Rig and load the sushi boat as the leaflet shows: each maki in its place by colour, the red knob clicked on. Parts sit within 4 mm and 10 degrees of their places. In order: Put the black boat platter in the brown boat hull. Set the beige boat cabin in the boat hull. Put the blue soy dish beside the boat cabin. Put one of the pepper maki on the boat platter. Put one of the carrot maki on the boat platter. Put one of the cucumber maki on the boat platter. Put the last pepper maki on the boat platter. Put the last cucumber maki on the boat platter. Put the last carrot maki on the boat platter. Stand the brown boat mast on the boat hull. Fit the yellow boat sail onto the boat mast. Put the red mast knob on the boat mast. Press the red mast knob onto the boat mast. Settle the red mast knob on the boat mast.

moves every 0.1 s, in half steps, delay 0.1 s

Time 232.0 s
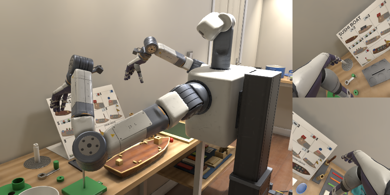C515 R481576622500600500422500562096t515488623i521606624m504606625r487607622l472604602e571562635 L424586506500600500578500438096t515512623i521394624m504394625r487393622l472396602e460591429

hold
R500496500 L500496500
R500488500e500488500 L500488500e500488500
R500476500e500476500 L500476500e500476500
R500464500e500464500 L500466500e500464500
R500456498e498458500 L500456500e498458502
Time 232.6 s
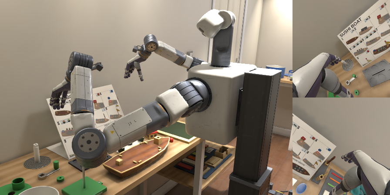C515 R481573622500600500422500562096t515488623i521606624m504606625r487607622l472604602e571560635 L424582506500600500578500438096t515512623i521394624m504394625r487393622l472396602e460588429

R500450498e498454500 L500448500e497456506
R500452500e498454500 L500450500e497456504
R500456502e500456500 L500458500e500458500
R500458502e500458500 L500460500e500458498
R500462500e500462500 L500462500e500460498
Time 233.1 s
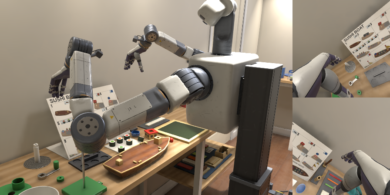C515 R481561622500600500422500562096t515488623i521606624m504606625r487607622l472604602e571548635 L424571506500600500578500438096t515512623i521394624m504394625r487393622l472396602e459577430

R500464500e500462500 L500462500e500462498
R500464500e500464500 L500464500e502464500
R500456500e500458500 L500458500e500458500
R500458500e500458500 L500458500e500458500
R500460500e500458500 L500460500e500458500
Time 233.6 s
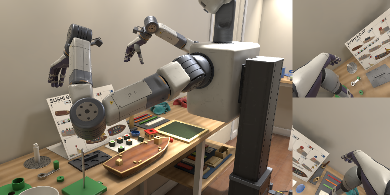C515 R481549622500600500422500562096t515488623i521606624m504606625r487607622l472604602e571537635 L424559506500600500578500438096t515512623i521394624m504394625r487393622l472396602e459566430

R500460500e500460500 L500460500e500460500
R500460500e500460500 L500462500e500460500
R500462500e500460500 L500462500e500460498
R500462500e500462500 L500462500e500462500
R500464500e500464500 L500462500e500464500
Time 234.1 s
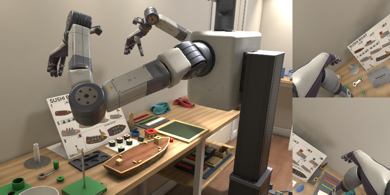C515 R481539622500600500422500562096t515488623i521606624m504606625r487607622l472604602e571526635 L424549506500600500578500438096t515512623i521394624m504394625r487393622l472396602e459555430

R500464500e500464500 L500464500e500464500
R500466500e500464500 L500466500e502464498
R500472500e504466501 L500472500e505466495
R500484500 L500484500e505476495
hold
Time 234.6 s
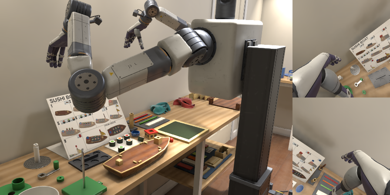C515 R481530622500600500422500562096t515488623i521606624m504606625r487607622l472604602e571517635 L424540506500600500578500438096t515512623i521394624m504394625r487393622l472396602e460546430

hold
hold
hold
hold
Rm500499500
Ri498500500m500488501r500494501l500499500
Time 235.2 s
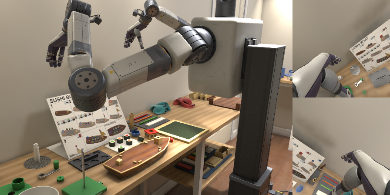C515 R481530622500600500422500562096t515488623i521606624m504606625r487607622l472604602e571516635 L424540506500600500578500438096t515512623i521394624m504394625r487393622l472396602e460544429

Ri496500500m500457488r500467498l502482507
Ri495500500m502442464r502438474l505451500
Rm502456454r502444453l507437475
Ri498500500m502480465r503469452l505456455
Rl503484458
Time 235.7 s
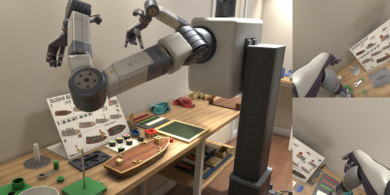C515 R481530622500600500422500562074t515488623i516605624m505548593r489547598l476555602e571516635 L424540506500600500578500438096t515512623i521394624m504394625r487393622l472396602e460544429

Rm500498493l500499479
Rm500499495l501500496
Rr501500498l501500498
Li501500500r500507501l500501500
Rr500500498 Li502500500m501500500r500533498l502518507
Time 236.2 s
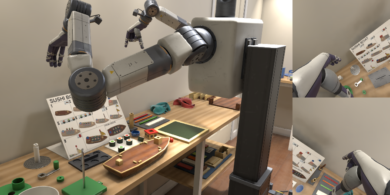C515 R481530622500600500422500562072t515488623i516605624m506543574r490540570l479538562e571516635 L424540506500600500578500438096t515512623i521394624m504394625r487393622l472396602e460544429

Rr500500498 Lm502500500r502561474l505549500
Li502500500r502555453l507563474
Rr500500498 Lr504531452l505544455
Lr502508473l503515461
Rr500501499 Lr500501491l501501482
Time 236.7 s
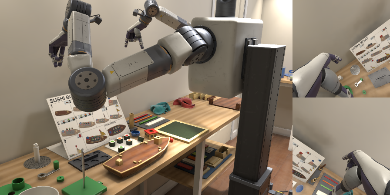C515 R481530622500600500422500562072t515488623i516605624m506543574r490540567l479539560e571516635 L424540506500600500578500438096t515512623i524395624m506394625r490459579l478461581e460544429

Lr500500494l501500493
R502504500496500501500 L502510502t500490501i500514501m500511500l501500496
R502512502489500504500 L505530507t500488501i500515501m500512500
R504522503481500507500 L508556513t500487501i500513500m500512500
R504532503472500512500 L511582520500502500500t500488500i500511500m500512500
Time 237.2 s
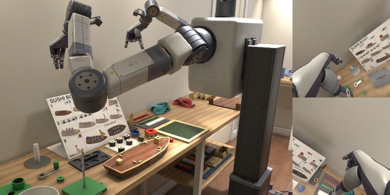C515 R481531621499600498422501562072t515488623i516605624m506543574r490540566l479539560e572517636 L424542506500600500578500438091t515507624i524403626m506400625r490460567l479461561e461546429

R504534503465500515500 L514600524t500487500i500512500m500512500
R504532501463500515500 L516606527500502500500t500488500i500512500m500512500
R503524496465502517500 L516604525500502500500t500488500i500512500m500512500
R501518494465504517500 L516606525t500489500i500512500m500512500
R501512492465504517500 L514604524500502502500t500490500i500511500m500512500
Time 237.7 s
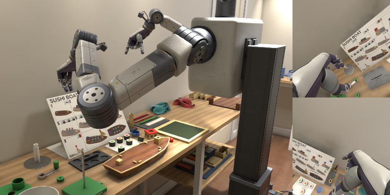C515 R482538621488595470421509561072t515488623i516605624m506543574r490540566l479539560e581527638 L427565512500600500577500437053t515488624i524422625m506418625r490460566l479461560e468556425

R501508494465504517500 L514604524500504502500t500491500i500506500m500510500
R501506496465504519500 L514604524t500492500i500503500m500505500
R501500496465506519500 L514604524500502500500t500496500m500503500
R501496496467506517500 L514604524502502500500i500502499m500502499
R501492496467508517500 L514606524502502500500t501489497i499507498m500507498r500499498l500500498
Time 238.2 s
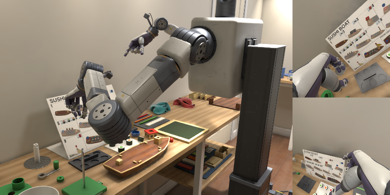C515 R481540618471575441422517560072t515488623i516605624m506543574r490540566l479539560e590537637 L431596519500600500576500435024t515473625i524434626m506433625r490460566l479461560e476567427

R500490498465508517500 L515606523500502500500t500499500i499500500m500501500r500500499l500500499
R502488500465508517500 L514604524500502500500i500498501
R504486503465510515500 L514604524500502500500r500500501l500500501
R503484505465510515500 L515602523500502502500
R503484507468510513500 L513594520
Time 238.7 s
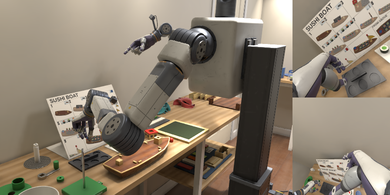C515 R481536617456548424423524559072t515488623i516605624m506543574r490540566l479539560e596544636 L435624525501600500574500433021t515471624i523435626m506435625r490460566l479461559e485579432

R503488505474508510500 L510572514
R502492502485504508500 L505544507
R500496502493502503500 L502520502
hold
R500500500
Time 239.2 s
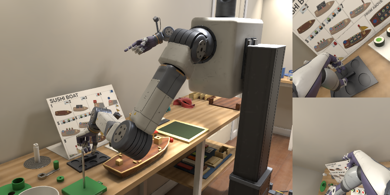C515 R481532618448529419424529559072t515488623i516605624m506543574r490540566l479539560e600548635 L438640529500600500574500433022t515472625i524435626m506435625r490460566l479461560e490585437

hold
hold
R502496502491502503500 L492500487500502500500
R503492505483504505500 L484500475
R503486509474508508500 L478502470
R504482511470510512500 L482504473500500498500
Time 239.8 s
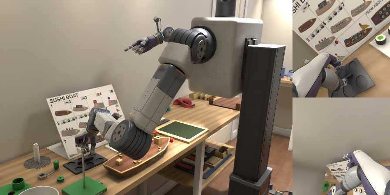C515 R482531618447523419425532558072t515488623i516605624m506543574r490540566l479539560e601549634 L436640526500600500573500432022t515472625i524435626m506435625r490460566l479461560e489583435

R506482515464510511500 L489514482
R507480517464510511500 L497524493
R505484517471508508500 L500528500
R504490511479506505500 L500524502
R503494507 L500516500
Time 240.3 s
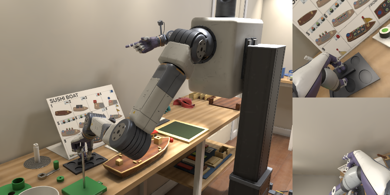C515 R483525622439494421427542554072t515488623i516605624m506543574r490540566l479539560e605553632 L433645522500600500573500432022t515472625i524435626m506435625r490460566l479461560e489582433

hold
R500500500500500502500
Lt500494500i500506500m500505500
hold
Lt500494500i500506500m500505500
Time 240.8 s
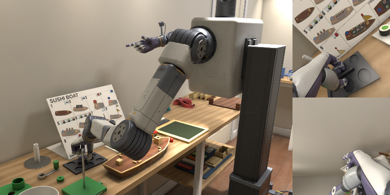C515 R483525623438489422427543553072t515488623i516605624m506543574r490540566l479539560e605554632 L433647522500600500573500432020t515471625i524436626m506436625r490460566l479461560e489583434

Lt500495500i500506500m500505500
Lt500495500i500506500m500505500
Lt500495500i500506500m500505500
Lt500499500i500502500m500505500
Lt500495498i499504498m500501499r500500499l500500499
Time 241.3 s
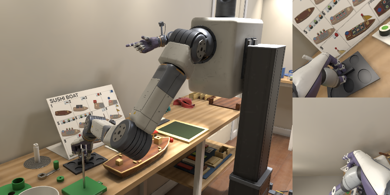C515 R483525623438489422427543553072t515488623i516605624m506543574r490540566l479539560e605554632 L433647522500600500573500432005t515464625i524444626m506444626r490460566l479461560e489583434

Lt501490496i499505497m500503497r500500497l500500497
Lt501489496m500502498l501500497
L500496502i499505498m500504498r500500497
R501496504492502501500 L502478502r500500497l501499498
R505492509483506503500e503512494 L508460501l501500498
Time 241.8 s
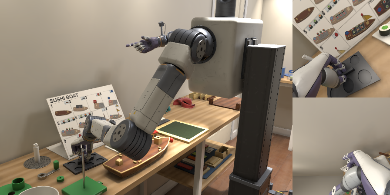C515 R483525623438489422427543553072t515488623i516605624m506543574r490540566l479539560e605554632 L433647522500600500573500432004t515463624i524445625m506444625r490460563l479461557e489583434

R507488517475508506500 L522450501t501491498r500500497l500500498
R509484522467508507500 L538450504500498500500r500500497l500500498
R509484524463510506500 L557454509
R508486526463510506500 L577462512500498500500r500499498l500499498
R510488528463510506500 L595472515500496500500
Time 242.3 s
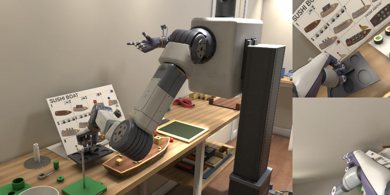C515 R484521628434469432428552546072t515488623i516605624m506543574r490540566l479539560e607558630 L441635523500600500574500433004t515463625i524445625m506444625r490460559l479460554e491582430

R510490528463510506500 L605480514500496500500
R510494528461508506500 L613484517500496500500r500499499l500499499
R510494530463508504500 L611488515500496500500
R507498531461508504500 L613490517500496498500
R508498529463508504500 L607492516498496498500r499499499
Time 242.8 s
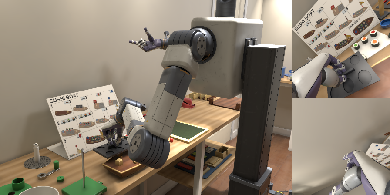C515 R486517636431445453429563531072t515488623i516605624m506543574r490540566l479539560e611560628 L469630528500600501576501435004t515463625i524445625m506444625r490459557l478459552e504588430

R508502529463508504500 L601500514498496500500
R510502530463508502500 L587508511
R509504524469506501500 L561518509
R505504517478504501500 L536522505e520502501
R501504508488502500500 L514518502500500498500
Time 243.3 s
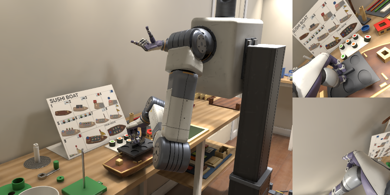C515 R489517645430431478428568515072t515488623i516605624m506543574r490540566l479539560e614560628 L493630531500600500578500437004t515463625i524445625m506444625r490458557l478458552e520594433

hold
hold
hold
hold
hold
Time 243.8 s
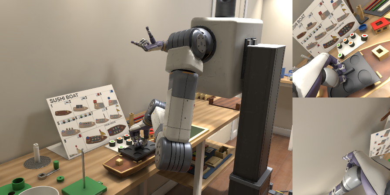C515 R489517646430430483428569512072t515488623i516605624m506543574r490540566l479539560e615560627 L495633531501600500578500438004t515463625i524445625m506444625r490458557l478458552e521594433

R501502506492502501500 L498504502498494500500
R502504512484502502500 L496510501496490499500
R507510521473504502500 L498512502
R510512530465506503500 L500512500498498500500t502490497
R510516530461506502500 L500512500
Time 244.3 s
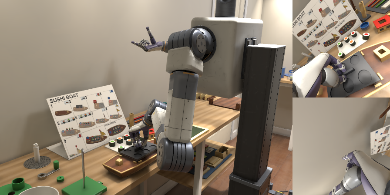C515 R489518648431429489428569507072t515488623i516605624m506543574r490540566l479539560e616560627 L494634532501600498581498441004t515463625i524445625m506444625r490458557l478458552e522595435

R510520530461508502500 L500510500t502493498i499504499m500503499
R512526530462508500500 L500506500t500498500i500501500m500501500
R514528530462508500500 L500504500t500501500i500499500m500499500
R514530530464508500500 L502500500t500503500i500497500m500497500
R515534533462510500500 L502496500t500505500i500495500m500495500
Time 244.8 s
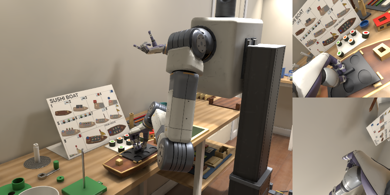C515 R492524658432430522427567486072t515488623i516605624m506543574r490540566l479539560e621555629 L494637532501600498581498441006t515464625i525444626m506443626r490458557l478458552e522595435

R515538533462512500500 L502480502t500509499i500491499m500491499r500500502l500500502
R517544533462512500500 L501466508t500504500i499495500m500496500r500502506l501502505
R519546531464512498500 L504462527500504500500t500513500i499486500m500487500l500501504
R521550532464514498500 L509470550500508500500t500522500i500477500m500478500r500500504
R521550532464514496500 L514480577500512500500i500479500m500479500r500499503l500500502
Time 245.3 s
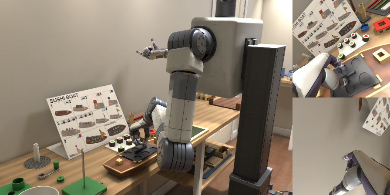C515 R496534667435441549425560472072t515488623i516605624m506543574r490540566l479539560e626548631 L494632533501600498581498441021t515471625i524436625m506435625r490459561l478460555e522596438

R522556530464514496500 L521492598500516500500t500514499r500500502e486520591
R524556528464516496500 L521500611502520500500r500501503e477514598
R525558522464516496500 L521504613502520500500l500500501e457506595
R526558518464516495500 L522506609502522500500e459500593
R526560516464516495500 L522508609502522500500l501500501e476496591
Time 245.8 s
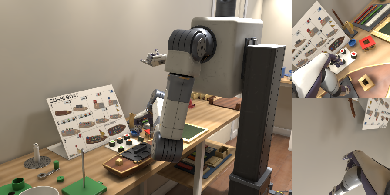C515 R503551676443466575422550464072t515488623i516605624m506543574r490540566l479539560e628542632 L500629560500600498570499429065t515494624i524413626m506413625r490460566l478460558e516600462

R526560512464516495500 L522510609502522500500e490492592
R529564510464516495500 L523512611502520500500e494486592
R529564507465514493500 L520518604502518500500l500501501
R528562502465514493500 L518524594502516500500e488480577
R520548499473512494500 L512530565502510500500e474480551
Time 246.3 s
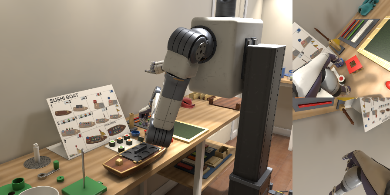C515 R511569680454496589419542460072t515488623i516605624m506543574r490540566l479539560e630538633 L505632589499600499555499417066t515494624i524413626m506413625r490460566l479460559e512598486

R515536496481510495500 L507530535502506500500e471484528
R509518497488506498500 L502520512e482490509
L500508502
R500500500500500500500
R500500500
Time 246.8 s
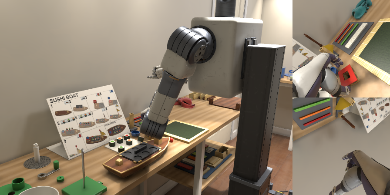C515 R515577680461512591417538459072t515488623i516605624m506543574r490540566l479539560e630537633 L507638598499600499551500414066t515494624i524413626m506413625r490460566l478461559e508594495

L500502500
L500516500502500498500
L500530500
L500532500
L502526500
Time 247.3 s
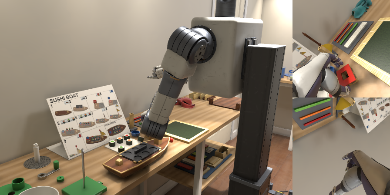C515 R515577680461512591417539459072t515488623i516605624m506543574r490540566l479539560e630537633 L507641598500600501551501414066t515494624i524413626m506413625r490460566l478461559e508594494

L502514500
L500506500
hold
Lt500494500i500504500m500505500
hold
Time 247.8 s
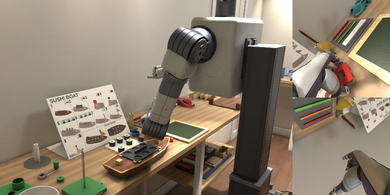C515 R515577680461512591417539459072t515488623i516605624m506543574r490540566l479539560e630537633 L507645598500600501551501414066t515494624i524413626m506413625r490460566l478461559e509595494

Lt500494500m500505500
Lt500495500i500504500m500505500
Lt500496500i500505500m500505500
Lt500501500m500501500
Lt500499500i500500499m500501500
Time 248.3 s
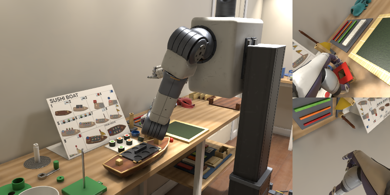C515 R515577680461512591417539459072t515488623i516605624m506543574r490540566l479539560e630537633 L507644598500600501551501414053t515487624i524419626m506420626r490460566l478461559e509595494

Lt500494499i500501499m500502499r500500499l501500499
R500502500498500500500 L500496498t500490500i500502500m500504499r500500497l501500497
R506512499492502499500 L500480498
R513526496486506498500 L497460493i500504500m500505499r500500497l501500497
R520542491477512494500 L491448478500496500500i499505499m500506499r500500497l501499498
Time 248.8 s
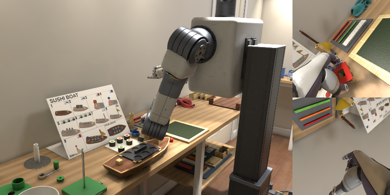C515 R515578680461514591417538459072t515488623i516605624m506543574r490540566l479539560e630537633 L507643598500600501551501414051t515486624i524419625m506420625r490460564l479461557e509595494

R526554486469514493500 L484446457500494500500l501499498
R527556480465514493500 L476456434498492500500t501492499r500500497l500500498e476508446
R528558476463514492500 L468464416498492500500e472508429
R527554472463514492500 L464476403500490500500i500503500m500504499r500499497l500500498e477508415
R525550469465514493500 L463484399500488500500e482504408
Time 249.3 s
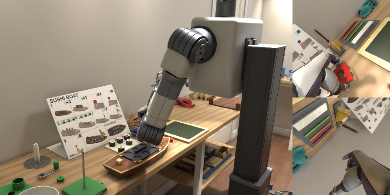C515 R522593676473541587414531459072t515488623i516605624m506543574r490540566l479539560e631536633 L502630585500600501555501417050t515487625i523421625m507421625r490460560l479460554e504596482

R523548467465514493500 L463490399498488500500e484498406
R522546465462514494500 L463490399498488500500t500492499r500499499l500499499e486494405
R520542461462514494500 L463492399500488500500e487488403
R519538458464514495500 L463492397500486500500e487482401
R517534454464512495500 L461492397498486500500i500504500m499505499r500499499l500499499
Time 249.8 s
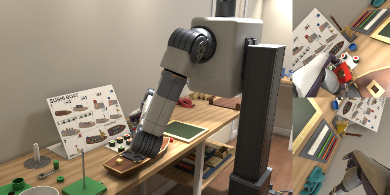C515 R529607666487569571411523461072t515488623i516605624m506543574r490540566l479539560e631535633 L492627558500600501564501423049t516485624i524421625m507421625r490459558l478459552e500595457

R516530452462512496500 L462490395498488500500
R514526451462512496500 L463490397500488500500
R512522451462512496500 L463490397500488500500
R508516451462512498500 L463492397498488500500
R506512450464514500500 L463494399498488500500e482424404
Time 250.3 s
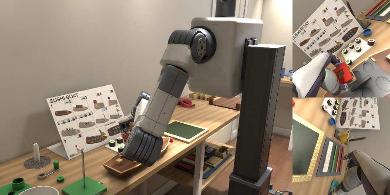C515 R533615652497589545408514465072t515488623i516605624m506543574r490540566l479539560e631535633 L483624530500600501573501431049t515485624i524421625m506422625r490458557l478458551e498585429

R503508452464514500500 L463502401500490500500
R501504454466512499500 L464510407500492500500
R499500465474508500500 L476520434500494500500
R499500478484504500500 L487524464
R501500492492502501500 L494516487
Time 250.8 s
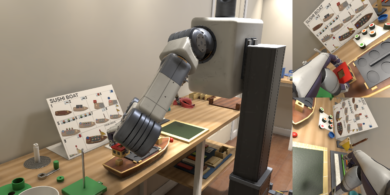C515 R534617639500599516404505472072t515488623i516605624m506543574r490540566l479539560e631535633 L474626506500600501578501438049t515485624i524421625m506422625r490458557l478458551e495565407

L496506497
hold
hold
L500506500499502506500
L500514500498502510500t499492499m501504500r499499500
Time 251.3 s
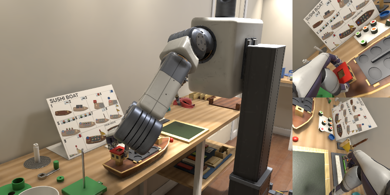C515 R534617638500599512404504473072t515488623i516605624m506543574r490540566l479539560e631535633 L473628504500600501579501438049t515485624i524421625m506422625r490458557l478458551e495564406

L502522500497502508500
L502524500
L500524500
L500522500t500494500i500503500m500504499
L500516500t500498500i500501500m500501500
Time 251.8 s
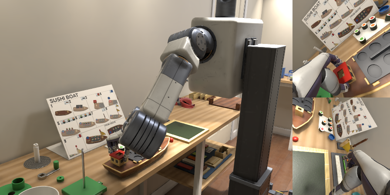C515 R534617638500599512404504473072t515488623i516605624m506543574r490540566l479539560e631535633 L473633504495600499577503437049t514485624i524421625m507421626r490457557l478458551e498567407

L500508500t500501500i500499500m500499500
Lt500503500i500497500m500496500
L500494500t500505500i500495500m500495500
L500478500t501507500i500493500m500493500r500500503l501502502
L499462504t501501500i500499500m499499500r500502506l501503503
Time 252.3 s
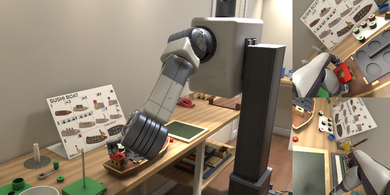C515 R534617638500599512404504473072t515488623i516605624m506543574r490540566l479539560e631535633 L473635504495600499578503437055t514488624i524418625m507418626r490457557l478458551e499568407

L503458521500504500500i500502500r500501504l500502505
L506462541500508500500t500497500r500499503l500501504
L510482568500514498500m500502500r500500502
L512500591500518498500r500500502l501500502e485558571
L512512603500522498500l501500502
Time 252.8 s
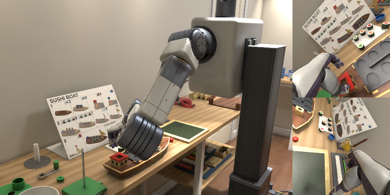C515 R534617638500599512404504473072t515488623i516605624m506543574r490540566l479539560e631535633 L474627512495600500574503433057t515489624i524418625m506417626r490458563l478461557e496571412

L512514605500524498500r500500502
R500502500 L512516603500524498500l500500502
L514516605500526498500r500501501
L514514603500528498500
L512514603500528498500r500501501
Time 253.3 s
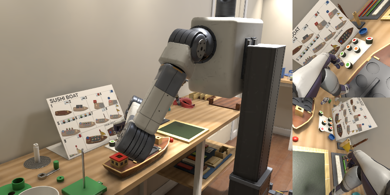C515 R534617638500599512404504473072t515488623i516605624m506543574r490540566l479539560e631535633 L477630540497600500557502418056t515489624i524418625m506418626r490458565l479461559e492586437

L512514603500526498500
L512516605500526498500
L514516603500526498500
L514514603500526498500
L514514603500526498500e485490597
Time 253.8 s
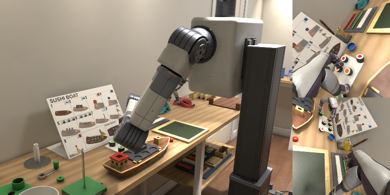C515 R534617638500599512404504473072t515488623i516605624m506543574r490540566l479539560e631535633 L481635568499600500535500406056t515489624i524418625m506418626r490459566l478461560e487590462

L512514603500524498500e489484597
L513516601500520498500e499482599
L513518599502518500500
R500500500 L509520572502514500500
L505520543
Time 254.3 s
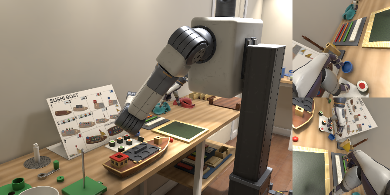C515 R534617638500599512404504473072t515488623i516605624m506543574r490540566l479539560e631535633 L484639595500600499515499401056t515489624i524418625m506418626r490459566l478461560e486585489

L502516516500502500500
L501506504
hold
hold
L500514500502500500500
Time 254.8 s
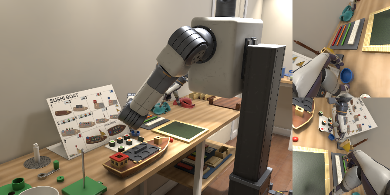C515 R534617638500599512404504473072t515488623i516605624m506543574r490540566l479539560e631535633 L485642601500600499511499401056t515489624i524418625m506418626r490459566l478461560e487584496

L500526500
L502528498
L500520500
L500512500
hold
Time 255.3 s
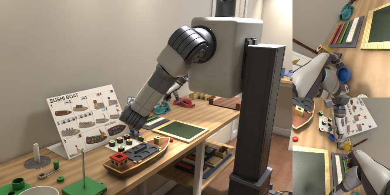C515 R534617638500599512404504473072t515488623i516605624m506543574r490540566l479539560e631535633 L485647601500600500511500401056t515489624i524418625m506418626r490459566l478461560e489585496

hold
Lt500495500i500505500m500506500
hold
Lt500495500i500505500m500506500
Lt500496500i500505500m500506500
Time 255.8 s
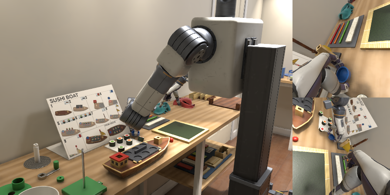C515 R534617638500599512404504473072t515488623i516605624m506543574r490540566l479539560e631535633 L485647601500600500511500401048t515485624i524422625m506423626r490459566l478461560e489585496

Lt500496500i500505500m500506500
Lt500501500i500505500m500506499
Lt500498500i499501500m500502499
Lt500493499i499502499m500502498r500500498l501499498
L500498500t501490499m500502499r500500497
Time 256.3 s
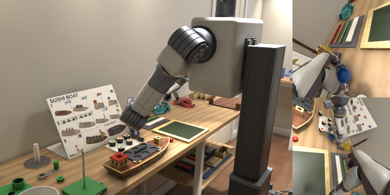C515 R534617638500599512404504473072t515488623i516605624m506543574r490540566l479539560e631535633 L485647601500600500511500401043t515485624i524426626m506428625r490459566l478461560e489585496

L501482496m500503499l501500497
L498464488i500503500r500500497l500500497
L494454459t500493499i500504500m500504499r500500497
L491456430500502500500l500500498
L488464407r500500497l501499498
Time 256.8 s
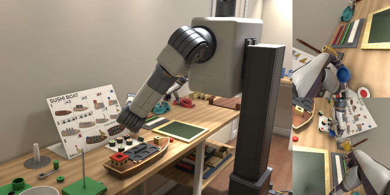C515 R534617638500599512404504473072t515488623i516605624m506543574r490540566l479539560e631535633 L485640596500600500511500401042t515483624i524426625m506427625r490460561l479461555e487585491

L486472395500502500500
L486480391500504500500
L486484391r500499498l500499498
L485484388498504498500
L486484391498504498500e476464393
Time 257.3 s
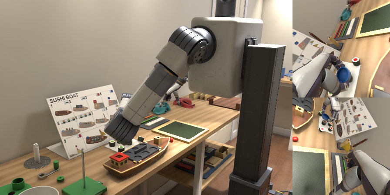C515 R534617638500599512404504473072t515488623i516605624m506543574r490540566l479539560e631535633 L481634570499600501509501400042t515483624i524426625m506427625r490459559l479459553e480585463

L486486391e478456393
L485486390500504500500
L485484390
L486484391500504500500
L487484389
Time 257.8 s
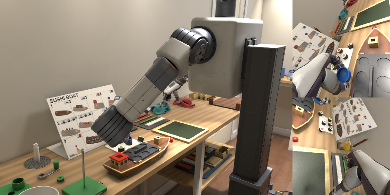C515 R534617638500599512404504473072t515488623i516605624m506543574r490540566l479539560e631535633 L478629541499600501506501400042t515483624i524426625m506427625r490459558l479459552e476573435

L485484388498504498500
L485488390
L486492395500502500500
L490498418
L492504444
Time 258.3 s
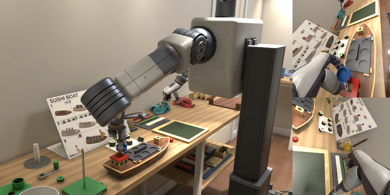C515 R534617638500599512404504473072t515488623i516605624m506543574r490540566l479539560e631535633 L474626509500600501503501400042t515483624i524426625m506427625r490459558l479459552e475547411

L496506473
L498504490
L498502498498500500500
L500500500
hold
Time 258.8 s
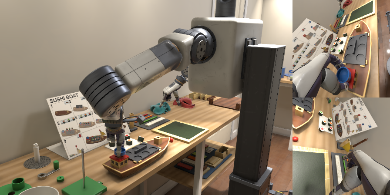C515 R534617638500599512404504473072t515488623i516605624m506543574r490540566l479539560e631535633 L473627504500600501503501400042t515483624i524426625m506427625r490459558l479459552e475540407

L500500500
L498504502500502500500
L495508503
L498512502
L500514500t500494500i500503500m500503500r500499500
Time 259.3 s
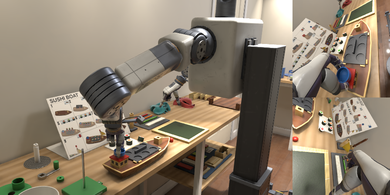C515 R534617638500599512404504473072t515488623i516605624m506543574r490540566l479539560e631535633 L473627504500600500502500400042t515483624i524426625m506427625r490459558l479459552e475541408

L500512500t500498500i500501500m500501500
L500508500t500501500i500499500m500499500r500501500
L500502500t500503500i500497500m500497500r500501500
L500494500t500505500i500495500m500495500
L500478502t500505500i500494500m500493500r500500503l500501503
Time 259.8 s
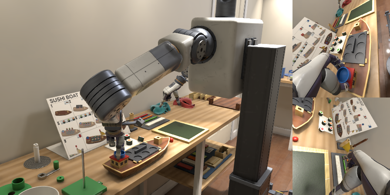C515 R534617638500599512404504473072t515488623i516605624m506543574r490540566l479539560e631535633 L473630504500600500502500400046t515485624i524424626m506425626r490459558l479459552e476542408

L501466508t500498500i500501500m500501500r500501508l500502508
L502466527t501492499i499505499m500505499r500501507l500502506
L502476551t500494500i500505500m500505500r500500505l500501505
L502490579t500498500i500501500m500501500
L501504601t500495500i500502500m500502500r500500499l501500499
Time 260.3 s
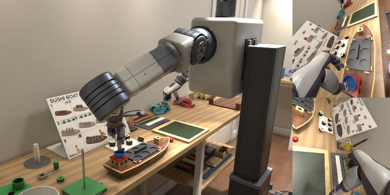C515 R534617638500599512404504473072t515488623i516605624m506543574r490540566l479539560e631535633 L473623512500600500502500400042t515482624i524425625m506426625r490460565l478461559e474544410

L503514612t500499500i500501500m500501500r499500500l501500500
L503520610t500494499i500504499m500503499r500500499l500499498
L503522610t500501500i500499500m500499500r500500501l500500501
L503524610500500500500i500499500
L503524610
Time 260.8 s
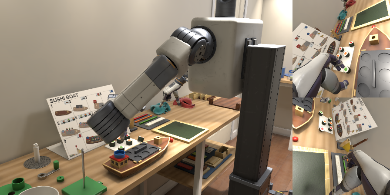C515 R534617638500599512404504473072t515488623i516605624m506543574r490540566l479539560e631535633 L474627541500600500502500400037t515479624i524427625m506427625r490460565l479461559e473568432

L503522610
L505522610
L503524610
L503526610
L502526604
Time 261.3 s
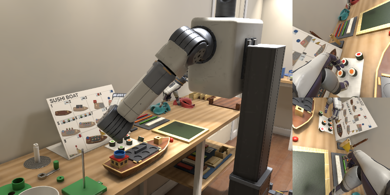C515 R534617638500599512404504473072t515488623i516605624m506543574r490540566l479539560e631535633 L474634571501600500502500400040t515481624i524426625m506426625r490460566l479461560e475580461

L502526579
L502526551
L500516524
hold
hold
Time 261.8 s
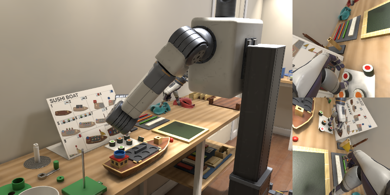C515 R534617638500599512404504473072t515488623i516605624m506543574r490540566l479539560e631535633 L475639586500600500502500400040t515481624i524426625m506426625r490460566l479461560e478583480

hold
L498516500
L498530500
L500532500
L500522500
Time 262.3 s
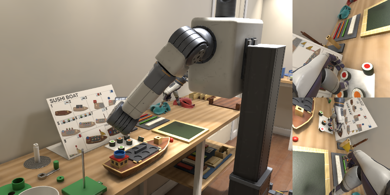C515 R534617638500599512404504473072t515488623i516605624m506543574r490540566l479539560e631535633 L475643586500600500502500400040t515481624i524426625m506426625r490460566l479461560e479583481

L500512498
hold
hold
Lt500495500i500504500m500505500
hold
Li500504500m500505500
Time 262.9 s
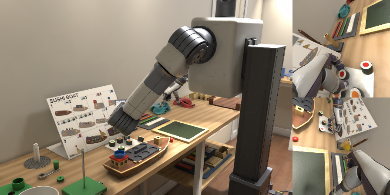C515 R534617638500599512404504473072t515488623i516605624m506543574r490540566l479539560e631535633 L475645586500600500502500400038t515480624i524426625m506426625r490460566l479461560e480584481

Lt500496500i500504500m500505500
Li500504500m500505500
Lt500497500i500504500m500505500
Lt500502500i500504500m500499500
Li500505500
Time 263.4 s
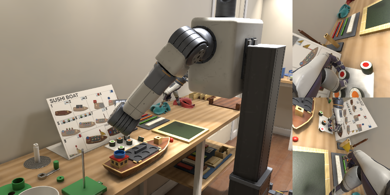C515 R534617638500599512404504473072t515488623i516605624m506543574r490540566l479539560e631535633 L475645586500600500502500400027t515475624i524433625m506433626r490460566l479461560e480584481

Lt500495499i500501500m500503499l500500499
Lt500493499r500500497l500500498
R496500497t500505501i500495501 L500498500l501500497
R482506485t500512501i500489501 L500480498r500500497
R462512468t500513501i500487501 L499460492i499502499m500503499r500499498l501499498
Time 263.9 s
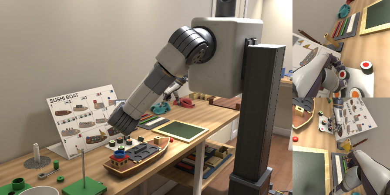C515 R534617638500599512404504473071t515488623i516605624m506543574r490540566l479539560e631535633 L475645586500600500502500400027t515475624i524434626m506434626r490460564l479461558e480584481

R441518446498502500500t500513500i500487500 L500452472r500499498e479488466
R425520434496504499500t500512500i500487500 L504460450l500499499
R418522427t500513500i500487500 L506472422
R417522424496502501500t500513500i500487500 L509480400
R420522427496504501500t500503500i500497500l500500499e422546494 L509486390
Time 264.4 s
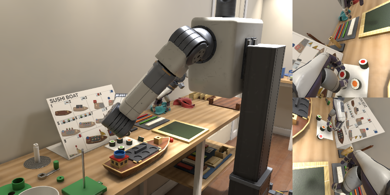C515 R518622624501600510403503474039t515509624i516583625m506543574r490540566l479539560e617545634 L475635576500600500502500400026t515475624i523434625m506434626r490459561l479460556e476582469

R420524427496504501500t500504500i500496500m500500498r500500497l500500498 L511488386r500500499l500500499
R420522429496502501500m500501500r499500500l500501500 L509486386
R420524429496502499500t500503500m500500501l500500501 L510486384m500504499
R418524429496504501500t500499500i499500500r500500501l500500501 L510488384
R418524427496504501500t500504500i500495500m500500499r500500499l500500499 L511490388
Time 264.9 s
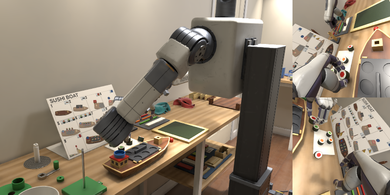C515 R497628604501600506403502477028t515517624i516575625m506544574r490540566l479539559e596558630 L478631546500600501502501400026t515475624i523434625m506434626r490459561l479460555e476575439

R418524427496502501500t500502500i500499500m501500500r501500500l501500500 L509500412
R420524427496502501500t500505500i500496500m500500499r500500499l500500499e416530455 L505508440
R422526429t500501500i500502500m500500501r500500501l500500501 L500510472
R423528434498502502500 L499506492
R441528448t500499500
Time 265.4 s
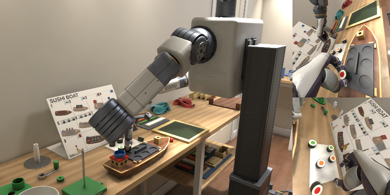C515 R478634586500600502402501479023t515520624i515572625m506543573r490540565l479539559e574568618 L480631526500600501502501400026t515475624i523434625m506434626r490459561l479460555e477564421

R461524466
R482514483
hold
R500500502
hold
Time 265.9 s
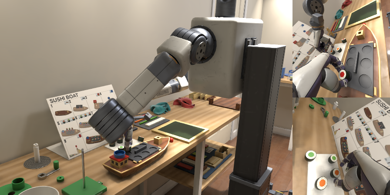C515 R466640576500600501402500480025t515519624i516575625m506543574r490540566l479539560e564571610 L480632525500600500502500400026t515475624i523434625m506434626r490459561l479460555e477564421

R500502500498502500500
R498514498 L500508502
R498524498 L500516502500498502500
R498526498 L500520502
R500522500 L498518500
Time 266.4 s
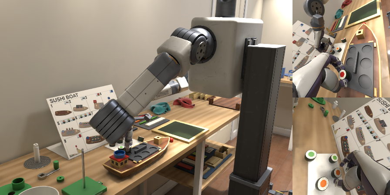C515 R466642576500600500402500481025t515519624i516575625m506543574r490540566l479539560e564572608 L480633526500600500503500400026t515475624i523434625m506434626r490459561l479460555e478565422

R500514500 L500512500
hold
hold
Rt500505500i500496500 Lt500496499i500501500m500503499
Lt500499500m500501500
Rt500505500i500496500 Lt500501500i500499500m500499500
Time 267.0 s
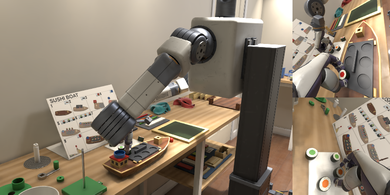C515 R466645576500600500402500481024t515520624i516574625m506543574r490540566l479539560e564573607 L480636526499600500503500400026t515475624i523434625m506434626r490459561l479460555e478566422

Rt500504500i500496500 Lt500503500i500497500m500497500
Rt500504500i500496500 Lt500504500i500495500m500496500
Rt500504500i500495500
Rt500502499i500497499l500500499 Lt500501500m500496500r500500502l500500502
Rt500504499i500495499m500500497r500500497l500500497 Lr500501503
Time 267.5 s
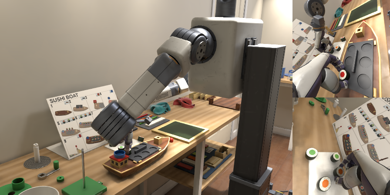C515 R466645576500600500402500481016t515526625i516569626m506543574r490540566l479539560e564573607 L480636526499600500503500400035t515479624i524429625m506430626r490459561l479460555e478566422

R500498500i500496499l501500497 L500498500r500501504l500500503
R502484498t500507499i500495499m500500497r500500497 L498484500i500499500r500500502
R507468495m500500497r500500497l501501498 L493470503t500502500i500497500m500498499r500500502l500500502
R516460486 L475472516500502500500
R528462474 L455486529500504500500r500500502
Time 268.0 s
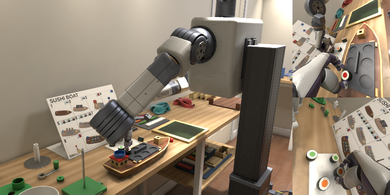C515 R467641575500600500402500481015t515526624i515569625m506543570r490540562l479540556e565573608 L479632526499600500503500400038t515480624i524427625m507427625r491460565l478460558e477565422

R543466458t500505499m500500498r500501498l500500498e530502515 L441500540500506500500l501501501
R555472446498500500500e535508511 L436510547500508500500
R567476435e540516506 L443512556500510500500
R578478427 L453512566500510500500
R580480425 L466512576500510500500
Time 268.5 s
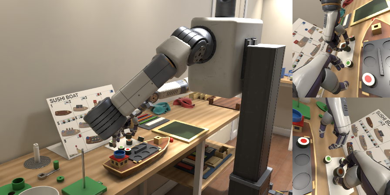C515 R481633562500600499402500481015t515526624i515569625m506543568r490541560l479540554e573574611 L464633539500600500496500400040t515481624i524426625m507426625r491460566l479461560e471566433

R576486429 L475512581500510500500
R559496444 L480514590500510500500
R540504462 L483516595500510500500
R519506481 L488520577500508500500
L492522549
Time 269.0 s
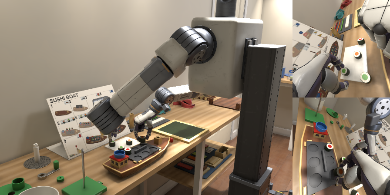C515 R496631547500600499402500481015t515526624i515569625m506543568r490541560l479540554e582581608 L458637561500600500486500401040t515481624i524426625m507426625r491460566l479461560e468573457

L497516522
L499504506502500502500
hold
hold
R500512502 L500516498
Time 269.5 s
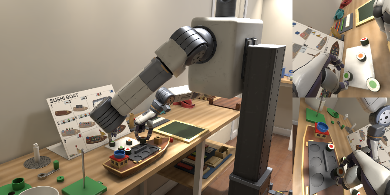C515 R497631547500600499402500481015t515526624i515569625m506543568r490541560l479540554e583581608 L457639566500600500485500401040t515481624i524426625m507426625r491460566l479461560e468574464

R502522502502498500500 L500530498
R502524500 L502530498
R500518498 L500522498
R500512498e498498500 L500512498
hold
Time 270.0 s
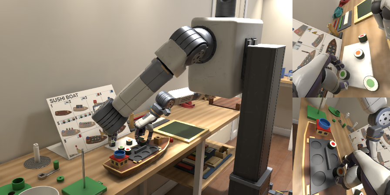C515 R497635547500600500402500480015t515526624i515569625m506543568r490541560l479540554e583582607 L457645565499600500485500401040t515481624i524426625m507426625r491460566l479461560e470576465

R500500502
Rt500504499i501495499 Lt500495500i500505500m500504500
Rt500501500i500498500
Rt500499500i500501500 Lt500495500i500505500m500504500
Rt500497500i500504500 Lt500496500i500505500m500504500
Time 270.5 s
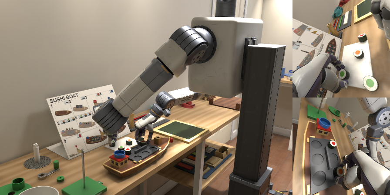C515 R497636547500600500402500480015t515526625i515569625m506543568r490541560l479540554e583582607 L458645565499600500485500401034t515478624i524429625m507428625r491460566l479461560e470576465

Rt500497500 Lt500496500i500505500m500504500
Lt500496500i500505500m500504500
Rt500498500i499500500m500500503r500500502l500500502 Lt500501500i500499500m500504501
Rt500498500i500499500m500500505r500498503 Lt500496499i500502499m500501500r499500499
R500498500m500500505r500498503 Lt500494498i499503499r499500497l500500498
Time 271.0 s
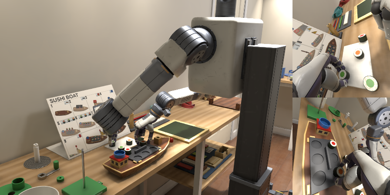C515 R497636547500600500402500480021t515523625i515573625m506543568r490541560l479540554e583582607 L458645565499600500485500401027t515475625i524433626m507433625r491460566l479461560e470576465

R500486500m500500502r500499503l500500502 L502488498r500500497
R499474506m500500502 L507474493t501494499m500502499r500500497l500500497
R498476524498502502500l500500502 L521466479t501496500r500499497
R499488544493502505500t500498500i500502500r500501502l500500502 L538470463500498500500l500499498
R502502569486502512500 L555470448500496498500e500490433
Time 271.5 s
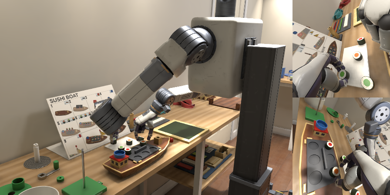C515 R497632549499600500402499480022t515521625i515572625m506543573r490539564l478540557e583580609 L459641563499600500485500401026t515474624i523433625m507432625r490460563l479461557e469575461

R501510585479502517500 L566470437500494498500
R502518591475500520500l501499501 L571472434500494500500
R502520589472500522500 L571474432498494500500t500494498r500499499l500500499
R500524591472498522500 L569478432498494500500
R498526589474498522500 L567484435500494500500t500494499
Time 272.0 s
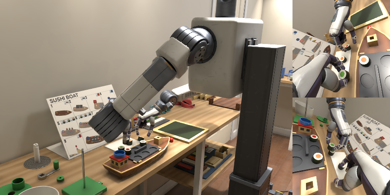C515 R496636571483596478404479483024t515520625i515574625m506543574r490540566l479539560e598572620 L478632546499600500491500400026t515474624i523433625m507433625r490459561l478460555e472573442

R497526572483500518500 L552494451500496498500i500504499r500500499
R497522548491502509500 L533502467
R498514524 L517504484
hold
L500500500
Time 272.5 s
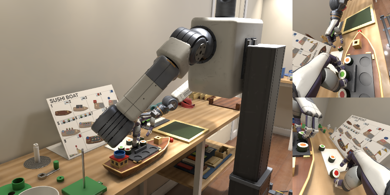C515 R496641585474591468406468486024t515519625i515574625m506543574r490540566l479539560e593558629 L488631536500600500494500400026t515474625i524434625m507433625r490459560l478460554e477571431

hold
hold
hold
R495512493502498500500 L502510502
R492526489 L504518503
R492528489 L502522500500498502500
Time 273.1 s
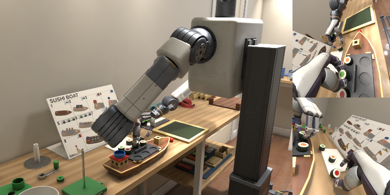C515 R495641584474591468406468485024t515519625i515574625m506543574r490540566l479539560e592559629 L488632536500600500493500400026t515474625i524434625m507433625r490459560l478460554e477571431

R495520493 L500518500
R497510495500500502500 L500510500500500500500
L500504500t502494499
hold
Rt501506500i500495500 Lt501496499i500502500
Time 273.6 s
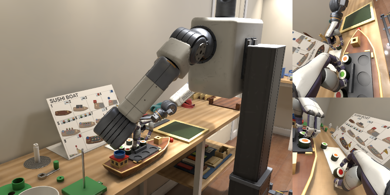C515 R494646583473591468407467485024t515519625i515574625m506543574r490540566l479539560e590562627 L489636536500600500494500400026t515474625i524434625m507433625r490459560l478460554e478573432

Lt500499500i500501500m500501500
Ri500495500 Lt499501500i500499500m500499500
Rt500505500i500495500 Lt499503500i500497500m500496500
Rt499500500i500495500 Lt499504500i500495500m500495500
Rt500502499i500497499
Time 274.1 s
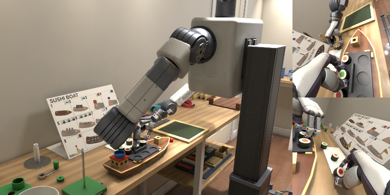C515 R494646583473591468407467485017t515525625i515570626m506543574r490540566l479539560e590562627 L489636536500600500494500400028t515475625i524433626m507432625r490459560l478460554e478573432

Rt500505499i500495499m500500498r500500498l500500498 Lt500502500r500500502l500500502
Rm500500497r500500497 Lr500501504l500501503
R500496500t501507499i501495499m500500497l500500497 L500498500r500501505l501501504
R500478498m500500497r500500497 L500484502r500501503
R503458494500500498500m500500497r500500497l500500498 L495470505r500500502
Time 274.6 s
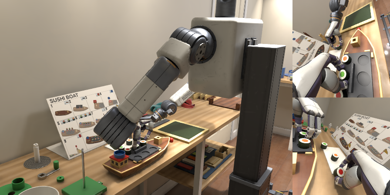C515 R494646582473591468407467485015t515526625i515568626m506543571r491540564l479539557e590562627 L489636536500600500494500400036t514479625i524428626m507427625r490460564l478461557e478573432

R505450481505498497500i500495499l500501498 L479472515500502500500l500500501
R510450463507496493500e538518492 L464486527500504500500t501502500i500498500m500498500r500500501
R514454446512494490500m500501499r499501499l500501499e533528483 L445500540500506500500
R518462434514494488500e519532479 L436512549500508500500
R523470418519492485500 L440522545500510500500
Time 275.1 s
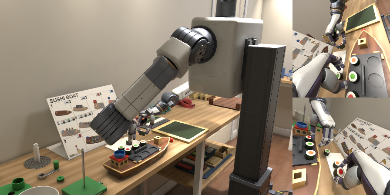C515 R496634575479594473406473481015t515526624i515568625m507544568r490540561l479540555e598564626 L481631542500600500491500400039t515480625i524427626m507426625r490460566l479461559e473571437

R527474405523490483500 L454526535500508500500
R531480393525488484500 L470530522500504500500
R531486389525486484500 L482532511
R530494397522488487500 L493522505
R525502415518490489500
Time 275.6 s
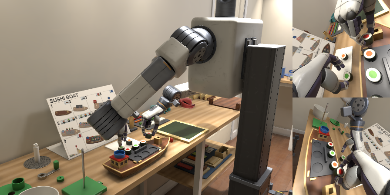C515 R504628551494599491406491468016t515526624i515568625m507544567r490541560l478540555e593575617 L471638550500600500486500401040t515481625i524426626m507426625r490460566l479461559e470573447

R519516444511494492500
R511522467505496497500 L500500500500502500500
R506518487 L500500500
hold
hold
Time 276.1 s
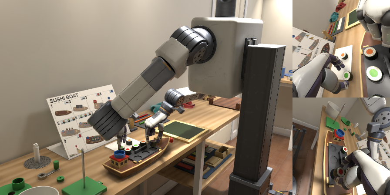C515 R509631538499600500407499463016t515526624i515568625m507544567r490541560l478540555e587582609 L470639550500600500485500401040t515481625i524426626m507426625r490460566l479461559e470573447

hold
R500510502498500502500 L500514498
R500520502496502501500 L500528498
R500524502 L502532500
R500520500498500502500 L502524500
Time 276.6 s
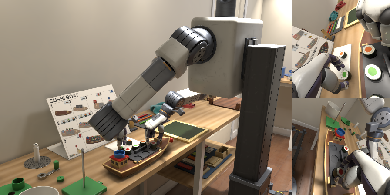C515 R509634538499600498407498464016t515526624i515568625m507544567r490541560l478540555e589582609 L470643550500600500485500401040t515481625i524426626m507426625r490460566l479461559e471574447

L500512500
hold
L500500500
R500500500t500504499i501496499 Lt500494500i499506500m500505500
Rt500501500i500499500
Rt500499500i500501500 Lt500494500i500506500m500505500
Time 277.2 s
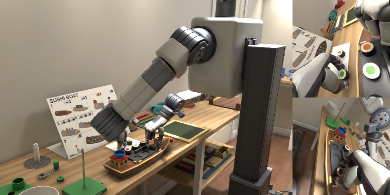C515 R509636538498600497407497464016t515526624i515568625m507544567r490541560l478540555e590583608 L470645550500600500485500401038t515480625i524427626m507426625r490460566l479461559e472575448

Rt500497500i500503500 Lt500495500i500506500m500505500
Rt500496500i500504500 Lt500499500i500506500m500505500
Li500501500m500505500
Rm500500503r500500502l500500502 Lt500494499i500503499m500501499
Rm500499504 Lt500491498r500500498l500499498
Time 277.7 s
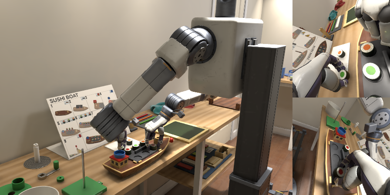C515 R509636538498600497407497464021t515522625i515572626m507544568r490541560l478540555e590583608 L471645550500600500485500401027t515476625i524434626m507433626r490460566l479461559e472575448

R500498500m500499505l500500502 L500496500i499504499m500501499r500500497l501500497
R500482500i500499500m500500504r500500502l500500502e491492509 L500478500i499504499l501500497
R497464504t500498500i500501500r500500502 L500458498t501494499m499503499r500500497l500499498
R493460517r500500502 L505446493502504500500r500499498
R489468535500502498500r500500502l501500501 L510444485500508500500
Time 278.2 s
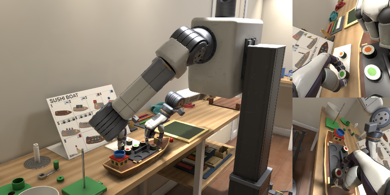C515 R509632538498600497407497464022t515521625i515573626m507544573r490541563l478540558e588581610 L470641550500600500485500401026t515474625i524433626m507432625r490460563l479461556e471573447

R483482556502504498500 L516448476500512500500
R477494573502504498500 L519454469500514500500
R469504580502504498500r500499501l500499501 L524466459500514500500
R463510579500504500500 L530474452500514500500
R455512566500504500500 L537484443498516498500
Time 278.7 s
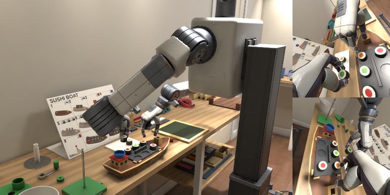C515 R503628553499600499406499466025t515519625i515574626m507544574r490541565l479540559e588574617 L475628543499600501475500403026t515474625i524434626m506433625r490459561l478460556e468567439

R447512555502504498500e470480510 L540490437498518498500t501493499r500500499l501500499
R437514543502506498500e455486501 L543498430500520500500
R430516536 L546506424500520500500i499505499
R431522528502504500500l501500500 L545514428500518498500
R440526523502504500500 L537518443500514498500
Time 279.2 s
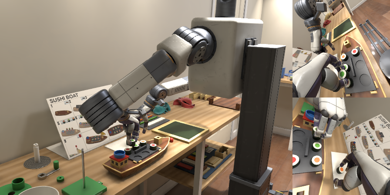C515 R488632567500600499405500470025t515519625i515574626m507544574r490540566l478539559e580570619 L486626525499600501459500409026t515474625i524434626m506433625r490459561l479460555e470558425

R459532516 L524524461500510500500
R478532509 L513524480
R491524505 L505516491
L502506498498500500500
hold
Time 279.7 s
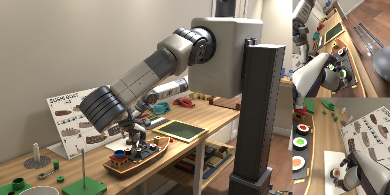C515 R479639571500600500404500472025t515519625i515574626m507544574r490540566l479539559e573571615 L492631516499600501453501412026t515474625i524434626m506433625r490459560l479460555e472555419

hold
R502514498 L498508500499500496500
R502528498 L496518501497502491500
R502530498 L498522502
R500522500 L500518502501500496500
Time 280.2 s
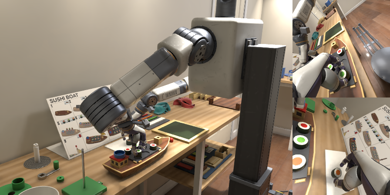C515 R479641571500600500404500472025t515519625i515574626m507544574r490540566l479539559e573572614 L492633516502600500452500412026t515474625i524434626m506433625r490459560l479460555e472556421

R500514500 L500512500
hold
Lt500493499
Rt500506500i500494500 Lt500495499i500504499
Lt500498500i500501500m500501500
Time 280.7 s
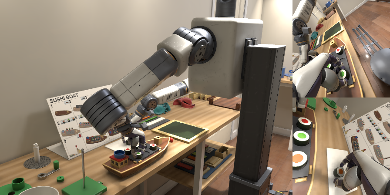C515 R479645570500600500404500472025t515519625i515574626m507544574r490540566l479539559e573573612 L492636516504600499452502412026t515474625i524434626m506433625r490459560l479460555e472557421

Ri500494500 Lt500501500i500499500m500499500
Rt500505500i500494500 Lt500503500i500496500m500496500
Rt500502499i500497499 Lt500505500i500495500m500494500
Rt500505498i500494498m500500498r500501498l500500499 Lt500505499i500494499r500500502l500500502
Ri501494498m500500497r500500497l500500497 Lt500502499i500497499m500498500l500501503
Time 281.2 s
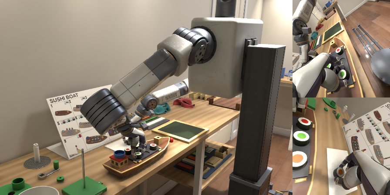C515 R479645570500600500404500472016t515525625i515568626m507544574r490540566l479539559e573573613 L492636516504600499452502412032t515477625i524430626m506429625r490459560l479460555e472557421

Rt501507499i501494499m500500497 Li500499500l500501504
R500496500m500500497r500500497 L500496500r500500502
R500476498m500500497l500501498 L496478497
R501454496 L488456496r500500502l500500501
R505444491t500505499m500500498r500501498l500501498 L463442490500498502500r500500502
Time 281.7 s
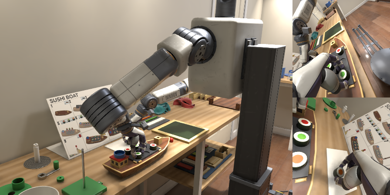C515 R479645570500600500404500472016t515525624i515568626m507544570r490540562l479539556e573573613 L492635516504600499452502412037t515479624i524427626m506427625r490459563l479461559e472556421

R509444483 L438438484500496502500
R513448470500498500500e498484512 L420436480500494502500r500501501
R518454460500496500500e499490506 L410436478502492502500
R524466449e500502498 L409440476502492502500
R530474438500496500500 L409440476500492502500
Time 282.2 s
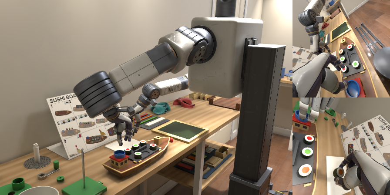C515 R481630565500600500404500471016t515525624i515568626m507544568r490541560l478540554e574570616 L477619512502600500455501411037t515479624i524427626m506427625r490460566l479461559e469543415

R536484425500494500500 L409438476500492502500
R541492415 L408438478500492502500
R545498404500496498500 L408438478500492502500
R545504402500494498500 L412440478500492502500
R540510411500494500500 L428452481
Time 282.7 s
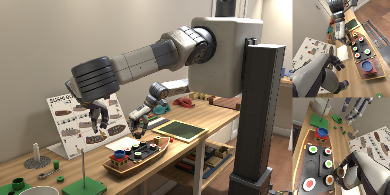C515 R491625547500600500405500467016t515525624i515568626m507544568r490541560l478540554e574576610 L453603506501600500462501407037t515479624i524427626m506427625r490460566l479461559e469533412

R536518425500496500500e498528463 L448466486500496500500
R526524449 L475482494
R515526470 L492494499
R506518489
R503506496
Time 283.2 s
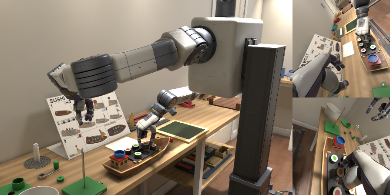C515 R500630527500600501407501464016t515525624i515568626m507544568r490541560l478540554e574583601 L439593502500600501466501406037t515479624i524427626m506427625r490460566l479461559e468531412

R500502500
hold
R500502500
R500510500498498500500
R500520502
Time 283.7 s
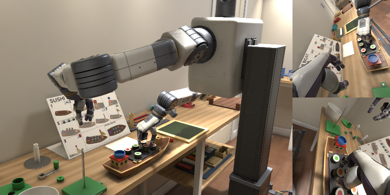C515 R500631526500600501407500464016t515525624i515568626m507544568r490541560l478540554e574583601 L439594502500600500466501406037t515479624i524427626m506427625r490460566l479461559e468531412

R500522502
R500516500t500504499i500495499
R498510500t500501500i500498500
R498506500t500499500i500501500
R500500500t500497500i500503500
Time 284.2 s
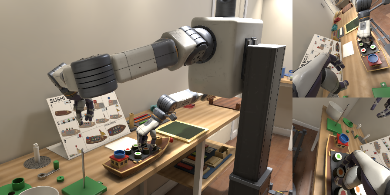C515 R500636527500600500407500463016t515525624i515568626m507544568r490541560l478540554e575584600 L439594502500600500466500406037t515479624i524427626m506427625r490460566l479461559e468531412

R500494500t500496500i500504500
R500478502t500497500
R497460506500502502500t500501500i500498500m499500507r500499506l501499505
R493440521500512502500t500507499i500493499m499499505r500499505l501499504
R486430540500522502500t500505500i500496500m500500505r500500505l500499504e495484519
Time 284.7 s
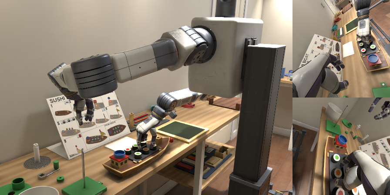C515 R500632527500600500407500464022t515521624i515571626m507544569r490541561l478540555e575583601 L439594502500600500466501406037t515479624i524427626m506427625r490460566l479461559e468531412

R476434561500530502500t500504499i500495499r500500501l500500501e498482524
R470442574500536502500t500501500i500501500r500500501l500500501e503484523
R470456578500538502500i500501500m500500501e507488519
R470464578499536504500
R470470576501536504500
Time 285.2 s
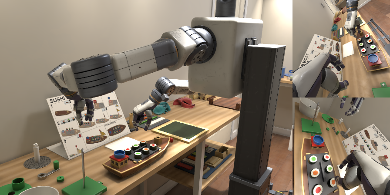C515 R494616543498600499400497491014t515527624i515567625m507544574r490540566l479539559e575579607 L439594502500600500466501406037t515479624i524427626m506427625r490460566l479461559e468531412

R472472577501538504500
R472472577502538502500
R470472576502538502500
R468470576501538504500e489488508
R470472576501538504500
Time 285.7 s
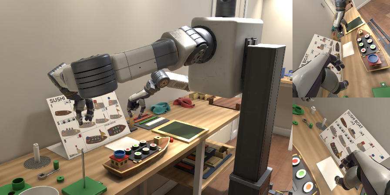C515 R486608563494600501403494525014t515527624i515567625m507543574r490540566l479539559e576578609 L439593502500600500466501406037t515479624i524427626m506427625r490460566l479461559e468531412

R469470582504538503500
R467468586504536503500
R464466590502534502500
R463464594502530502500e477472517
R463464594502518502500
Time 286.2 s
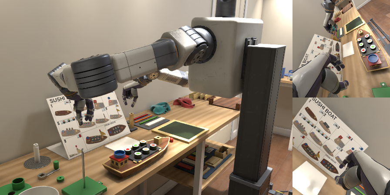C515 R478600583493600504416491553014t515527624i515567625m507543574r490540566l479539559e571574611 L439594502500600500466500406037t515479624i524427626m506427625r490460566l479461559e468531412

R463462597
R463464597
R462464599 L500500500
R463464597
R463464595
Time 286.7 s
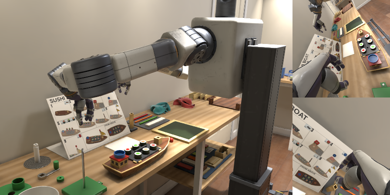C515 R467590611492600506422491562014t515527624i515567625m507543574r490540566l479539559e567565617 L439593502500600500466500406037t515479624i524427626m506427625r490460566l479461559e468531412

R464474592e481460517
R466488588
R472512575
R476536561
R483564546
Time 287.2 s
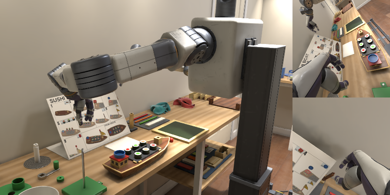C515 R457585635492600505422491562014t515527624i515567625m507543574r490540566l479539559e562556620 L439594502500600500466500406037t515479624i524427626m506427625r490460566l479461559e468531412

R487582530
R494574513
R499552504
R500524500
hold
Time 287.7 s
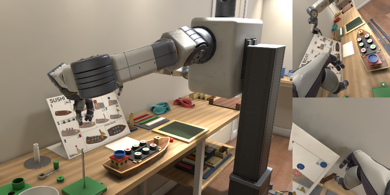C515 R454602643492600506422490562014t515527624i515567625m507543574r490540566l479539559e560560617 L439594502500600500466500406037t515479624i524427626m506427625r490460566l479461559e468531412

hold
hold
R502510500
R502522500502500498500
R502532500
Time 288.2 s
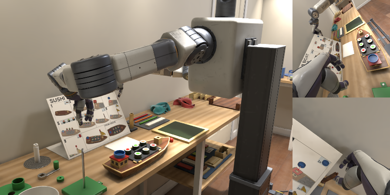C515 R455604642492600506422490562014t515527624i515567625m507543574r490540566l479539559e561561616 L439594502500600500466501406037t515479624i524427626m506427625r490460566l479461559e468531412

R500534500
R500536500
R500532500
R502520500
hold
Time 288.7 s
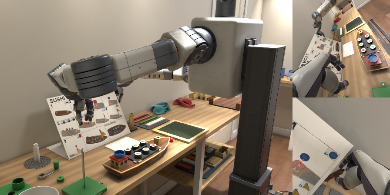C515 R455613642493600507422490562014t515527624i515567625m507543574r490540566l479539559e560563614 L439594502500600500466500406037t515479624i524427626m506427625r490460566l479461559e468531412

hold
Rt500504500i500495500
hold
Ri500495500
Rt500503500i501494500
Rt500503500
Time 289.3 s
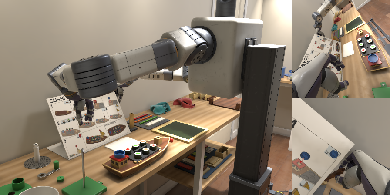C515 R455613642493599507422490562009t515530624i515563626m507543574r490540566l479539559e560564614 L439594502500600500466501406037t515479624i524427626m506427625r490460566l479461559e468531412

Ri501494500
Rt499503501i500494500
Rt499503501i500494500
Rt500502499i500497498
Rt501507497i501493497m500500498r500500498l500500498
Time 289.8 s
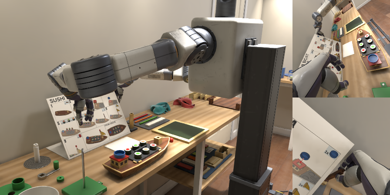C515 R455613642493599507422490562003t515532625i516557626m506543574r490540566l479539559e560564614 L439594502500600500466501406037t515479624i524427626m506427625r490460566l479461559e468531412

R500498500t502509496i502492496m500500497r500500497l501500497
R498478500t501510497i501491497m500500497e501488508
R498450500t501509498m500500497r500500497l501501497e502480516
R500422498m500500497r500500497e503474521
R505404495m500500497l500500498e505470523
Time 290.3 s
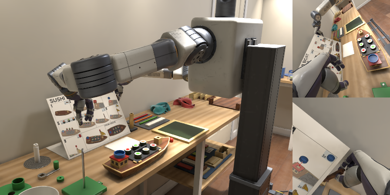C515 R454608642492599507422490562001t515533624i516556625m506544571r490540563l479540556e560562615 L439594502500600500466500406037t515479624i524427626m506427625r490460566l479461559e468531412

R510396485498500500500m500500497r500500497l500500498e507468523
R518408474e509476522
R526428462498500498500m500500497r500501497l500501498e515486519
R536444447
R547466432498500498500m500500497l500501498
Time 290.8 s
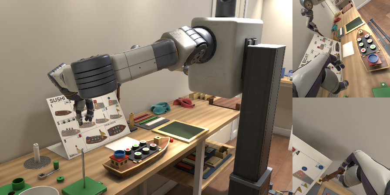C515 R458584637493600506422490562001t515533624i516556625m507544567r490540559l479540553e563555621 L439594502500600500466501406037t515479624i524427626m506427625r490460566l479461559e468531412

R557484420m500500497r499501498
R562498412498500498500
R563508408
R563512406497500495500m500501499r500502499e527524496
R563512408
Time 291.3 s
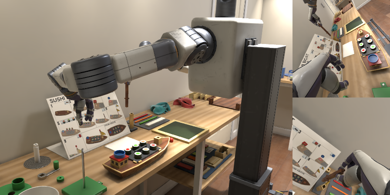C515 R473580616494600506422491562002t515533624i516556625m507544563r490541556l478541551e571561622 L439594502500600501466501406037t515479624i524427626m506427625r490460566l479461559e468531412

R565510407
R565510405498500498500
R563512406496498497500
R565512405497498495500e501526480
R563510406e493524477
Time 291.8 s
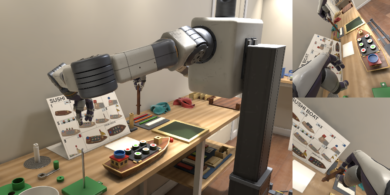C515 R491582592495600504422494562002t515533624i516556625m507545562r490543556l478541551e576568619 L439594502500600500466501406037t515479624i524427626m506427625r490460566l479461559e468531412

R563512406e488528470
R561514406498500498500e484526469
R558518412496500497500e462470508
R553532421e451436531
R546546438499500496500e454444521
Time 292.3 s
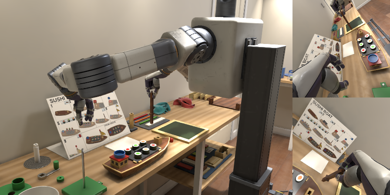C515 R506585570496600503422496562002t515533624i516556625m507545562r490543556l478541551e572570615 L439594502500600500466501406037t515479624i524427626m506427625r490460566l479461559e468531412

R533552455e473476504
R518546474e494500497
R507530491e505506495
R502512498
hold
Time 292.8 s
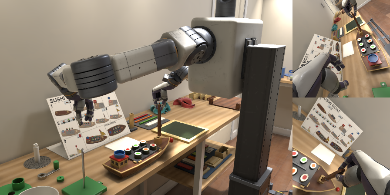C515 R515596557498600502421497562002t515533624i516556625m507545562r490543556l478541551e566564617 L439594502500600500466501406037t515479624i524427626m506427625r490460566l479461559e468531412

hold
R496502499504502503500
R494504499507504505500
R496504499
R500504500
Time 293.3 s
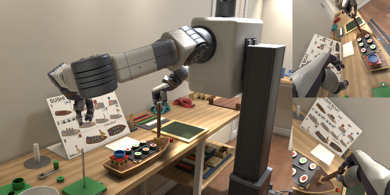C515 R515597558497600504422495562002t515533624i516556625m507545562r490543556l478541551e565565616 L439594502500600500466500406037t515479624i524427626m506427625r490460566l479461559e468531412

R500510500
R500516500
hold
hold
R500500500
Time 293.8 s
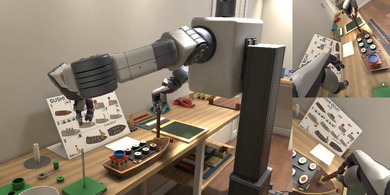C515 R514599557496600505423494563002t515533624i516556625m507545562r490543556l478541551e566566616 L439594502500600500466500406037t515479624i524427626m506427625r490460566l479461559e468531412

hold
R500502502
R502514502500502502500i501492497
R502526502
R502530500
R500530500t501507498i501494498
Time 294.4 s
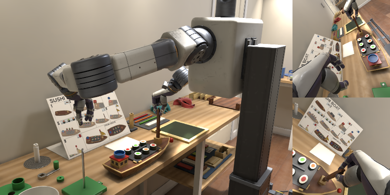C515 R514603558495600505423493564002t515533624i516556625m507545562r490543556l478541551e568567616 L439594502500600500466501406037t515479624i524427626m506427625r490460566l479461559e468531412

R500520500t500502499i500498499
Rt500499500i500501500
Rt500497500i500503500
Rt500495500i499505500
Rt500491500i499511500m500499505r500498504l500500503
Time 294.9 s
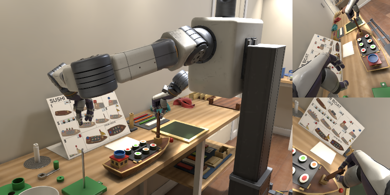C515 R514606558495600505423493564005t515531624i516558625m507545562r490543556l478541551e569568616 L439594502500600500466501406037t515479624i524427626m506427625r490460566l479461559e468531412

Rt500495500i499509500m500499504r500499504l500499503
Rt500498500m500499508r500498507l501498506
Ri500501500m500500505r500500504
Rm500500503r500500504l500500503
R500496500m499500502r500500502l500500502
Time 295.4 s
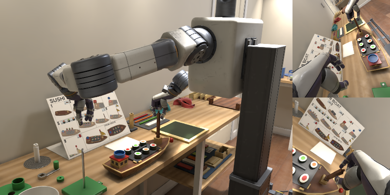C515 R514606558495600505423493564015t515526624i515568625m507543570r490541562l479539557e569568616 L439594502500600500466501406037t515479624i524427626m506427625r490460566l479461559e468531412

R500476500m499500502r500500502l500500502e488490500
R500456500e481484503
R495444507m500500502r500499501e481478507
R489444517500496500500t500497500i500504500m500500502r500499501e491472517
R477470541500486498500m500500502e521462538
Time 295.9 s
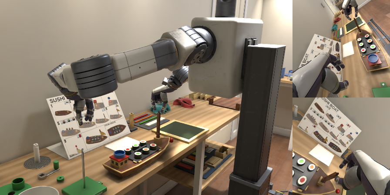C515 R514597559495600505423493563015t515526624i515568625m506543573r490541565l478539559e566565616 L439594502500600500466501406037t515479624i524427626m506427625r490460566l479461559e468531412

R468502564500478498500t500497500e552454555
R459522583498472498500e573450562
R454532590498466500500e579450555
R454536590498464500500e574454544
R454536586498464498500e562458534
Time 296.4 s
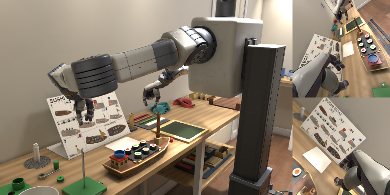C515 R504599577496600503410495543020t515523624i515571625m506543574r490540566l478539559e579553629 L439594503500600500466500406037t515479624i524427626m506427625r490460566l479461559e468531412

R455534582498462498500e545462525
R457534580498462498500e529466519
R457534582498462498500e516468515
R457536584498464498500e500468510
R454538586498464498500
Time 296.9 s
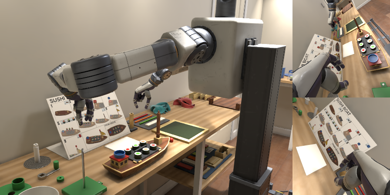C515 R492608599498600501401498510020t515522624i515571625m506543574r490540566l478539559e589543635 L439594502500600500466501406037t515479624i524427626m506427625r490460566l479461559e468531412

R452536586498464498500
R455534584500466500500
R457534582502470500500
R466534566502478500500
R477532541500488500500
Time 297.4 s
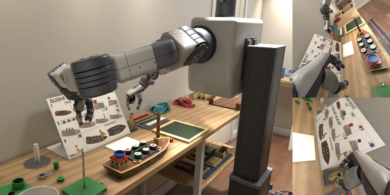C515 R480618621500600501402500481020t515522624i515572625m506543574r490540566l478539559e580538635 L439594502500600500466500406037t515479624i524427626m506427625r490460566l479461559e468531412

R491522519500494500500
hold
R500500500
hold
R500502500
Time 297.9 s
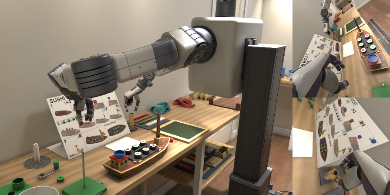C515 R478621625500600500403500477020t515522624i515572625m506543574r490540566l478539559e576541633 L439594502500600500466501406037t515479624i524427626m506427625r490460566l479461559e468531412

R500514500
R502528500498498500500
R502534498
R500532498
R498522500
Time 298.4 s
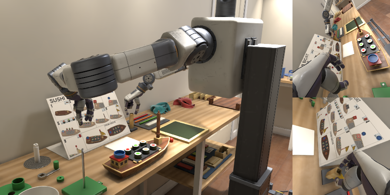C515 R478626625500600500403500476020t515522624i515572625m506543574r490540566l478539559e576544632 L439594502500600500466500406037t515479624i524427626m506427625r490460566l479461559e468531412

hold
hold
Rt500504500i499496500
Rt500505500i499495500
Rt500505500i500495500
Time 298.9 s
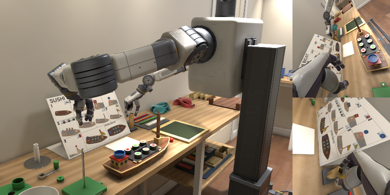C515 R478629625500600500403500476018t515524624i515570626m506543574r490540566l478539559e575546631 L439594502500600500466501406037t515479624i524427626m506427625r490460566l479461559e468531412

Rt500504500i500494500
Rt500504500i500494500
Rt500504500i500494500
Rt500504500i501494500
Rt501502500i501496499
Rt501506498i502492497m500500497r500500498l501500498
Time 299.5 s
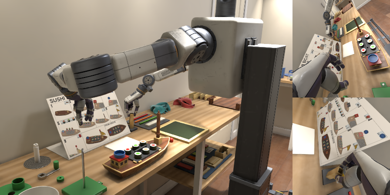C515 R478629625500600500403500476009t515530625i515563626m506543574r490540566l478539559e575546631 L439594502500600500466501406037t515479624i524427626m506427625r490460566l479461559e468531412

Ri501492497r500500497
Rt501510498i501491498m500500497l501500497
R500480500m500500497r500500497e501480508
R500456498i501492498m500500497r500500497l500500498
R503438494t500508498m500500497l500500498
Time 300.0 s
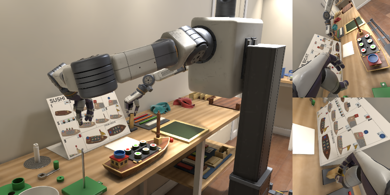C515 R478629625500600500403500476008t515530624i516561626m506544571r490540563l479539557e575545631 L439594502500600500466500406037t515479624i524427626m506427625r490460566l479461559e468531412

R508434485m500500497r500500497l500500498
R522432465500510500500
R534434438500522498500m500500497r500501498l500501498
R543440420500528498500
R546442414500532500500
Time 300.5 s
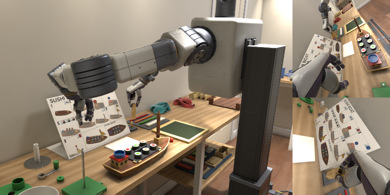C515 R481612619500600500402500481008t515530625i516561626m506544567r490540559l479540554e581533637 L439594502500600500466501406037t515479624i524427626m506427625r490460566l479461559e468531412

R546444414498536500500t501509498m500501499r499501499l500501499
R546444414498540500500
R545446416500540500500
R543448418500540500500
R543448416498538500500e459502490
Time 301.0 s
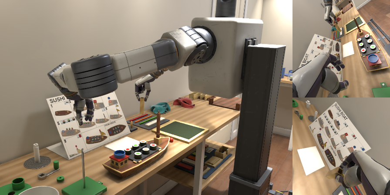C515 R495596595500600500401500516008t515530625i516561626m506545564r490542557l478541552e587532638 L439594502500600500466501406037t515479624i524427626m506427625r490460566l479461559e468531412

R546448414498538498500e441498487
R546446412500538498500e420502478
R546448412500536498500e406504467
R546454412500532498500e396506456
R544464414500528498500e388486450
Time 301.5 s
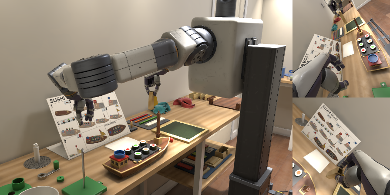C515 R507581573499600500413499549008t515530625i516561626m506545564r490542557l478541552e571533633 L439594502500600500466500406037t515479624i524427626m506427625r490460566l479461559e468531412

R535484432501520496500e406470455
R523506457501510496500e438470466
R511512479e472482486
R505506493e489492494
R502502500
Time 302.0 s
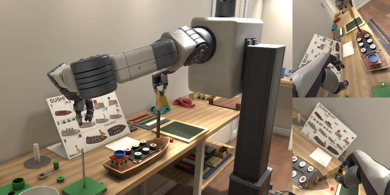C515 R515578558499600500421499562008t515530625i516561626m506545564r490542557l478541552e552529624 L439594502500600501466501406037t515479624i524427626m506427625r490460566l479461559e468531412

hold
hold
R498504500498504498500e498494500
R498508502498506498500e498492502
R498514502498504498500e498490502
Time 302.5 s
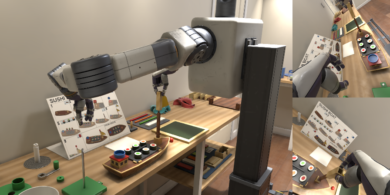C515 R515578558500600500422501563008t515530625i516561626m506545564r490542557l478541552e552528624 L439594502500600500466501406037t515479624i524427626m506427625r490460566l479461559e468531412

R500520502e496488497
R500524500e494484499
R500528500e491482493
R500544500e495502495
R500562500e497524493
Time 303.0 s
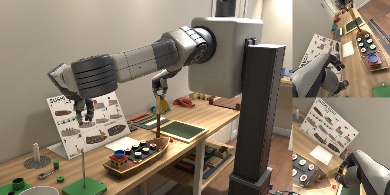C515 R515584558501600499423502564008t515530625i516561626m506545564r490542557l478541552e550525623 L439594502500600500466500406037t515479624i524427626m506427625r490460566l479461559e468531412

R502574500t502509498r500501500e501540494
R502574500e501542492
R502568500e502540490
R500558498e501534492
R500542500e501522494
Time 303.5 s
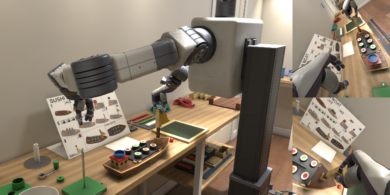C515 R515602558502600499423502564008t516530625i516561626m506545564r490542557l478541552e550533622 L439594502500600500466500406037t515479624i524427626m506427625r490460566l479461559e468531412

R500528500t501507498i501493498
R500512500t500503499i500497499
Rt500499500i500501500
Rt500497500i500503500
R500502500t500495500i500505500
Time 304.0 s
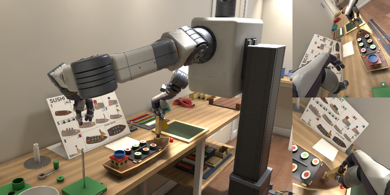C515 R515608558501600499423502564009t516529625i515562626m506545564r490542557l478541552e550537621 L439594502500600500466501406037t515479624i524427626m506427625r490460566l479461559e468531412

Rt500491500i500511500m500500502r500499502l500499502
Rt499495500i499508500r500498504l500500503
Rm500498505r500497504l501498505
Ri500500499m500499507r500498504l500500503
Rm500499507
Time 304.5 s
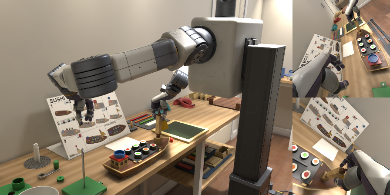C515 R515609558502600499423502564022t515522625i515572626m506544567r490540561l478541555e550537621 L439594502500600500466501406037t515479624i524427626m506427625r490460566l479461559e468531412

R500498500r500500502l500500502
R500478500r500500502
R500454500
R501448504r500501501l501500501
R505462509r500501501
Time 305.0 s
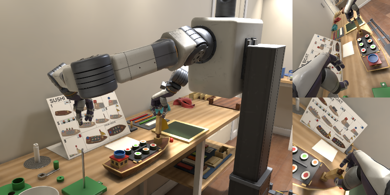C515 R515604558501600499423502564021t515522625i515572625m506543574r490539565l478540558e550535621 L439594502500600500466501406037t515479624i524427626m506427625r490460566l479461559e468531412

R515498521500492500500r500501501l501499501e525482522
R525536534500480500500l500499501e547490534
R530558541500468500500e565494540
R532564541500462500500e571496539
R529562537500460502500e583508539
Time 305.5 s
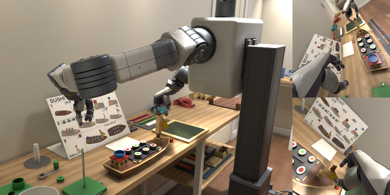C515 R519604563502600499417502556021t515522625i515572625m506543574r490540566l479539560e559531628 L439594502500600501466501406037t515479624i524427626m506427625r490460566l479461559e468531412

R525558534500462502500e596524535
R525556532500460500500e605530530
R525556532500460500500e604528522
R525558534498460502500e601524514
R525558534498460502500e590518508
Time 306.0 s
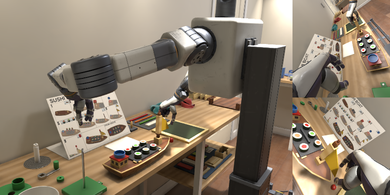C515 R526622574501600500402501519021t515522625i515572625m506543574r490540566l478539560e583536636 L439594502500600501466501406037t515479624i524427626m506427625r490460566l479461559e468531412

R525562534500462502500e577520502
R525566536500462502500e565522496
R523562532500468500500e545518495
R518554525500478500500e521514495
R510534514e507510497
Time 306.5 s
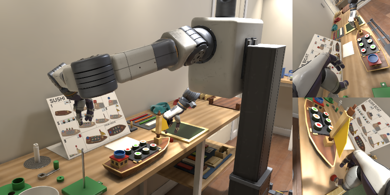C515 R533638583501600500401501485021t515522625i515572625m506543574r490540566l478539560e602541637 L439593502500600501466501406037t515479624i524427626m506427625r490460566l479461559e468531412

R503514505498496500500
hold
hold
hold
hold
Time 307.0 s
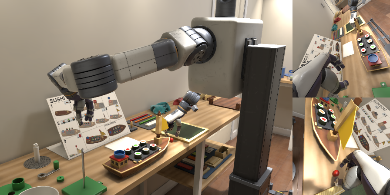C515 R534643585501600499402501480021t515522625i515572625m506543574r490540566l478539560e603542637 L439594502500600500466501406037t515479624i524427626m506427625r490460566l479461559e468531412

R498512500502500502500
R498526502
R498532500
R498528500
R500518500
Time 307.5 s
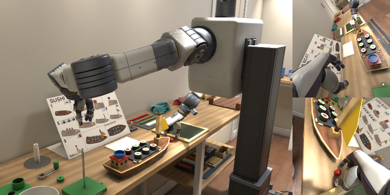C515 R534648585500600500402500480021t515522625i515572625m506543574r490540566l478539560e602546636 L439594502500600500466500406037t515479624i524427626m506427625r490460566l479461559e468531412

hold
hold
Rt500506500i500497501
hold
Rt500506500i500496500
Rt500506500i500493500
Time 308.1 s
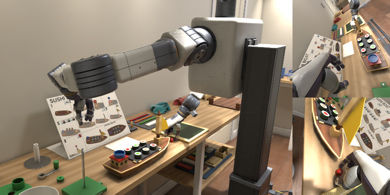C515 R534649585500600500402500480018t515524625i515571626m506543574r490540566l478539560e602547635 L439594502500600500466501406037t515479624i524427626m506427625r490460566l479461559e468531412

Rt500505500
Rt500505500i500494500
Rt500501499i500497499
Rt500506498i500493498r500500499l501500499
Rt501510497i501489497m500500497r500500497l501500497
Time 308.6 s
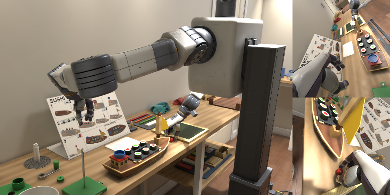C515 R534649585500600500402500480008t515530625i515564626m506543574r490540566l478539560e602547635 L439594502500600500466501406037t515479624i524427626m506427625r490460566l479461559e468531412

Rt501512497
R500496500m500500497r500500497l501500497
R500478498m500500497r500500497l501500497
R500454498t501507498i501493498m500500497
R499430496500502500500t501504499i501495499m500500497r500500497l500500498e504452515
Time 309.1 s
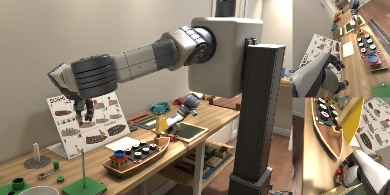C515 R534647585500600500402500480007t515532624i515563626m507543570r490540562l479539556e603546635 L439594502500600500466500406037t515479624i524427626m506427625r490460566l479461559e468531412

R495414491m500500497r500501498l500501499e508448515
R488406484t501506499m500501498e508454511
R483406477t501507498i501493498r500502500l500501500e498454512
R480412471r500502499l500501499e482458509
R477418466m500500499e471462508
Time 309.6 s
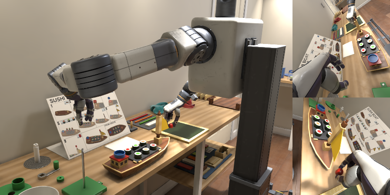C515 R532627582499600500402500481008t515531625i515564626m507544566r490540559l479540554e604534639 L439594502500600500466501406037t515479624i524427626m506427625r490460566l479461559e468531412

R470422459t501508498i501493498e455466505
R465428452t501505499i501495499e439474501
R460426445i500495499m500500501r499500501l500500501e426474497
R459428439e414470493
R457438439m500500502r500499501
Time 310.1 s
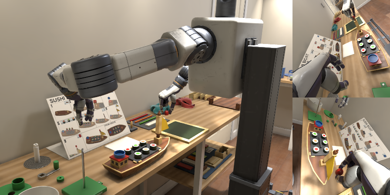C515 R524604570500600500402500481008t515531624i516563626m507544566r490542559l479541553e591526640 L439594502500600500466500406037t515479624i524427626m506427625r490460566l479461559e468531412

R462454446
R472478461
R483500477
R493508491
hold
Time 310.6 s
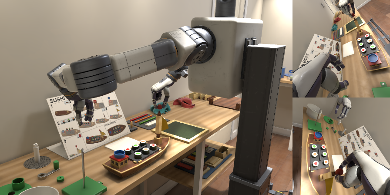C515 R515595558500600500402500481008t515531624i515564626m507544567r490541560l478541554e573523636 L439594502500600500466501406037t515479624i524427626m506427625r490460566l479461559e468531412

hold
hold
R502504500500498500500
R502510502
R502514502
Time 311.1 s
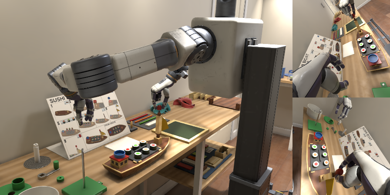C515 R515595557500600500402500480008t515531624i515564626m507544567r490541560l478541554e573523636 L439594502500600500466501406037t515479624i524427626m506427625r490460566l479461559e468531412

R502514502
R500512500
R500512500t500504499i501496499
R500508498t500501500i500499500
R500506500t500499500i500501500
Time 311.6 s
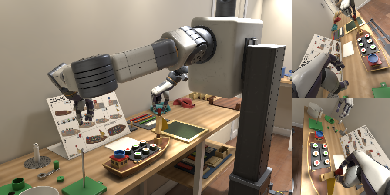C515 R516599558500600500402500480008t515531624i515564626m507544567r490541560l478541554e574526635 L439594502500600500466500406037t515479624i524427626m506427625r490460566l479461559e468531412

R500500500t500496500i499504500
R500498498t500494500i499505500e496492501
R504498486t500491500i500509500m500500502r500500502l500499502
R510502473i500506500m500499504r500500503l501498503
R521510471t500496500m500499505r500500504
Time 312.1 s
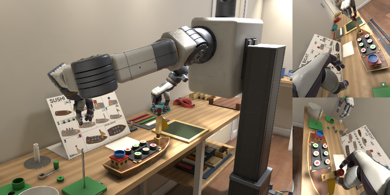C515 R516599557500600500402500480017t515525624i515569626m507544568r490541560l478541554e572526635 L439594502500600500466500406037t515479624i524427626m506427625r490460566l479461559e468531412

R526516478m499500504l501499503
R522520489r500500502l500500502
R512522498m500500502r500500502
R506532503i500499499l500500501
R502540502m500500501r500499501l500500501e505524497
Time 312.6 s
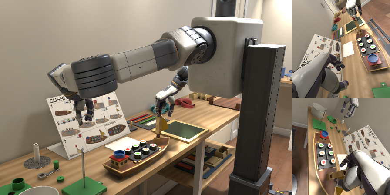C515 R521603552500600500402500480022t515521624i515573626m506543573r490541564l479539558e571533634 L439594502500600500466501406037t515479624i524427626m506427625r490460566l479461559e468531412

R504536501e501518496
R506532503r499500503e502512498
R505512505e504498503
R503492507r499500504e501480506
R489480504r500500504
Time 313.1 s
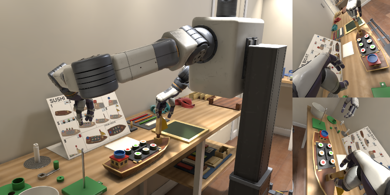C515 R521604552497600502402497480022t515521624i515572625m506543574r490540564l478539559e571534633 L439594502500600501466501406037t515479624i524427626m506427625r490460566l479461559e468531412

R477472505r500500502
R475476518r501500500
R479486533498500500500r500500499
R485494530
Rr500500499
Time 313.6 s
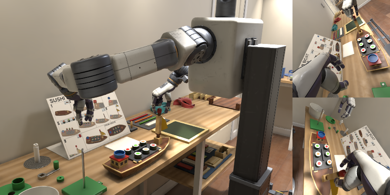C515 R517600555500600500402500480022t515521624i515572625m506543574r490540567l478539559e573527635 L439594502500600501466501406037t515479624i524427626m506427625r490460566l479461559e468531412

hold
hold
hold
hold
Rt500505500i500496500
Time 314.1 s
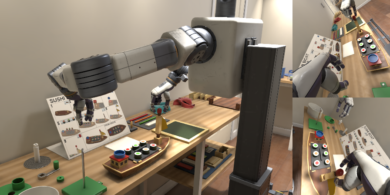C515 R515599558500600500402500480022t515521624i515572625m506543574r490540566l478539559e574526635 L439594502500600500466501406037t515479624i524427626m506427625r490460566l479461559e468531412

R500502502
Rt500505500i500496500
Rt500505500i500496500
Rt500504500i500496500
Rt500504500i500496500
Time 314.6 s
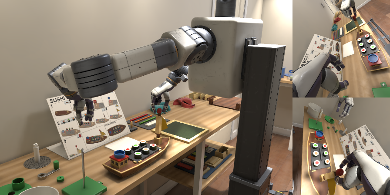C515 R515600558500600500402500480015t515526624i515569625m506543574r490540566l478539559e574526635 L439594502500600500466500406037t515479624i524427626m506427625r490460566l479461559e468531412

Rt500504500i500496500
Rt500504500i500496500
Rt500505500i500496500
Rt500503499i500497499r500500499
Rt501507498i501493498m500500498r500500498l501500498
Rt501511496i502489496m500500497r500500497
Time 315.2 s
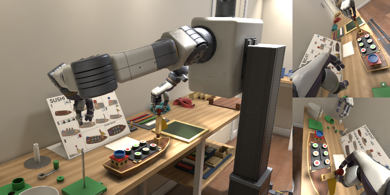C515 R515600558500600500402499480007t515532625i515564626m506543574r490540566l478539559e574526635 L439594502500600500466500406037t515479624i524427626m506427625r490460566l479461559e468531412

R498498498m500500497r500500497l501501497
R493494491t501511497i502489497m500500497r500500497
R491494491m500500497r500500497l501500498
R495496495m500500497r500500497l500500498
R498498498i501489497m500500497r500500497l500500498
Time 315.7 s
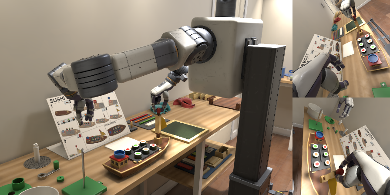C515 R514599557500600500402500480006t515532624i516563625m506544570r490540562l479540556e572526635 L439594502500600500466500406037t515479624i524427626m506427625r490460566l479461559e468531412

hold
Rm500500497r500501497l500501498
R502500500500506500500
R502502498500518500500m500500497l500501498e487508494
R501504496502520500500r499501498
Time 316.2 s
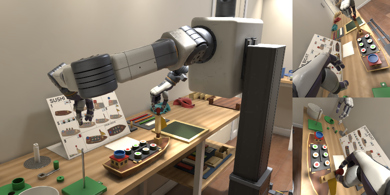C515 R514599556500600500402500482006t515532624i516563625m506544566r490541558l479540553e572527635 L439594502500600500466500406037t515479624i524427626m506427625r490460566l479461559e468531412

R500506498
R502504500m500501499r500501499l500501499
R505504507
R507502507t501506499i500494499
Rt499500500i500499500m500499501l500499501
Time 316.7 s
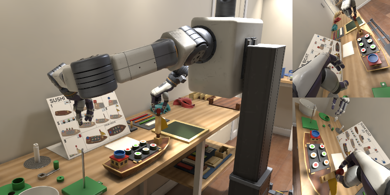C515 R515600557499600501400500491006t514533624i516563625m506544563r490542556l478542551e570528634 L439594502500600500466501406037t515479624i524427626m506427625r490460566l479461559e468531412

Rt500498500i500502500r499500500
Rt500496500i500504500
Rt500490500i500510500m500500502r500499502l500500502
Rt501490500m500500505r501497503l501498503
Rt501494500i500504500m500500506r500499506l501498505
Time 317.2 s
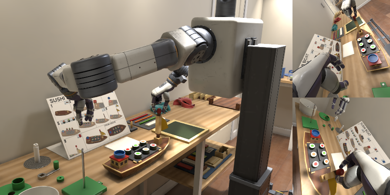C515 R515600557499600501400500490013t514527625i515568626m506543565r490542557l478541552e571528634 L439594502500600500466501406037t515479624i524427626m506427625r490460566l479461559e468531412

Rm500500506r500500504l501499504
Rm500500505r500500503l500500503
Rr500500502
R500488500m500500502r500500502l500500502
R500466500r500500502
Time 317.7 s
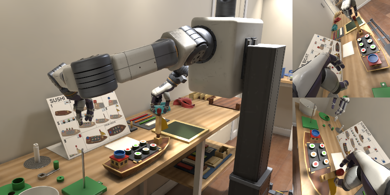C515 R515600557499600501400500491021t515521625i515572626m506543573r490540563l478539558e571528634 L439594502500600500466501406037t515479624i524427626m506427625r490460566l479461559e468531412

R501452504r500500502
R502450510r500500502
R505456519
R507462531
R511472548
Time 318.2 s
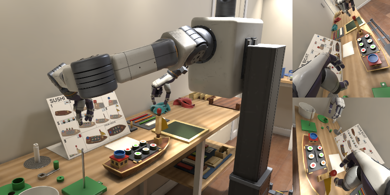C515 R516590558499600501400499491021t515521625i515572626m506543574r490540566l478539559e574520636 L439594502500600500466501406037t515479624i524427626m506427625r490460566l479461559e468531412

R515478561e580464518
R519484572e595464517
R523486585
R521488584
R518492568
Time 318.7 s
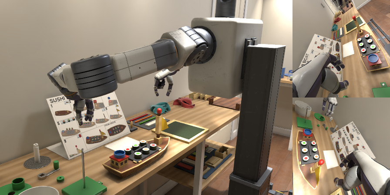C515 R520583576499600501400499490021t515521625i515572626m506543574r490540566l478539559e596512640 L439594502500600501466501406037t515479624i524427626m506427625r490460566l479461559e468531412

R509496544
R503498519
R499500504500502498500
hold
R498500500500500500500
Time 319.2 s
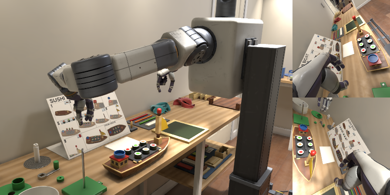C515 R523582586500600500400500491021t515521625i515572626m506543574r490540566l478539559e609510640 L439594502500600500466501406037t515479624i524427626m506427625r490460566l479461559e468531412

R500500500
hold
hold
hold
hold
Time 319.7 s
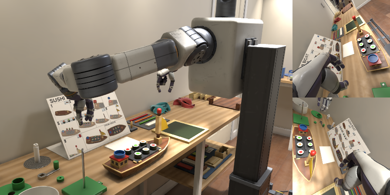C515 R523582586500600500400500491021t515521625i515572626m506543574r490540566l478539559e608510640 L439594502500600500466500406037t515479624i524427626m506427625r490460566l479461559e468531412

hold
hold
hold
hold
hold
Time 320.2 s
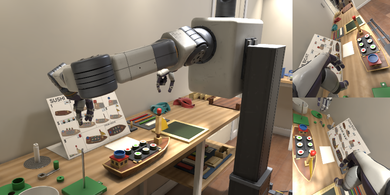C515 R523582586500600500400500491021t515521625i515572626m506543574r490540566l478539559e608510640 L439594502500600500466501406037t515479624i524427626m506427625r490460566l479461559e468531412

done
